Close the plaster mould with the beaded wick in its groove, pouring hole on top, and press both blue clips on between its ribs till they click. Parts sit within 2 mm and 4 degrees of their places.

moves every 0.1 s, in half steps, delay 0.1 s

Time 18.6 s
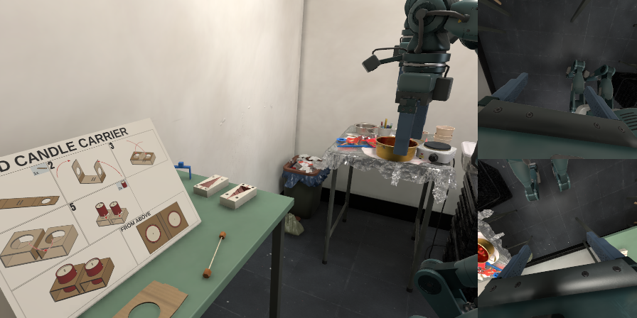C521 R615531466500600500436499423110e681491501 L576544386500600499564500577110e622504328

hold
B502500503
B506499510
B513497520
B520496531
B527495541
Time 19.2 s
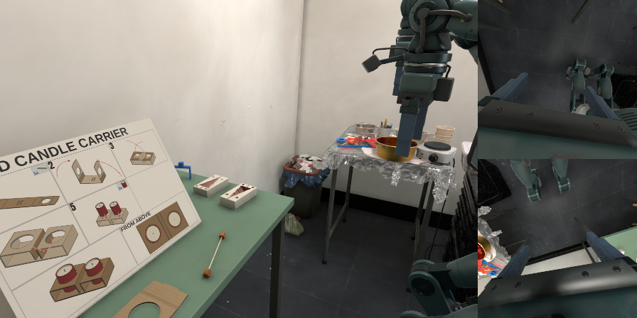C521 R611531466500600500440499420110e677491503 L576544384500600499561500579110e623504328

B532495549
B538494557
B542494564
B546494570
B548494574
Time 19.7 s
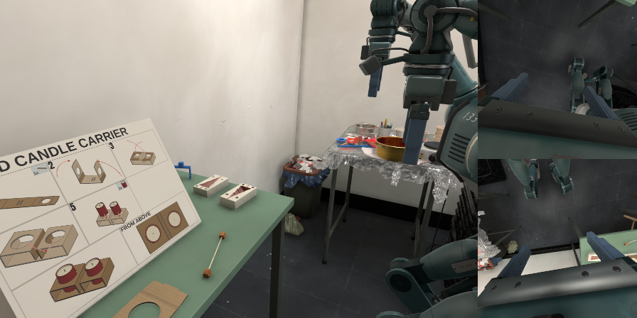C521 R589531463500600499457499410110e648491512 L572544375500600499543500590110e629504330

B551493578
B552493580
B553493581
B552493580
B551493578
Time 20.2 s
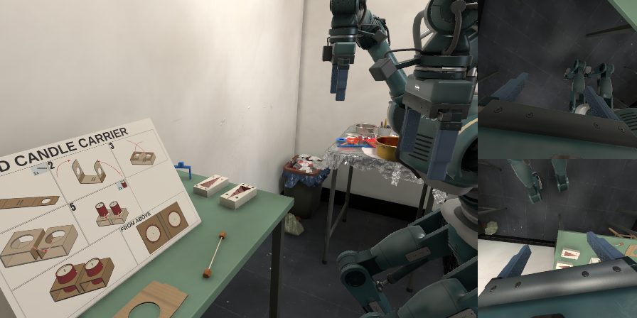C521 R560531451500600499486499401110e603491515 L569544362500600500515500599110e637504335

B549494575
B546494570
B542494565
B537494558
B532495550
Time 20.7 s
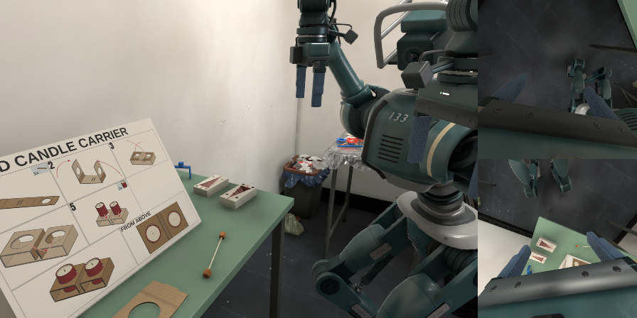C521 R540531434500600500510499401110e562491505 L570544350500600500490500600110e643504342

B527496541
B521496532
B514497522
B507498512
hold
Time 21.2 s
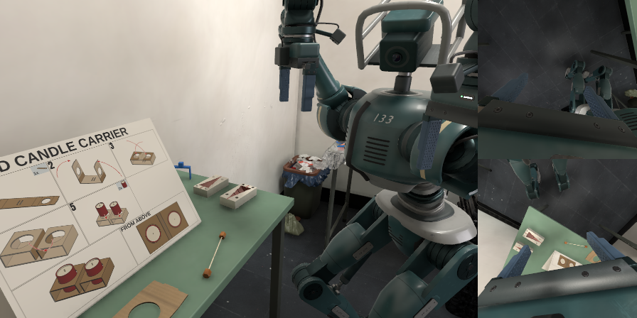C521 R530532422500600500525499403110e542491496 L572544344501600500476500597110e646504346

hold
hold
hold
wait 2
L496504498500498502500
L491508495498496504500
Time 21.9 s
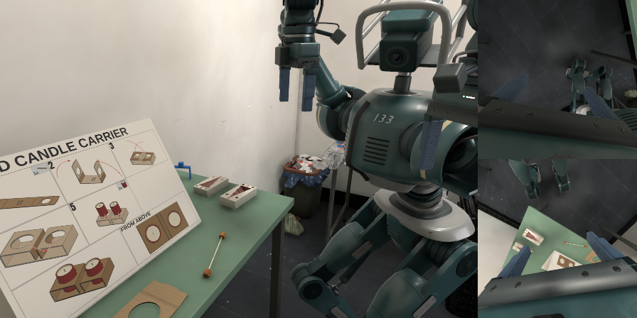C521 R530531422500600499525499403110e541491496 L573544344501600500476500597110e646504346

L485514492497494508500e501512490
L477520489495492513500e500518484
L468524485494490517500e500522480
L460528484494488521500e500524478
L452530485495488525500e499530476
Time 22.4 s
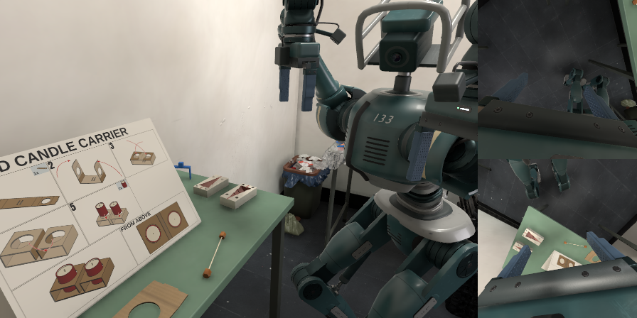C521 R530531422500600499525499403110e541491496 L568549341492600496470501595110e646508343

L444532488495486529500e497536472
L437530493496486535500e497542470
L430528500498488538500e494544468
L420522509501490544500e492550467
L414514520506492550500e488554465
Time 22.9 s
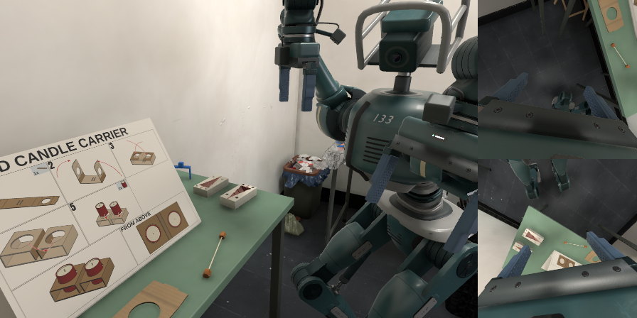C521 R530531422500600499525499403110e541491496 L552557339465593490459494591110e645517336

L411502532510496555500e486558467
L410486544513502559500e484562468
L411468554515508563500e481564470
L418448560516514567500e479558476
L428430560514518567500e477560476
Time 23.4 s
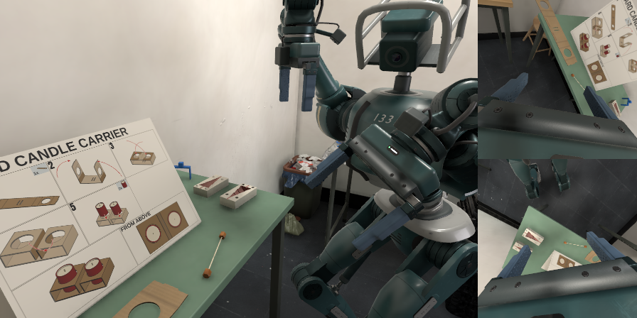C521 R530531422500600499525499403110e541491496 L528555349424564498468465588110e641533327

L440414557510524569500e474556481
L453406552502528568500
L469402546494528569500
L482406540485528566500
L496414539475530563500
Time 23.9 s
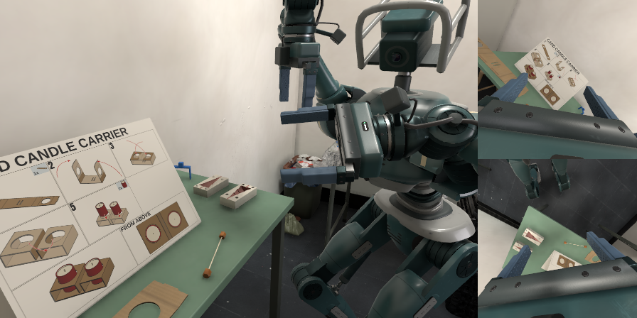C521 R530531422500600499525499403110e541491496 L514536362403514519510453588110e634546322

L507428544466532560500
L516446555462534557500
L525464566460536553500
Re502500500 L533486579455540545500e461518494
L540512588450544540500e457512495
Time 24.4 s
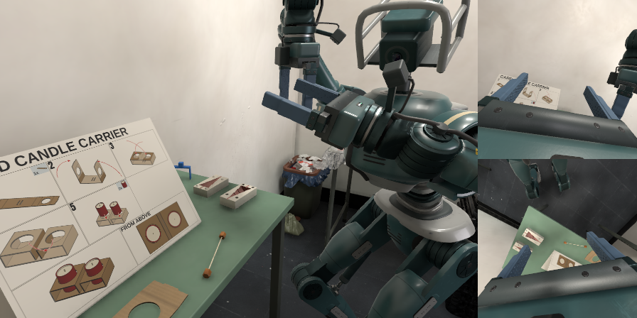C521 R530531422500600499525499403110e541491496 L516516377421469554556501583110e626554320

L547534595444548537500e453508493
L546560589443548527500e453506495
L547578577440546519500e453498497
L543594564437544513500e454496499
L537606546435540509500e450494502
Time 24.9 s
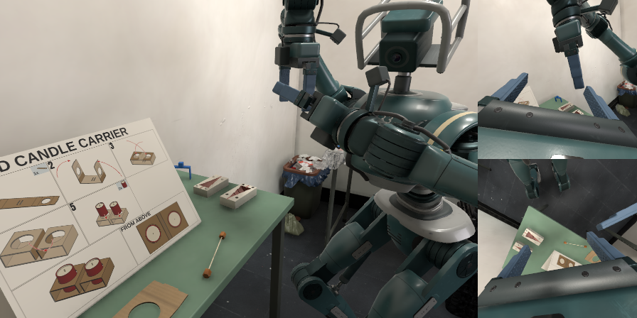C521 R530531422500600499525499403110e541491496 L528528400461489591576552539110e615556319

L529612525432536504500e452494501
L523614505430530500500e454488501
L515608486430526500500e458484507
L509600469431520498500e462480506
L501590454433514495500e466480506
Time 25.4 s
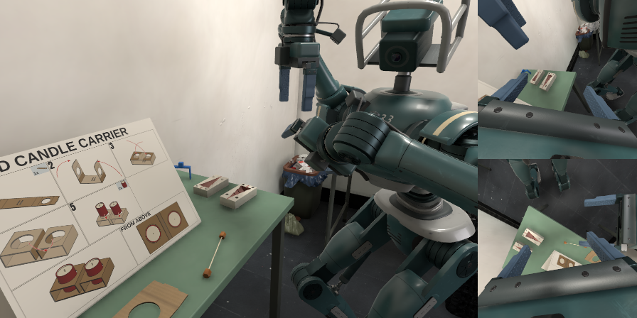C521 R530531422500600499525499403110e541491496 L535557405491547588577559476110e602553320

L496578444435510495500e467476508
L493564436437506495500
L490548433441502497500
L488534433447498498500
L489524437451498497500
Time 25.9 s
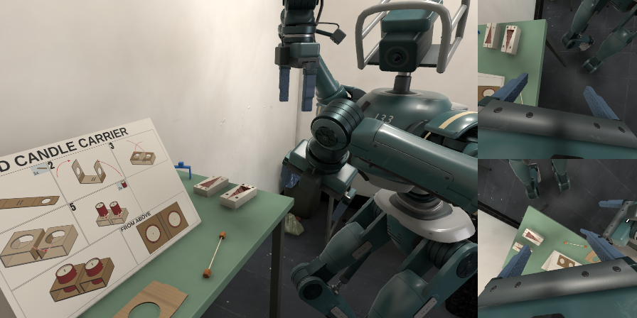C521 R530531422500600499525499403110e541491496 L534576390500588547576531442110e594547322

L489516441455496497500
L490508449462496498500
L493504456468494500500
L494500462474496501500
L495498472482496500500
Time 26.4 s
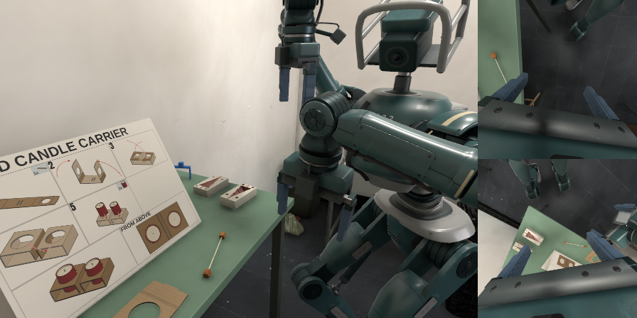C521 R530531422500600499525499403110e541491496 L532580375500599511578506438110e589544324

L496498482488498499500
L499500490e500490502
L500500496498500500500
hold
hold
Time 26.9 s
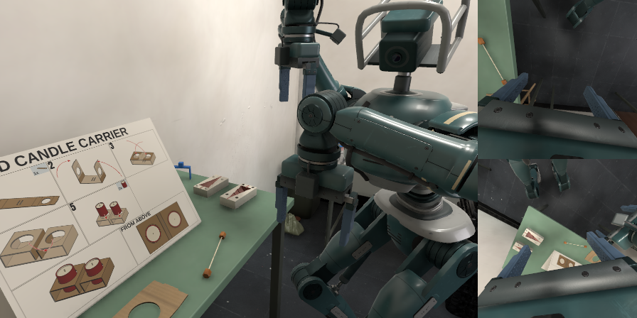C521 R530531422500600499525499403110e541491496 L531579370500600500579500439110e588542324

R496506498500506500460
R490514497500514500460
R479530494500526500460
R471542491500540500460
R460556488500554500460
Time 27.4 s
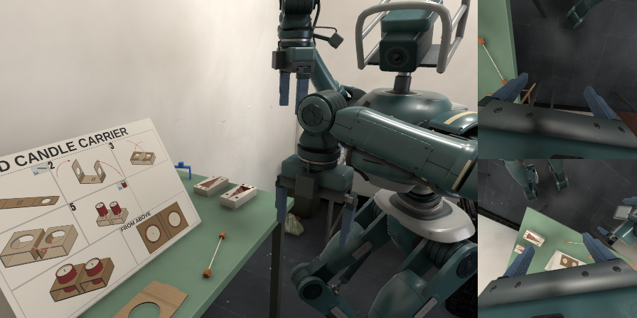C521 R528535422500600499515499401090e540492495 L531579370500600500579500439110e588542325

R452566487500564500460
R446574486500570500460e491512477
R446576484500572500467
R446574484500574502500
R446576486500574502500
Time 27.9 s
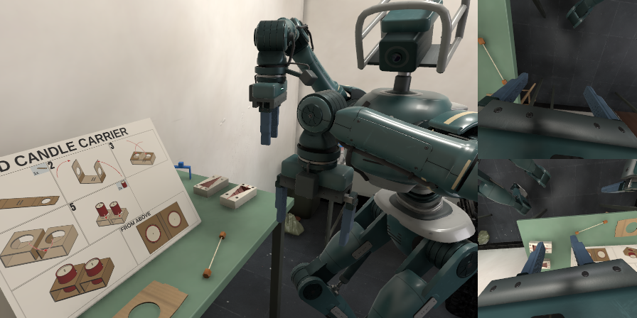C521 R516551419500600500463500407050e537495490 L531579370500600500579500439110e588542325

R444576486500574500500
R444576484500572500500
R446576484500574502500e467550472
R446574484500574502500e456562481
R448576486498570502500e458566481
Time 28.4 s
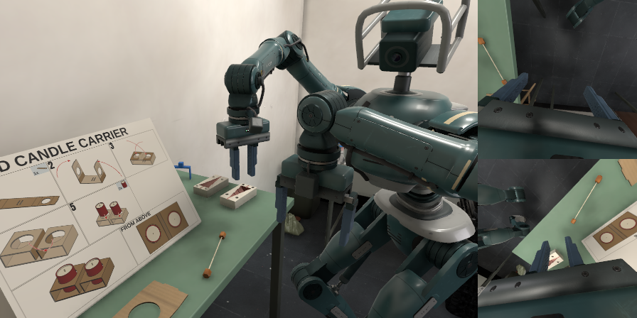C521 R500573414500600500409501458030e531505481 L531579370500600500579500439110e588542324

R450576487500566502500e464568480
R458574489500556502500e466570484
R467572490500544500500e474562487
R479564494500528500500e481550490
R490552497500516502500e486538498
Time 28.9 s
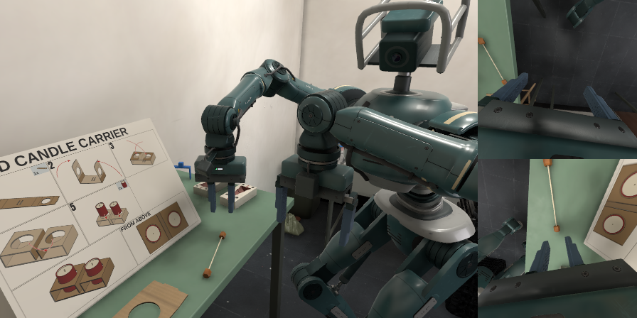C521 R488593411501600500401501513030e521524476 L531579370500600500579500439110e588542324

R496536498498508502500
R498520498
R500508500500500500500
hold
hold
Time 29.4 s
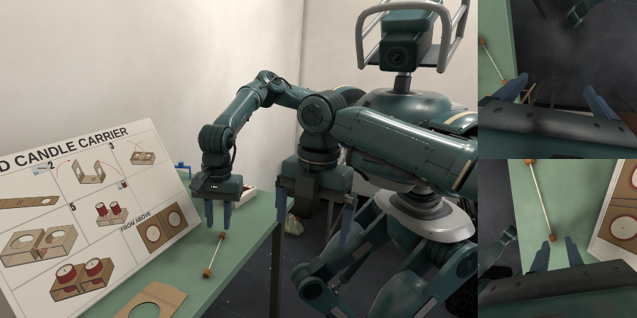C521 R486602410500600500402500521030e519530476 L531579370500600500579500439110e588542325

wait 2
R504504500
R510512499500498500500
R512522499
R510528499500498500500
R506526499
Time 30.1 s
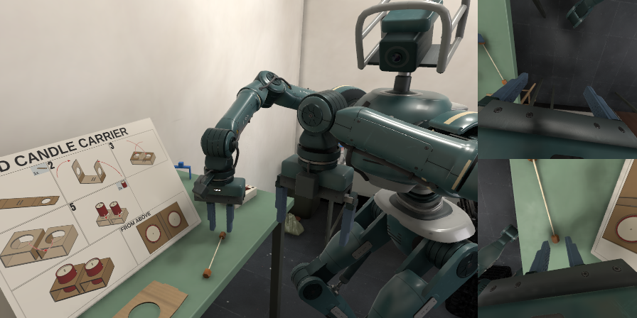C521 R488604410500600500402500520030e519530476 L531579370500600500579500439110e588542324

R502518500
R500510500
hold
R500500500
R500500500500500500478
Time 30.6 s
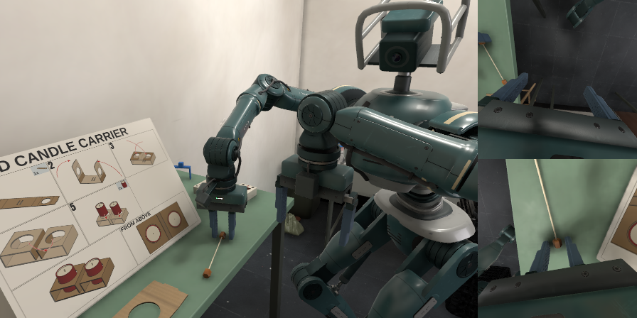C521 R489609410500600500402500519030e518532476 L531579370500600500579500439110e588542324

hold
hold
hold
hold
hold
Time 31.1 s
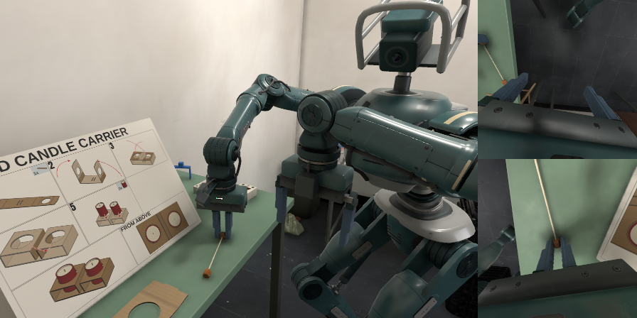C521 R489609410500600500402500519014e518532476 L531579370500600500579500439110e588542324

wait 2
R500486500
R500468502
R501442506
R499426510500502500500
R499426526500504500500
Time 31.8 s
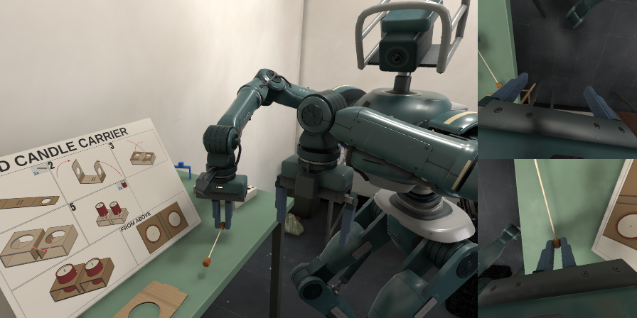C521 R489600411500600500402500519014e519529477 L531579370500600500579500439110e588542324

R499440546500506498500
R499460566500510498500
R499478585500514500500e499458577
R499492597500514500500e502462588
R500498605502516500500
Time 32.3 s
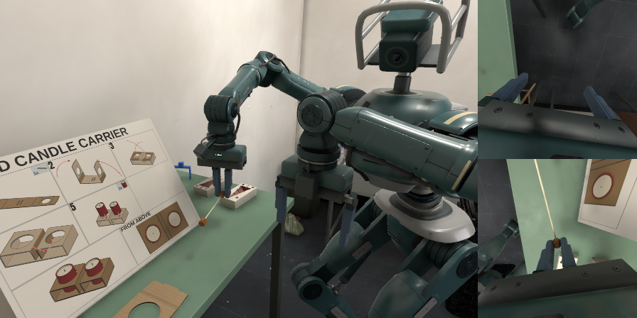C521 R489588427500600500404500528014e519517492 L531580370500600501579500439110e588542324

R500500607502516500500
R498500607500516500500
R500500607500516498500e505502602
R500500607502516498500e507512602
R498500605502516500500e512524603
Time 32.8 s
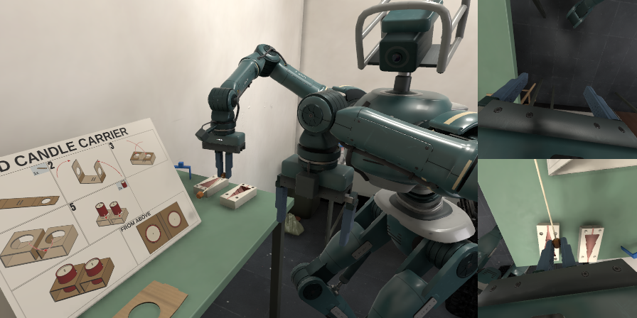C521 R489588456500600499409500542014e521512518 L531579370500600500579500439110e588542325

R498500605502516500500e519526600
R499504603500514500500e523536596
R499508595500514500500e526536586
R499518579502512500500e518542568
R499526561502508500500e514540553
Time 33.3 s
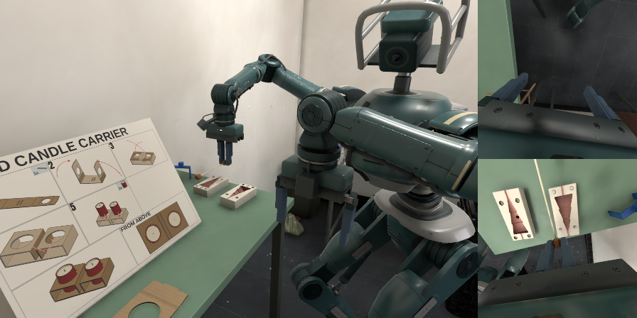C521 R488589483500600499416500554014e526520545 L531579370500600500579500439110e588542325

R500534540502506500500
R500536520
R499528508
R500520502
hold
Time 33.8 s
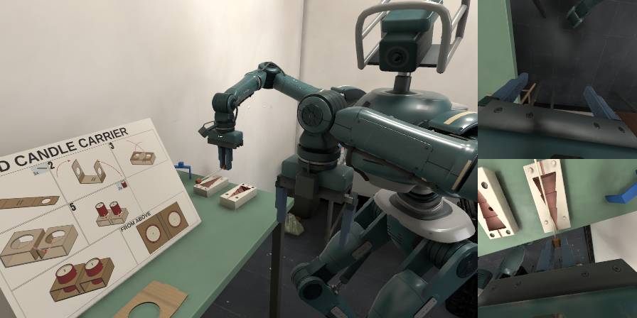C521 R488597490500600500418500557014e528528553 L531579370500600500579500439110e588542324

R500502500
hold
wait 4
R498506500
R496512500
R494518501
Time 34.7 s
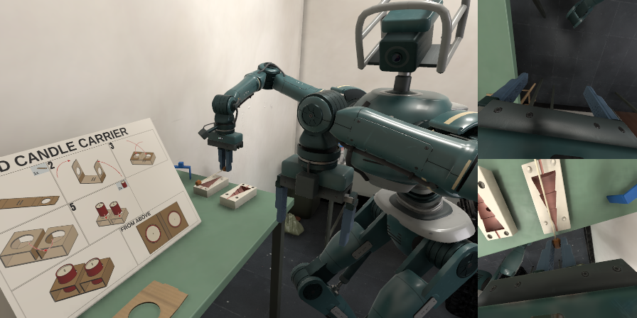C521 R488599490500600500418500557014e527528553 L531579370500600500579500439110e588542324

R494520501
R496520498
R498516498
R498512500e496516504
R500506500e496518504
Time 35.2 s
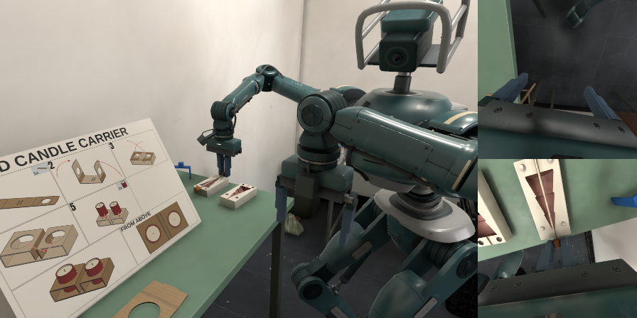C521 R487604490500600500418500557014e526530552 L531579370500600500579500439110e588542324

R500504500
hold
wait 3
R500500502500498498513
hold
R500500500500500500500
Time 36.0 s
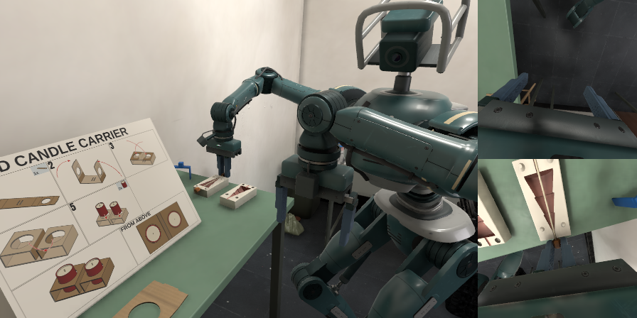C521 R487604490500600500418500557016e526532552 L531579370500600500579500439110e588542324

hold
R500494500 L498500504500500500464
R500486500 L495500513
R500468500 L489502527
R500448500 L481506546
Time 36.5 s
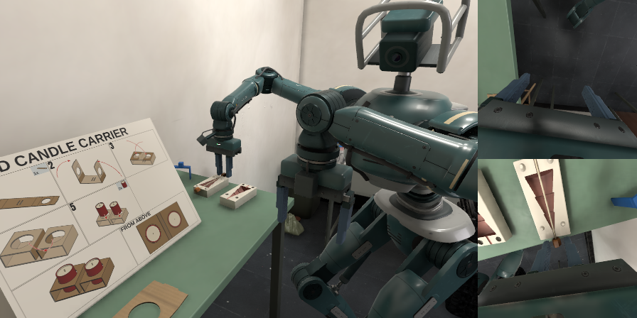C521 R487603490500600500418500557027e526532553 L530579371500600500579500439099e587541325

R500436500 L473508565
R500432502 L467508582
R497438510 L462510595
R493452525 L461510599
R489470531 L459510601
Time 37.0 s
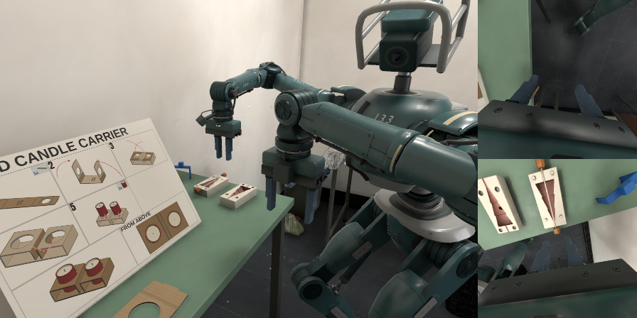C521 R487588491500600500417500556027e528527554 L524581387500600500579500439074e571539334

R491488531 L459510601500498500500
R495498523 L459512601
L459512601
L459512601e443492587
L459510601
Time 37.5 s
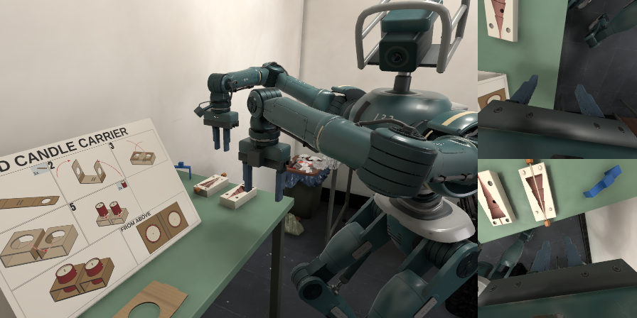C521 R485583498500600500418500557027e531528557 L513584414500600500580500440074e551538354

L459510601
L459512599
L462516591
L468524576
L476530557
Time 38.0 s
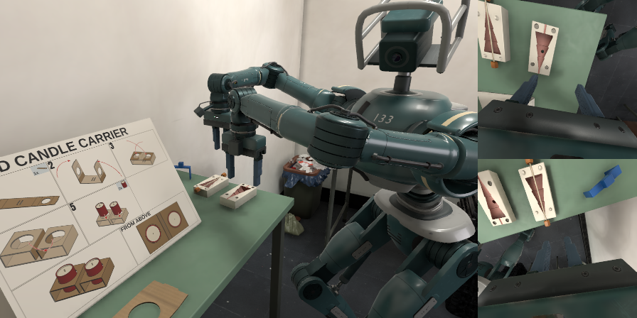C521 R485583498500600500418500557027e531528557 L501588444500600500580500440074e540538380

R500500500 L482534540
L489530523
L495522509
L500514500500500500500
hold
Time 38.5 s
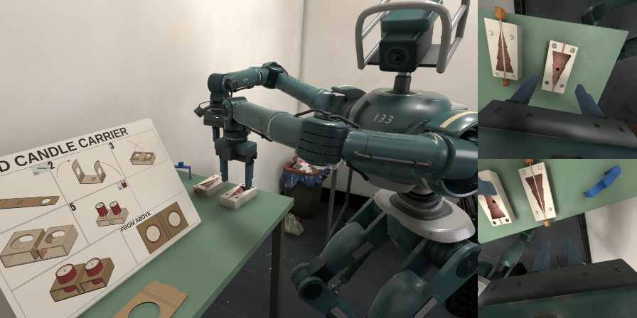C521 R485583498500600500418500557027e531528557 L497596454500600500580500440074e537542390

hold
hold
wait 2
L498508502
L496516502
L496528502
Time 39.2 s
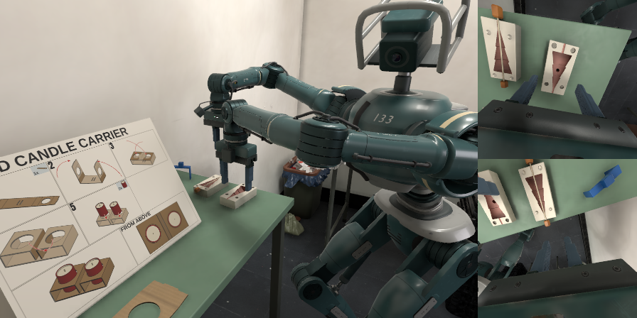C521 R485583498500600500418500557027e531528557 L497597454500600500580500440074e537543390

L496538500
L496542500
L498536500
L500526500
L500518500
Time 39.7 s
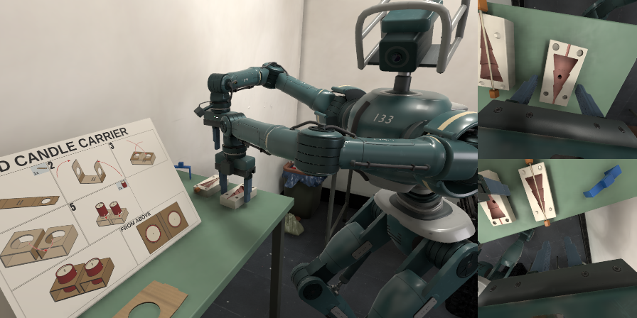C521 R485583498500600500418500557027e531528557 L496607454500600500580500439074e537547391

L500510500
hold
hold
L500500500500500500472
hold
hold
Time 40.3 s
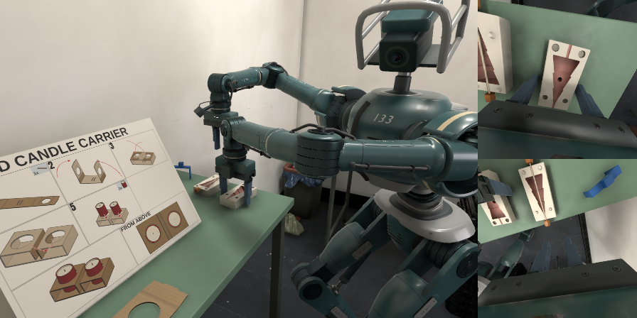C521 R485583498500600500418500557027e531528557 L496609454500600500580500439074e537549391

hold
hold
hold
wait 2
L500486500
L500468500
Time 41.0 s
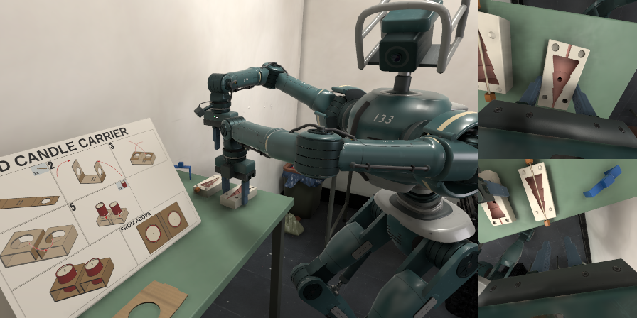C521 R485583498500600500418500557027e531528557 L496609454500600500580500439056e537549391

L500442500502500498500
R500500500498500500540 L502422500506496495500
R502498498494502499540 L506420501509488491500
R503494494489502495540e504498504 L508430503514482484500
R506490485479504488537 L513446505521472475500
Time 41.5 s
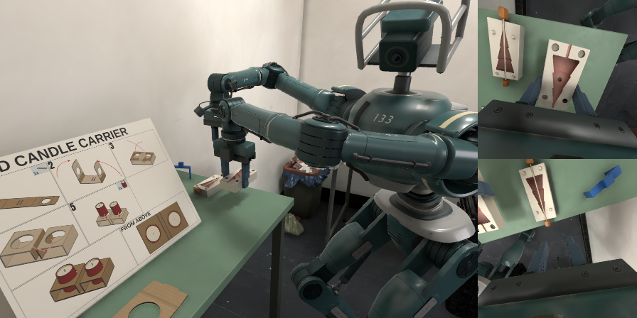C521 R485583498501600498418502557040e531528557 L497593454503600503582499443056e537542390

R509484477468506483500 L515458506529464469500
R513478470455510479500 L517468506534460466500
R516472466445512476500 L515472508536456464500
R518468464439514473500 L515474508536454460500
R518464462436514471500 L515472508538454460500
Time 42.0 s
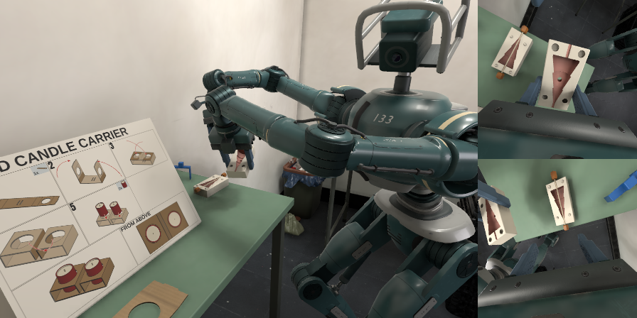C521 R487579492513595470423529557077e534533562 L500583455522593530594488467056e538545383

R516462462436512471500 L513472507538454462500
R516460462436512471500e519530522 L511470507538454462500
R514458464436514471500 L509470507536456462500
R514456466436514471500 L509470505536456460500
R512458466441512472500 L506470503538454460500
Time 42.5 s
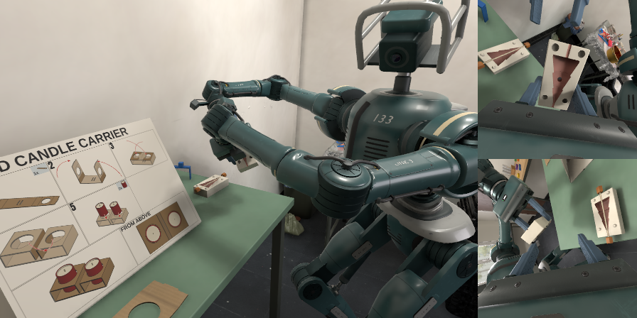C521 R492567481527551418446578530077e539543569 L504575458529562573590456502056e542558368

R512462464447510474500 L506470503538454462500
R513470458457508479500 L504468502536454462500e541528439
R513476454468508485500 L502468502536454462500e541504439
R513484454479504492500 L502470500538454464500e542490441
R512492460489502495500 L500472498536456464500e539486449
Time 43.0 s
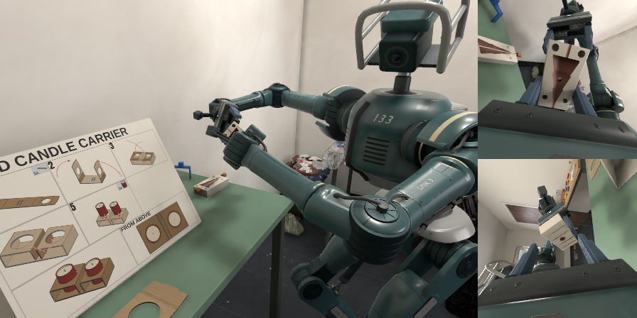C521 R495559472526507404464593498077e540550571 L506568459510529595566426515056e552566352

R509498471 L498476496531462468500e530490464
R506500481 L498482496525470475500e523492473
L500488496518478482500e514496484
L498492498511486489500
hold
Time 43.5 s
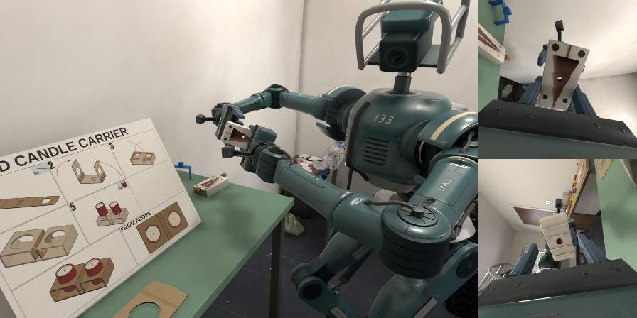C521 R497557464524500403467594492077e538550569 L506562459479501598535407509056e559564342

R500500500 L500498500
hold
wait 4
L500498502
hold
hold
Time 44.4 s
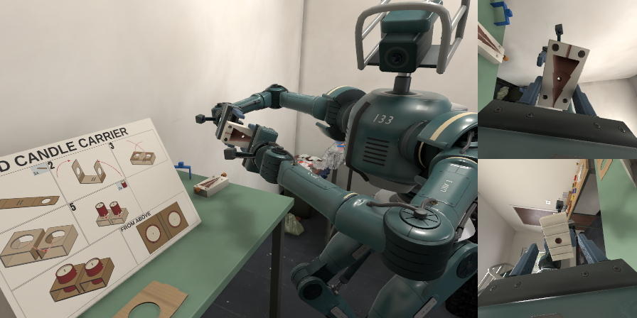C521 R497557464524500403467594492077e538550569 L506561459476500597533406508056e560564342

hold
R501500494
R502500486
R503500475
R506500467498502500500
R508498461
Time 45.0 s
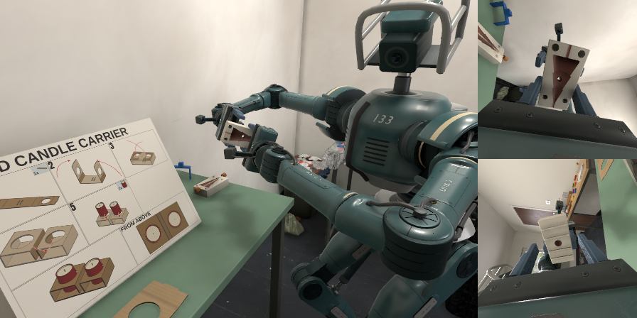C521 R497557461524500403467594492077e537550568 L506561459476500597533406508056e560564342

R508498461
R507500469
R506500479
R503500490
hold
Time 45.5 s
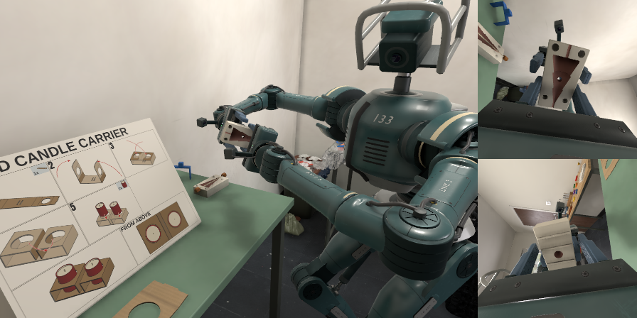C521 R499557452523499403467594491077e533551565 L506561459476500597533406508056e560564342

hold
R500500500500500500468
hold
hold
hold
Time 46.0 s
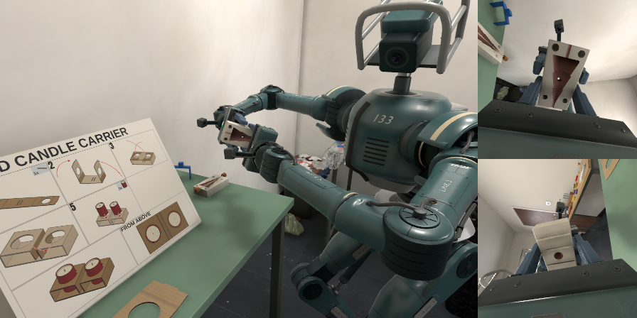C521 R499557452523499403467594491061e532551564 L506561459476500597533406508056e560564342

hold
hold
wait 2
L502500500500500500518
hold
L500500500
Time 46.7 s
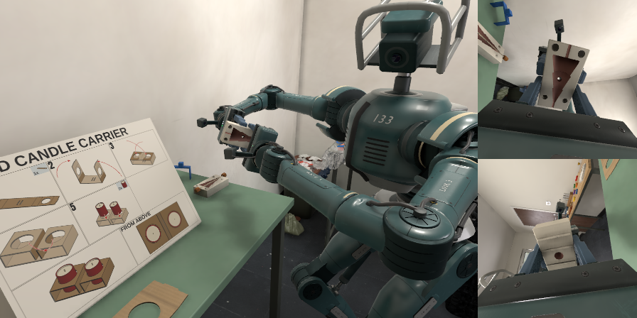C521 R499557452523499403467594491055e532551564 L506561459476500597533406508061e560564342

hold
L502500496
L504502485
R500500502504500500500 L509502469
R498504504508498503500 L513500450e536486466
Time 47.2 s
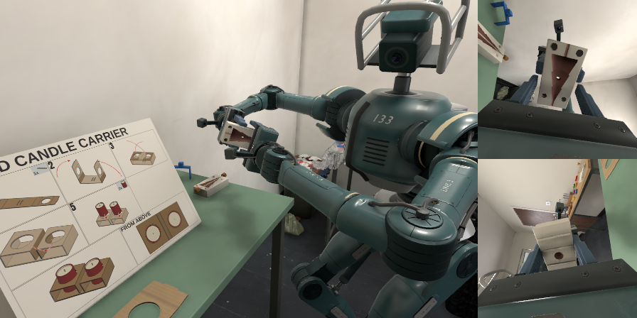C521 R499557452523499403467594491055e532551564 L506561458476500597533406508074e561564341

R495512511515496506500 L514498444e542482463
R492522517525494511500 L512498448e539480467
R487530526538492518500e499460494 L510502461e530486477
R484538534549490523500 L505500475e519488486
R480544540557488526500 L505498487
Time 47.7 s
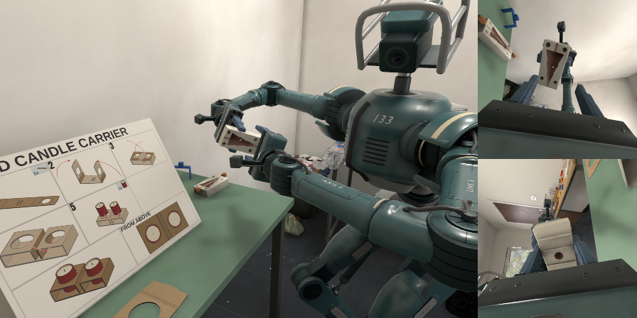C521 R498562455527520406459591508055e532545564 L509561445476500597533406508074e570560333

R477550545561488527500 L502500496
R473548547564486529500
R473544549564486529500
R474544551563486527500e490444463
R474542553561488527500e491442459
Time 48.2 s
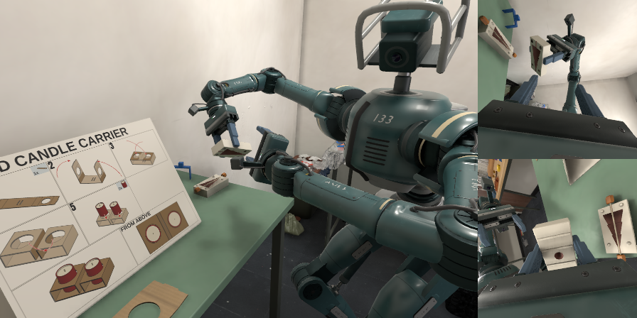C521 R491574468524573436435561546055e530532557 L510561443476500597533406508074e571559332

R474540551561486527500e489454459
R473540549557486526500e484476462
R477536543549488523500e484486468
R482532534540492518500e487492475
R488524521528494513500e488500481
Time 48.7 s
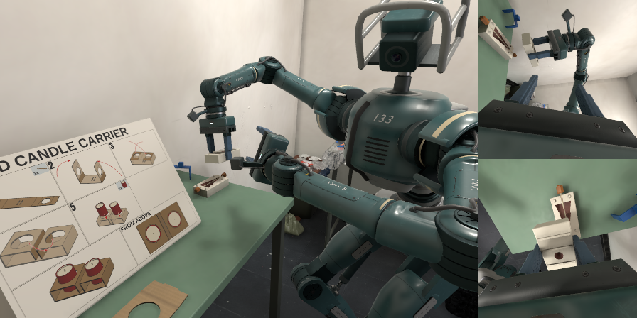C521 R485585480509598481421518558055e527522548 L510561443476500597533406508074e571559332

R493516511517496508500e491508491
R499508506
R500502502
R500500500500500500500
hold
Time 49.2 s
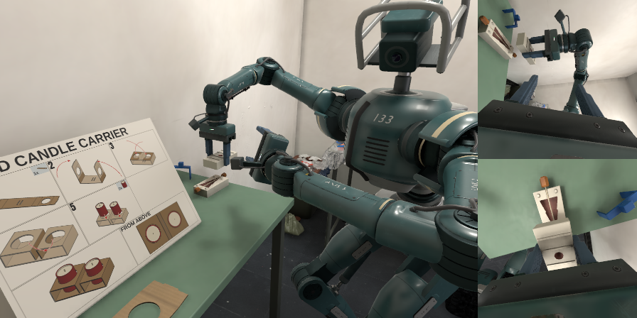C521 R482590484501600500418500557055e525523545 L510561443476500597533406508074e571559332

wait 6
R502498500
hold
hold
hold
R495500494
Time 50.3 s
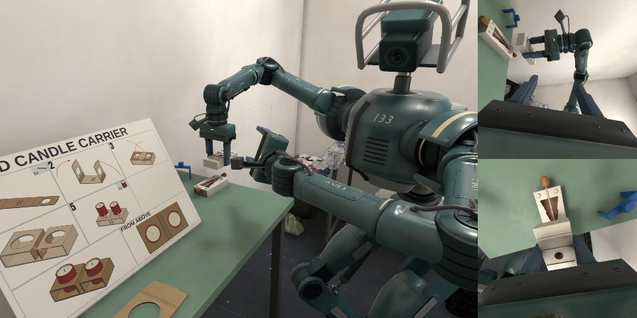C521 R483590484501600500418500557055e525523545 L510561443476500597533406508074e571559332

R490504485
R483510472
R476514462
R475518460
R478522466
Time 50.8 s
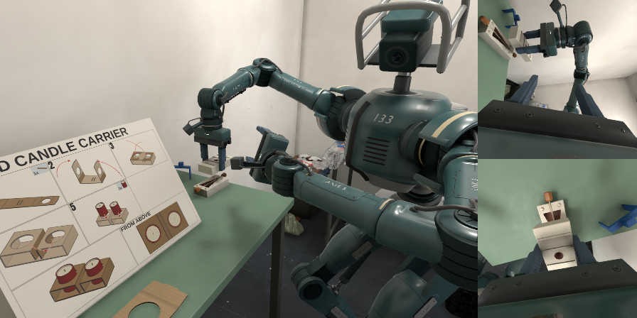C521 R479592479501600500418501557055e521524539 L510561443476500597533406508074e571559332

R485526477
R490526487
R495524494
R500520498
R500516500
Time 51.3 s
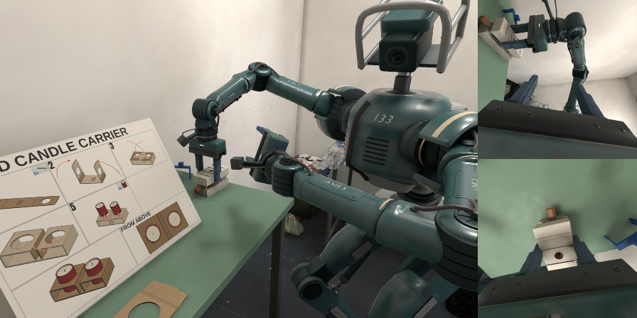C521 R475599473501600500418501557055e517527533 L510561443476500597533406508074e571559332

R500510502
R500508500
R502506500
hold
hold
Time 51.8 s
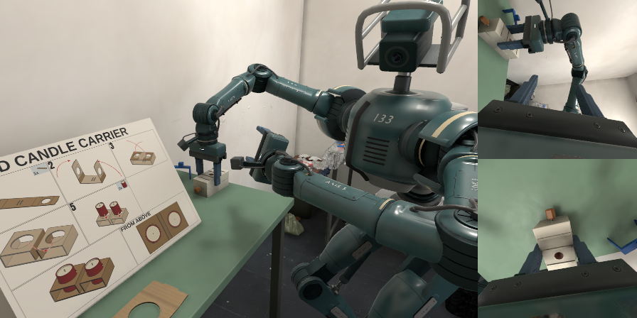C521 R475602473500600500418500557055e517528533 L510561443476500597533406508074e571559332

hold
hold
hold
R500500500502500500516
hold
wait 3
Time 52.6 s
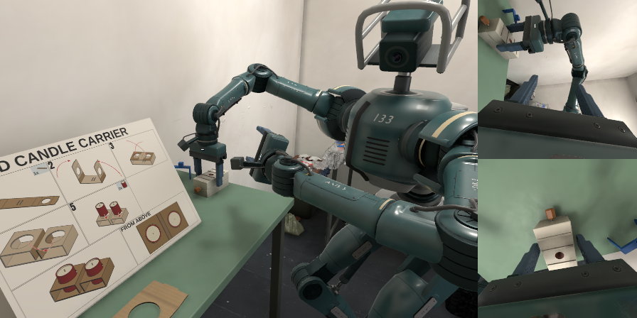C521 R475602473500600500418500557071e517528533 L510561443476500597533406508074e571559332

hold
R500492500
R500480500
R496460502500498500500
R493438509500494500500
R482432518500488500460
R469442530500482498500
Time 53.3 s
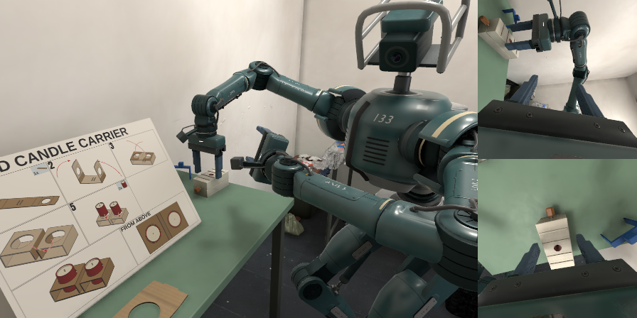C521 R475596474500600500417500556071e518525534 L510561443476500597533406508074e571559332

R453460544500474498500e505496506
R440478557500466500500e501504506
R435492564500462500500
R433504564500462500500
R440510557500466500500
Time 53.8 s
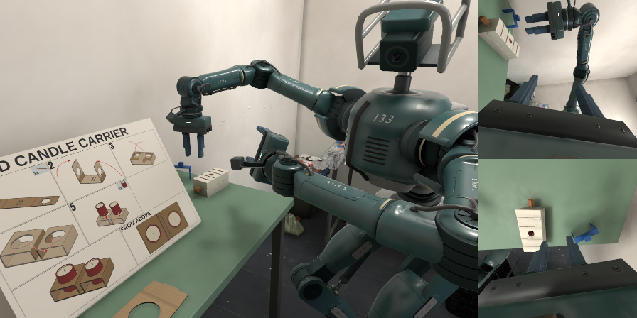C521 R462584487501600500405501532031e518525535 L510561443476500597533406508074e571559332

R455512545500472500500
R469512532500480502500
R482510516500488502500
R491506507
R496502502
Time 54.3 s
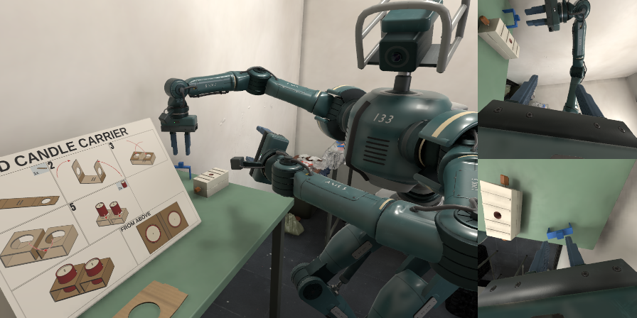C521 R451587497500600500401500510031e516531534 L510561443476500597533406508074e571559332

hold
hold
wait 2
R500506500
R498514498500498500500
R498524498
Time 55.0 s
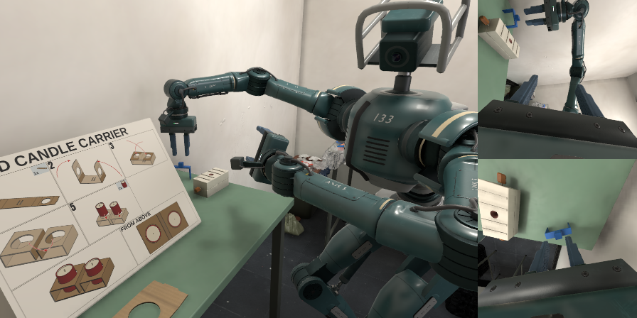C521 R450588498500600500400500510031e516531534 L510561443476500597533406508074e571559332

R498532496
R498534498
R500532500
R500524500
R500516500
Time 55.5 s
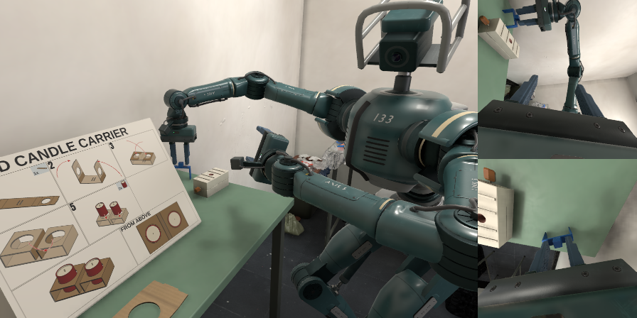C521 R449595497500600500400500509031e515534534 L510561443476500597533406508074e571559332

hold
R500502500
R500500500500498500476
hold
R500500500500500500500
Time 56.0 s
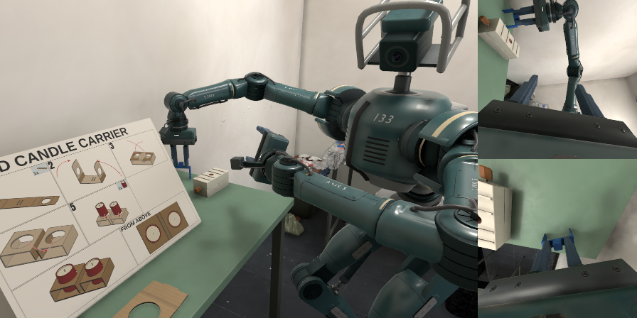C521 R450597497500600500400500508022e515535534 L510561443476500597533406508074e571559332

hold
hold
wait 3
R500486500
R500466500
R500438498
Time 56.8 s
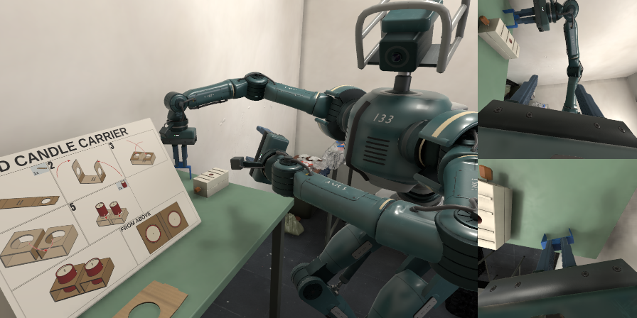C521 R450596497500600500400500509014e515535534 L510561443476500597533406508074e571559332

R504418496500502500500
R513418489500508500500e511458491
R524428477500514500500
R540446463502524500500
R553464452502532500500
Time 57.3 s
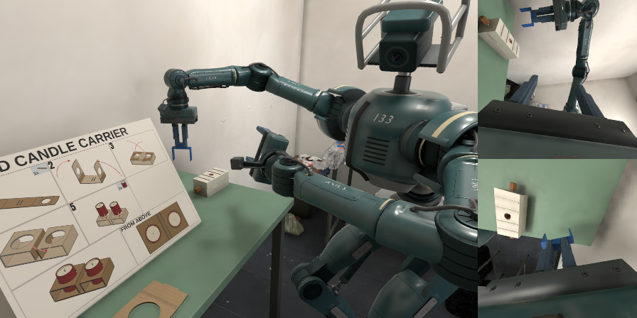C521 R452577495500600500401500514014e517526532 L510561443476500597533406508074e571559332

R566484442500538500500
R571498436500540498500
R568512440500538498500
R554520448500532500500
R540526463500524500500e504490496
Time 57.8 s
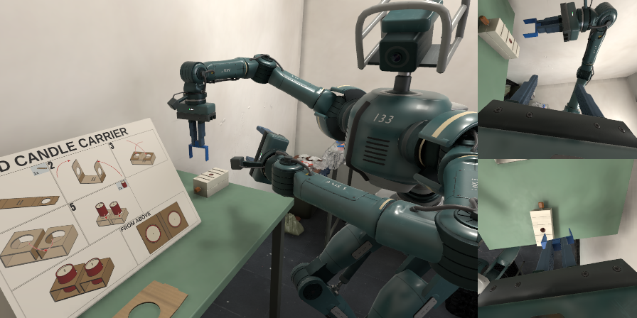C521 R469574479500600501411500546014e520520534 L510561443476500597533406508074e571559332

R526526477498516500500
R513522489498508500500
R504518498
R500510500
hold
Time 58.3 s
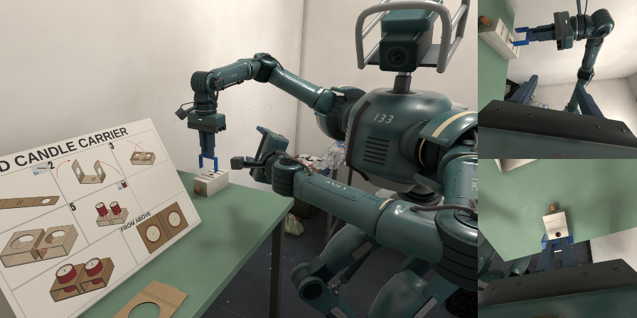C521 R475579474500600500418500557014e521519533 L510561443476500597533406508074e571559332

hold
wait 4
R498502496
R493504491
R490508485502500498500
R490512483
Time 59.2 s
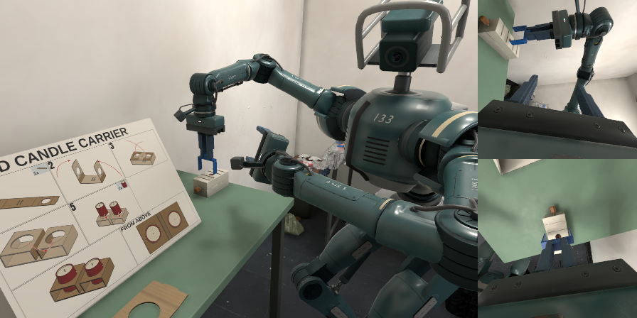C521 R474581472501600500418500557014e520520532 L510561443476500597533406508074e571559332

R492516487
R495518494
R498524498
R500530500
R500534500
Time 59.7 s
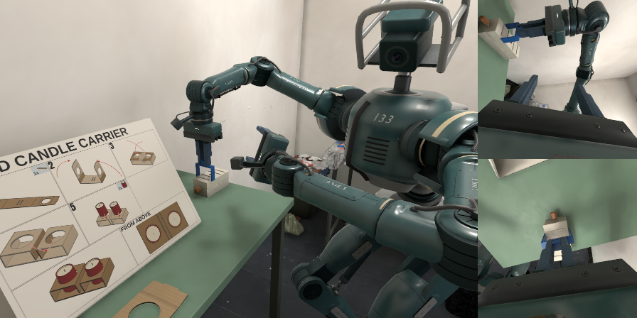C521 R473586470501600501418501557014e518522529 L510561443476500597533406508074e571559332

R500538500
R500534500
R502528500
R502522500
R500518500
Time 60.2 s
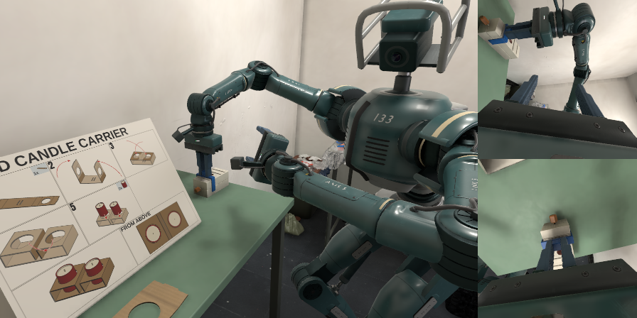C521 R473594470501600501418501557014e516525529 L510561443476500597533406508074e571559332

R500522500
R500530500
R500534500
R500536502
hold
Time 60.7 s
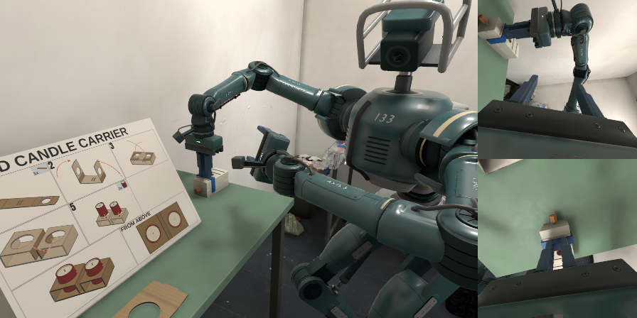C521 R473595470500600501418500557014e516526529 L510561443476500597533406508074e571559332

hold
R500526500
R500518500
R500510500
R500504500502500498515e502494496
R500502500
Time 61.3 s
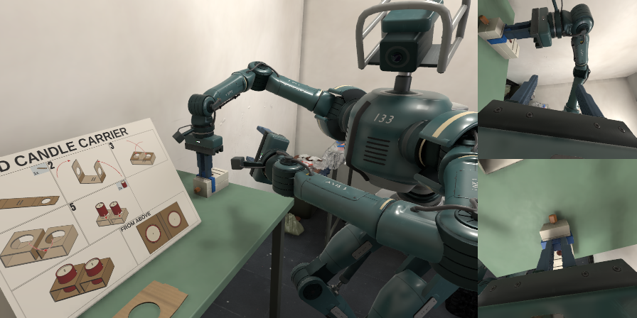C521 R473595470501600500418500557014e516526530 L510561443476500597533406508074e571560332

hold
R502502498500500500500
hold
hold
hold
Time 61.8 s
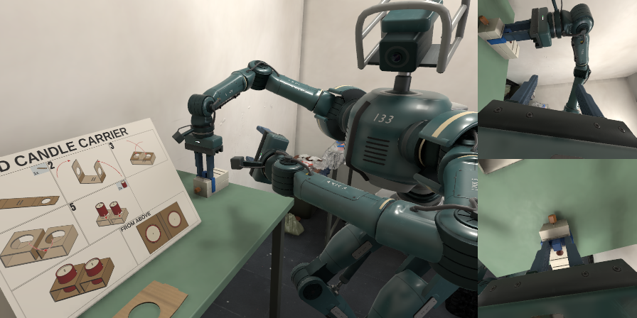C521 R473595470501600501418500557029e516525529 L510561443476500597533406508074e571559332

R500498500 L500498500
R500490500e500488500 L500488500e502490500
R500472500e500472500 L500474500e502474500
R500456500e500458500 L502458500e502458500
R500448500e502452500 L502448500e502450498
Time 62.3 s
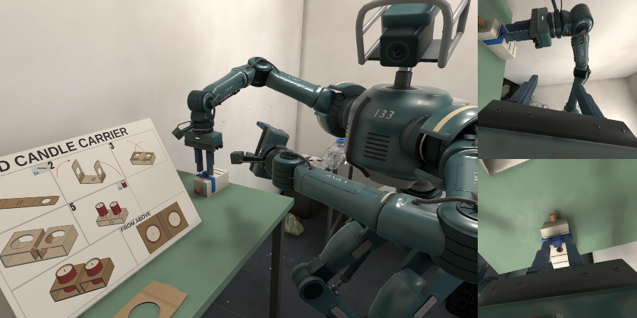C521 R473591470501600501418500557029e516522529 L510557443476500597533406508074e571557332

R500450500e502454500 L500450500e500452500
R500454500e500458500 L500456500e500456500
R500456500e500458500 L500458500e500458500
R500458500e500458500 L500458500e500458500
R500460500e500460500 L500460500e500460500
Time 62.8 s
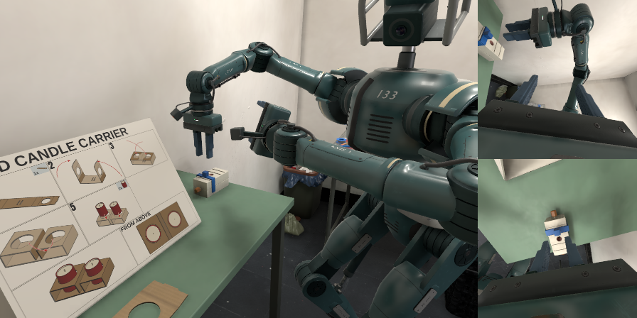C521 R473577470501600501418500557029e517510529 L510544443476500597533406508074e571544332

R500464500e500462500 L500464500e500462500
R500470500e498464500 L500470500e500468500
R500482500e498472498 L500480500e500478500
R500494500 Le500488500
hold
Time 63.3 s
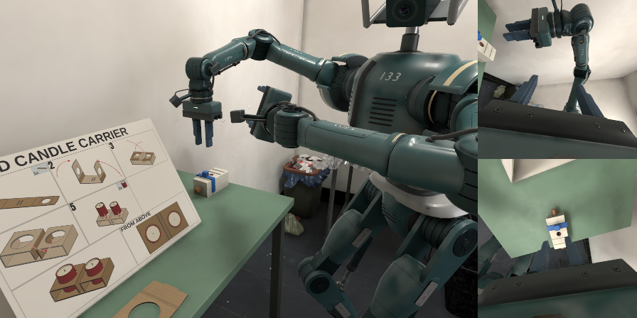C521 R473570470501600501418500557029e516500529 L510536443476500597533406508074e571535332

hold
L500500500
hold
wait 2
R500500504 B499500502
R499500506500502500500 B499499503
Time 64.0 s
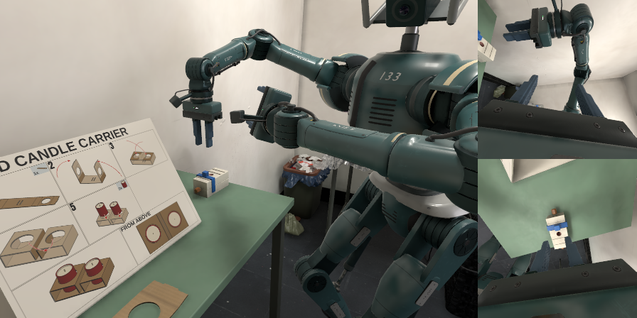C521 R473570470501600501418500557029e516500529 L510536443476500597533406508074e571534332

R501500506 B499499504
R501500506500502500500 B499498505
R501500508500502500500 B499498506
R499498510500502500500 B499498507
R499500512500504500500 B499498508
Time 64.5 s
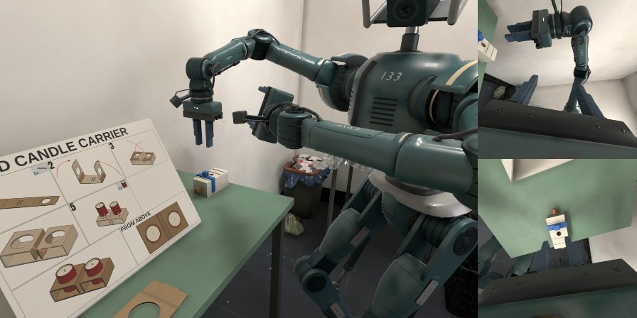C521 R473570471501600501418500557029e516500530 L510536442475500597533406509074e574534332

R499500512500504500500 B499498509
R499500512500504500500 B498498510
R500500514500504500500 B498497511
R502498516500504500500 B498497512
R500498518500506500500 B498497513
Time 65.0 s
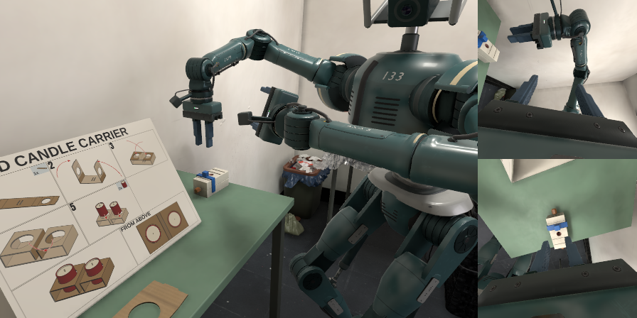C521 R473570470501600501418500557029e515500530 L512536440471500596533406510074e579534332

R500500518500506500500 B498496514
R502500518500506500500 B498496514
R500502522500506500500 B498496515
R500500522500506500500 B497496516
R500500522500506500500 B497495517
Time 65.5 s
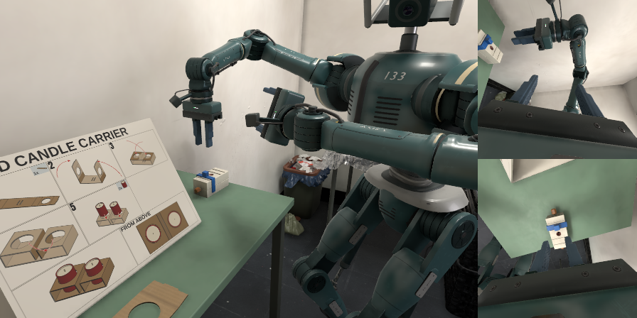C521 R473570470501600501418500557029e513500532 L513536437466500594532406512074e586534333

R501500524500508500500 B497495517
R501500526500508500500 B497495518
R501500526500508500500 B497495519
R501500526500508500500 B497495520
R499500526500508500500 B497495521
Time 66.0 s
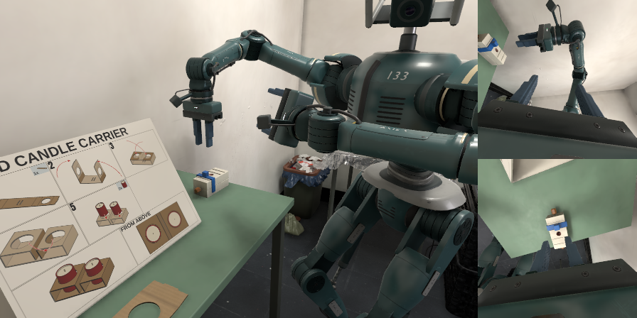C521 R473570471501600501418500557029e510501534 L516536433460500591531406514074e595534334

R501500528500508500500 B497494521
R501500528502508500500 B496494521
R501500530502508500500 B496494522
R501500530500510500500 B496494523
R502500532500510500500e511498527 B497494523
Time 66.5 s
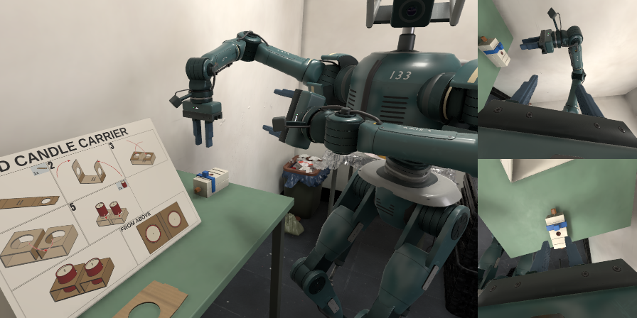C521 R473570471501600501418500557029e507501535 L518536429453500588530406516074e606534337

R500500532500508500500e511498527 B497494523
R502500532500508500500e509502527 B496494524
R502500532500510500500 B496494524
R502498534500510500500 B496493524
R502500532500510498500 B496493525
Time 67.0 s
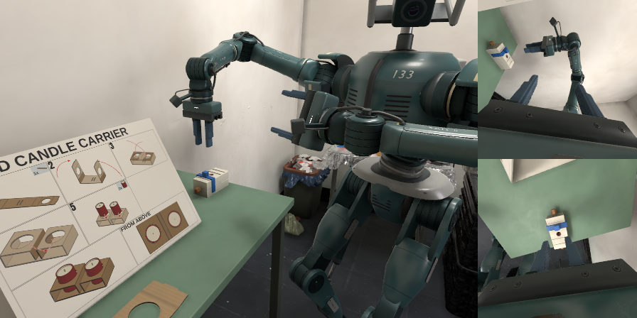C521 R473570470501600501418500557029e504502537 L523536424445500583528406519074e617534340

R500500532500510500500 B496493525
R500500534500510500500 B496494525
R502500534500510500500 B496493525
R502500534500510500500 B496493526
R502500534500510500500 B496493526
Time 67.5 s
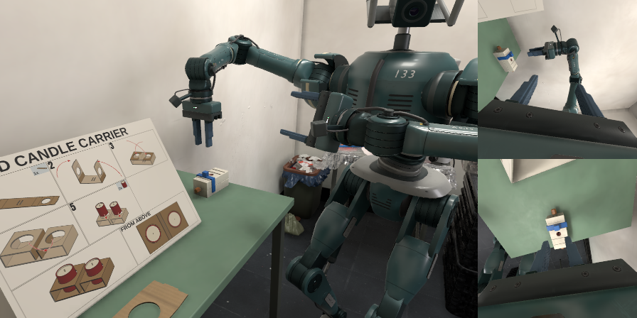C521 R473570470501600500418500557029e500504540 L527536420437500578526406521074e629534346

R500500534502510500500 B496493526
R502500534502510500500 B496493525
R502500534500510500500 B496493525
R500500534500510500500 B496494525
R502500534500510500500 B496494525
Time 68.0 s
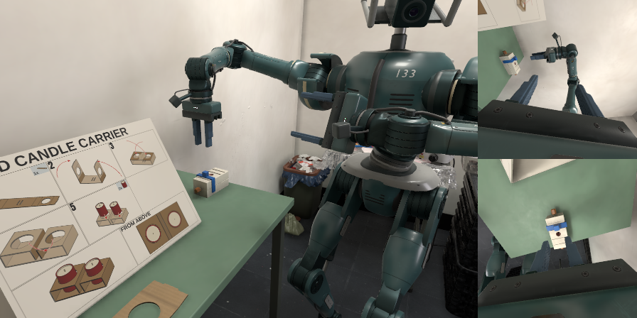C521 R473570471501600501418500557029e495508541 L532536416430500571524406524074e640534352

R502500534500510500500 B496493525
R500500534500510500500 B496493525
R500502532500510500500 B496493525
R502500532500510500500 B496494524
R502500532500510500500 B496494524
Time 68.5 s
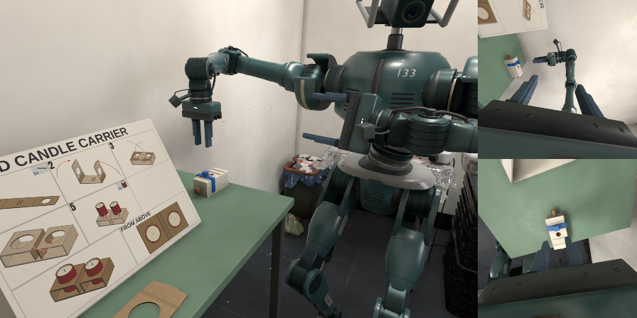C521 R473570470501600500418500557029e491514543 L537536413423500564522406526074e651534359

R502500532502510500500 B496494523
R501500530502510500500 B496494523
R501500528500508500500 B496494523
R501500530500508500500 B497494522
R501500528500508500500 B497494521
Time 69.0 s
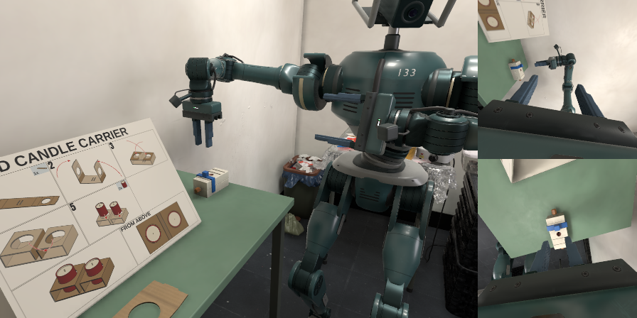C521 R473570470501600501418500557029e487521543 L542536410418500557520406528074e661534367

R499500526500508500500 B497494521
R499500528500508500500 B496495521
R501500528500508500500 B497495520
R503500526500508500500 B497495519
R500500522500508500500 B497495518
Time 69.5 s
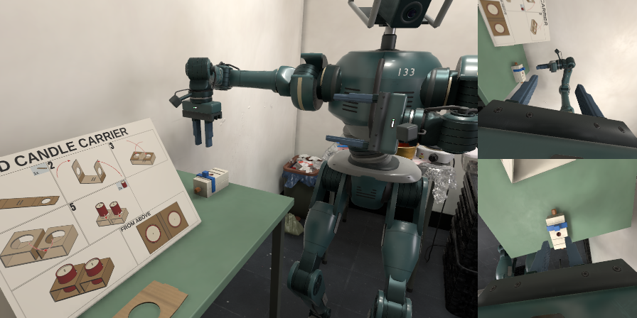C521 R473570470501600501418500557029e484528543 L547536408414500551517406529074e668534374

R500500522500508500500 B497495517
R500500522502506500500e509530511 B497495517
R500500522502506500500e507528509 B497496516
R500500520500506500500 B498496515
R502500520500506500500 B498496515
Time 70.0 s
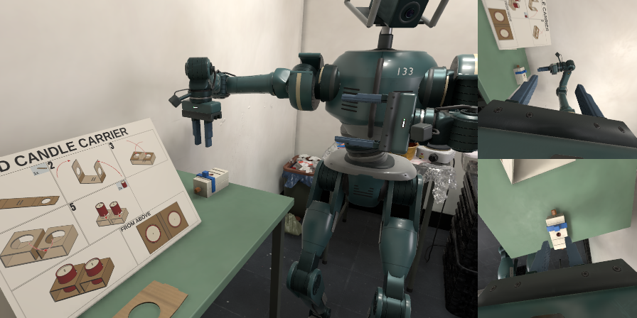C521 R473570470501600501418500557029e482536541 L550536407411500545515406530074e674534381

R500500518500506500500 B498496514
R500500516 B498497513
R500500516500504500500 B498497512
R500500514500504500500 B498497511
R500502514500504500500 B498497510
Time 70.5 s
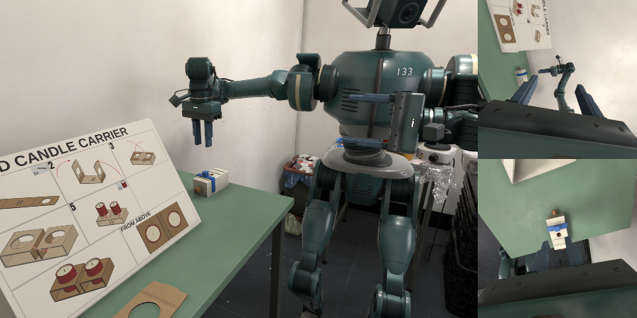C521 R473570470501600500418500557029e480541540 L554536406409500541514406531074e679534386

R499500512500504500500 B498498509
R501500510500504500500 B499498508
R501500508 B499498507
R499500508502502500500 B499498506
R501500508 B499499505
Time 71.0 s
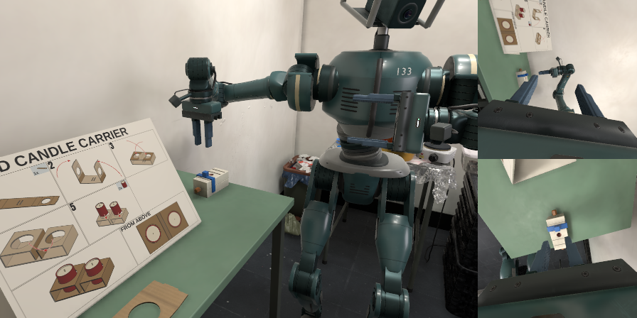C521 R473570470501600501418500557029e479544539 L555536406408500538513406532074e681534390

R501500506500502500500 B500499504
hold
B500500502
R500500502
hold
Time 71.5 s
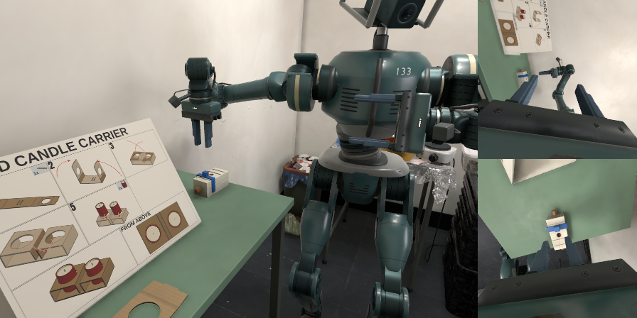C521 R473570470501600501418500557029e479545538 L556536405407500537512406532074e682534391

hold
hold
hold
R492502503500498500503
R482504504
R467508510500496500500e503492508
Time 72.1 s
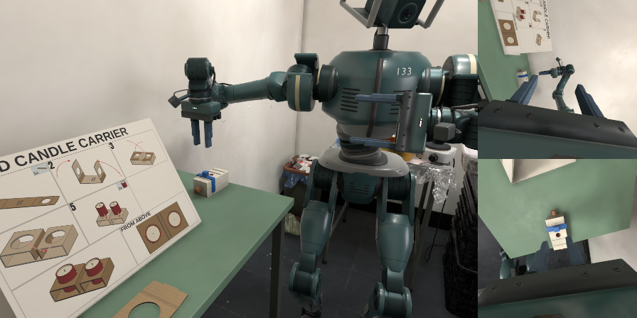C521 R472570470501600501417500556032e479545538 L556536405407500537513406532074e682534391

R451512514500492500500e503486512
R434518518500488500500e504482516
R420520521500488500500e504478516
R410522524500486500500e501478510
R404522523498484502500
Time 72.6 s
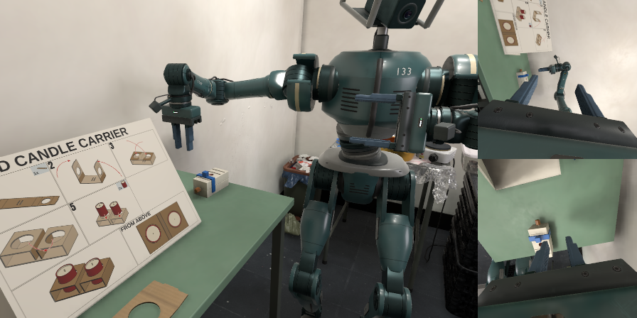C521 R455574475501600501413501548032e480542541 L556536405407500537513406532074e682534391

R404524521498484502500
R407524516500486502500
R414524502500486502500
R424522482500484502500
R433520459500484502500
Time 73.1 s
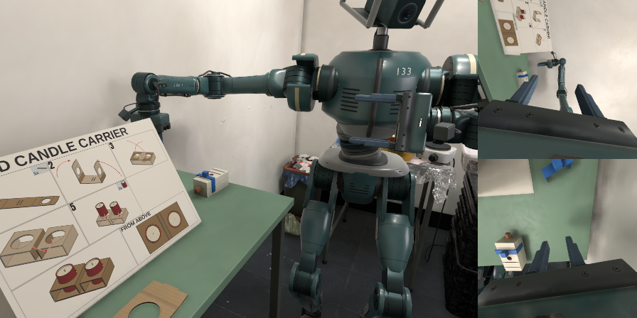C521 R431581478501600500407500536032e477535538 L556536405407500537513406532074e682534391

R443518440498484500500
R451518423498486500500
R458518416500486502500
R467516421500488502500
R475512434498490502500
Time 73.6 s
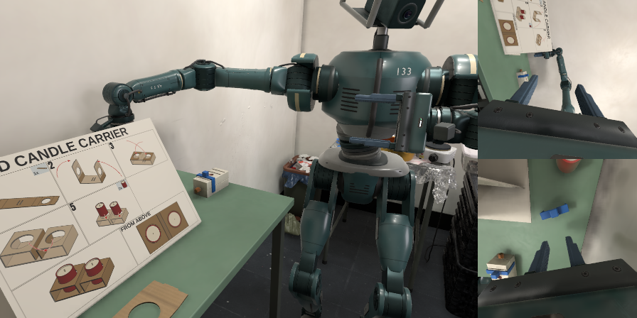C521 R418585462500600501403500523032e470524515 L556536405407500537512406532074e682534391

R483508454498492500500
R489504471
R494502487
hold
hold
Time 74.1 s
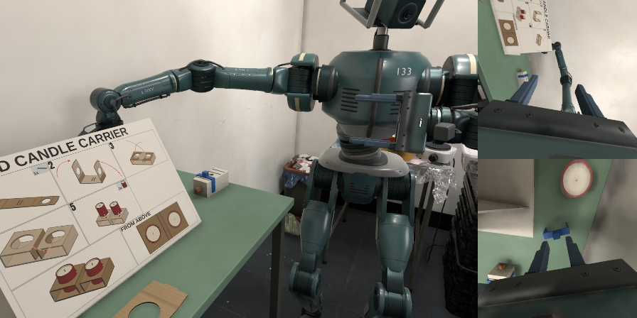C521 R413587452500600500402500518032e470523500 L556536405407500537513406532074e682534391

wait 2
R500504500500498500500
R500512498
R502522496500498502500
R501530494500498502500
R502532496500498500500
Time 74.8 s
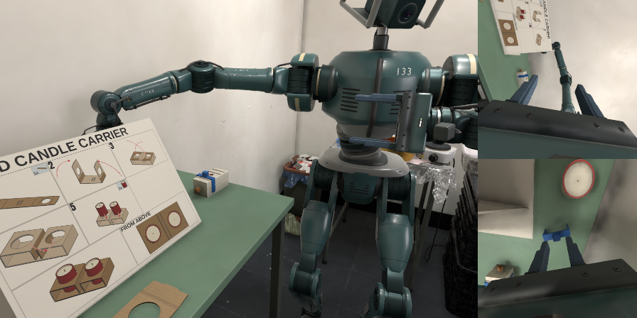C521 R413589451500600500401500517032e470524500 L556536405407500537513406532074e682534391

R502530498
R500522500
R500514500
R500506500
hold
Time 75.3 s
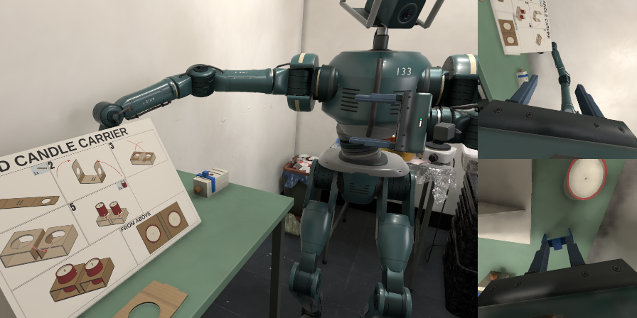C521 R414597450500600500401500516032e470526498 L556536405407500537513406532074e682534391

hold
R500500500500500500475
hold
R500500500
hold
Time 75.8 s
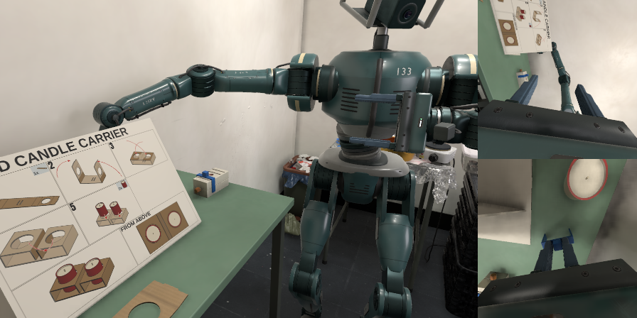C521 R414597450500600500401500516016e470526498 L556536405407500537513406532074e682534391

hold
hold
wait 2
R500486500
R500466502
R502438504
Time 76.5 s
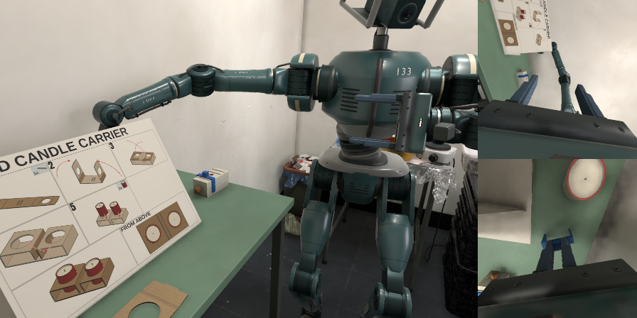C521 R414595450500600500401500516014e470526499 L556536405407500537513406532074e682534391

R505420508500502500500
R516422520500504500500
R526436537500508500500
R540458556500512500500
R552476567502514498500
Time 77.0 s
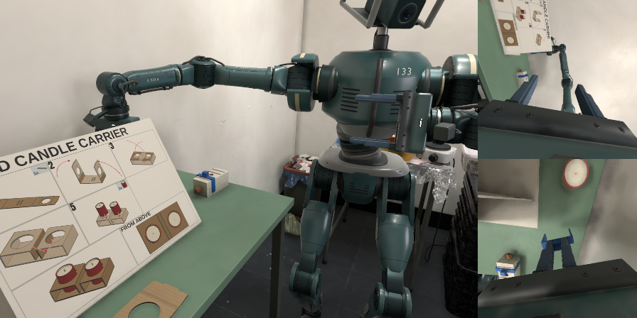C521 R418577457499600499402499520014e470521509 L556536405407500537513406532074e682534391

R564490571502516498500
R574498568502516500500
R585502559500518500500e531562583
R593502544500518498500e531560565
R602502529502518498500e530544553
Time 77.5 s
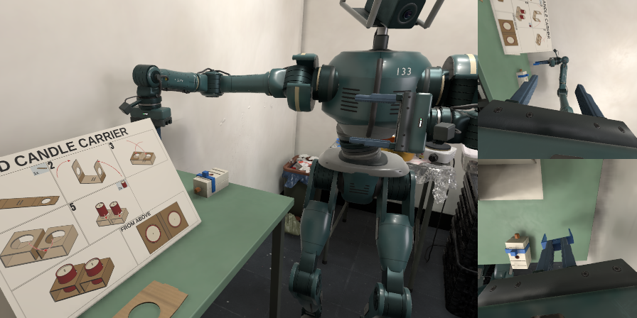C521 R435574473499600500406499533014e476533535 L556536405407500537513406532074e682534391

R609502518502518498500e527520545
R612500514502518498500e527506547
R610502514502518498500e525492541
R602508513500516498500e525480540
R594512510500514498500e519480530
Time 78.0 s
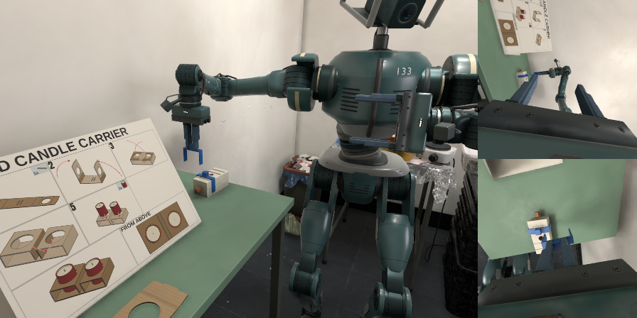C521 R466575479499600501413498550014e484539548 L556536405407500537513406532074e682534391

R575516508500512496500
R555520504502508496500
R530518503502504498500
R514514500
R504508502
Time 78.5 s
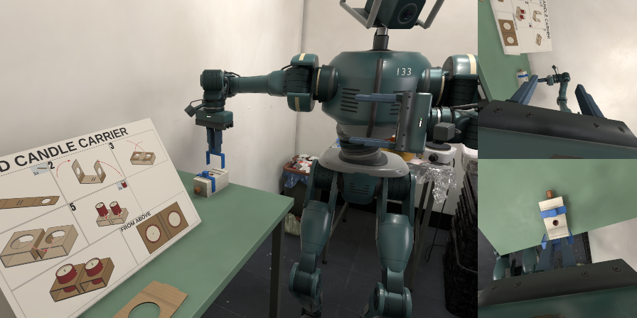C521 R481579480500600501418499557014e487537553 L556536405407500537513406532074e682534391

hold
hold
R500500498
hold
hold
hold
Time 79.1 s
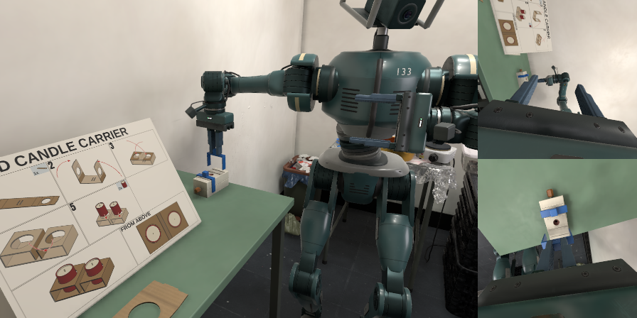C521 R481580480500600501418499557014e487537553 L556536405407500537513406532074e682534391

hold
hold
hold
R500502500
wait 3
R498504502
R498510504
R499516506
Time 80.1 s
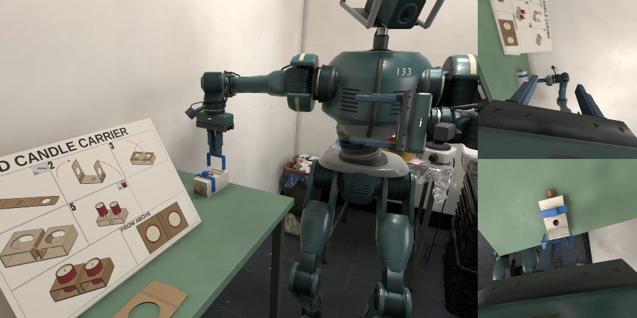C521 R481581480500600501418499557014e488537554 L556536405407500537513406532074e682534391

R498520504
R500524502
R500528500
R500536500e502502504
R500540500e502504504
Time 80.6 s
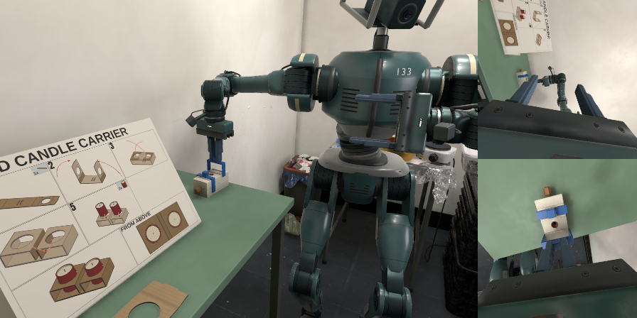C521 R481587481500600501417499557014e489536555 L556536405407500537513406532074e682534391

R500536500e502504504
R500530500
R500524500
R500518500
R500520500
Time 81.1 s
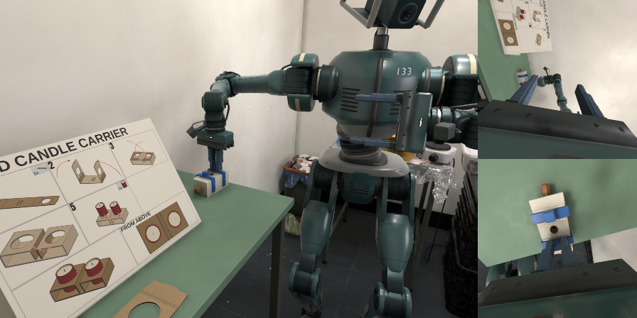C521 R481594481500600501418499557014e489537555 L556536405407500537513406532074e682534391

R500522500
R500524500
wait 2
R500518500500500498500
R500514500
R500508498
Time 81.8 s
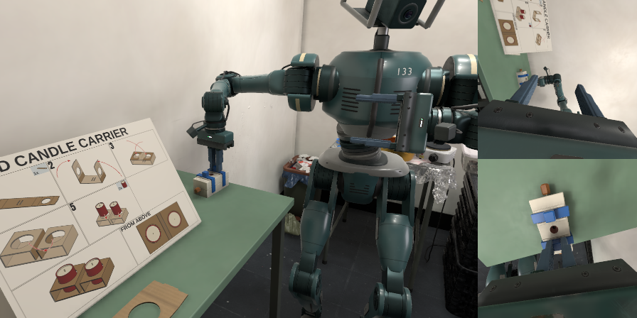C521 R481595481500600501418499557014e489537555 L557536405407500537513406532074e682534391

R500504498500500500515
R500502498
hold
hold
hold
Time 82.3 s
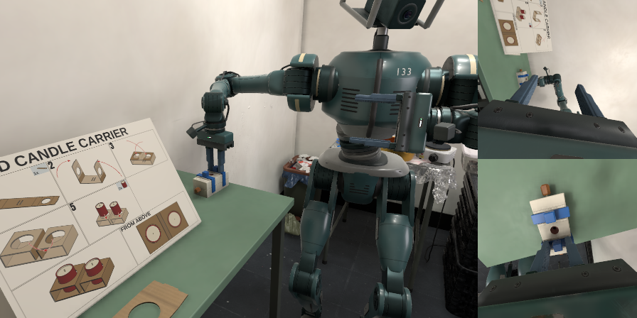C521 R481595481500600501418499557029e489536555 L556536405407500537513406532074e683534391

R500490502
R500478502
R499460508
R494444517500502500540e514514515
R491438531
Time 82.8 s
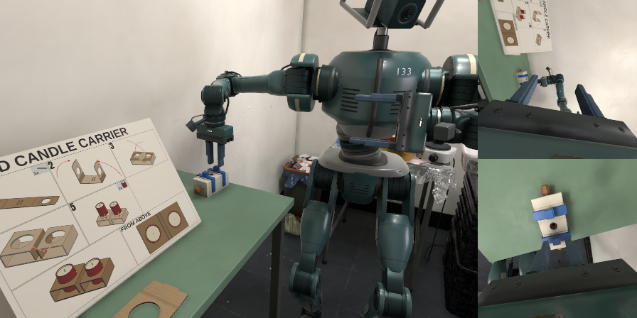C521 R480588482500600501418500557029e490537556 L556536405407500537513406532074e682534391

R489440544e527502527
R486446556e536484538
R485454562e543474541
R486462558e540472534
R489472547e535470528
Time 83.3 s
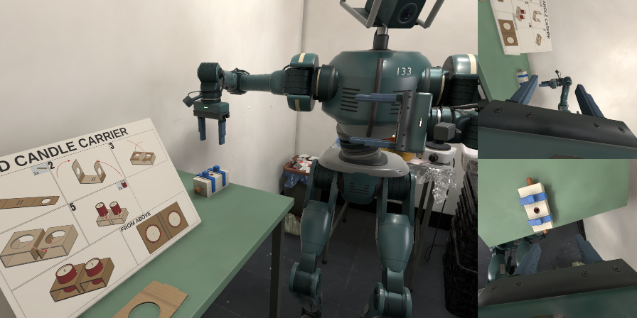C521 R477574496500600500418500557069e498536564 L556536405407500537513406532074e682534391

R491482531e524478519
R494490519e515480510
R497496508e507490505
hold
hold
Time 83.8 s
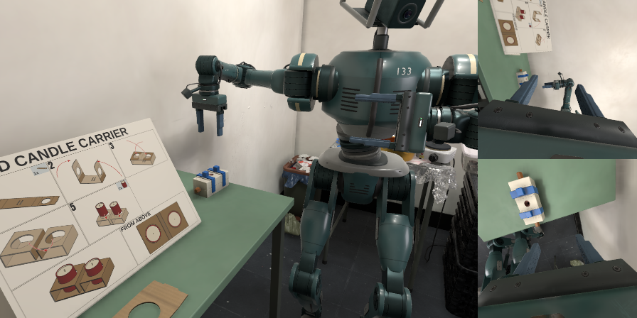C521 R475570502500600500418500557069e505530569 L556536405407500537513406532074e682534391

hold
R500500500
hold
hold
hold
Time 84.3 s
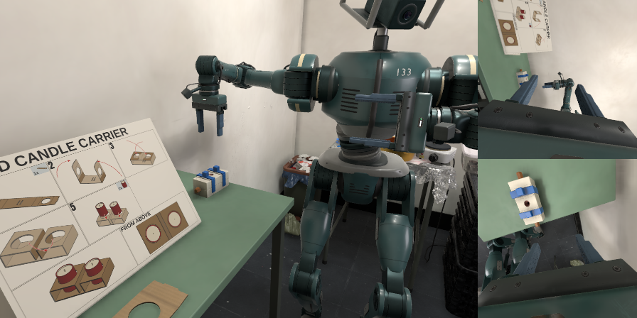C521 R475570502500600500418500557069e505530569 L556536405407500537513406532074e682534391

hold
hold
hold
hold
hold
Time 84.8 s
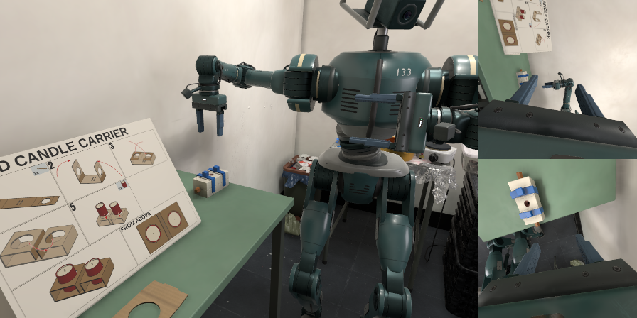C521 R475570502500600500418500557069e505530569 L556536405407500537513406532074e683534391

done
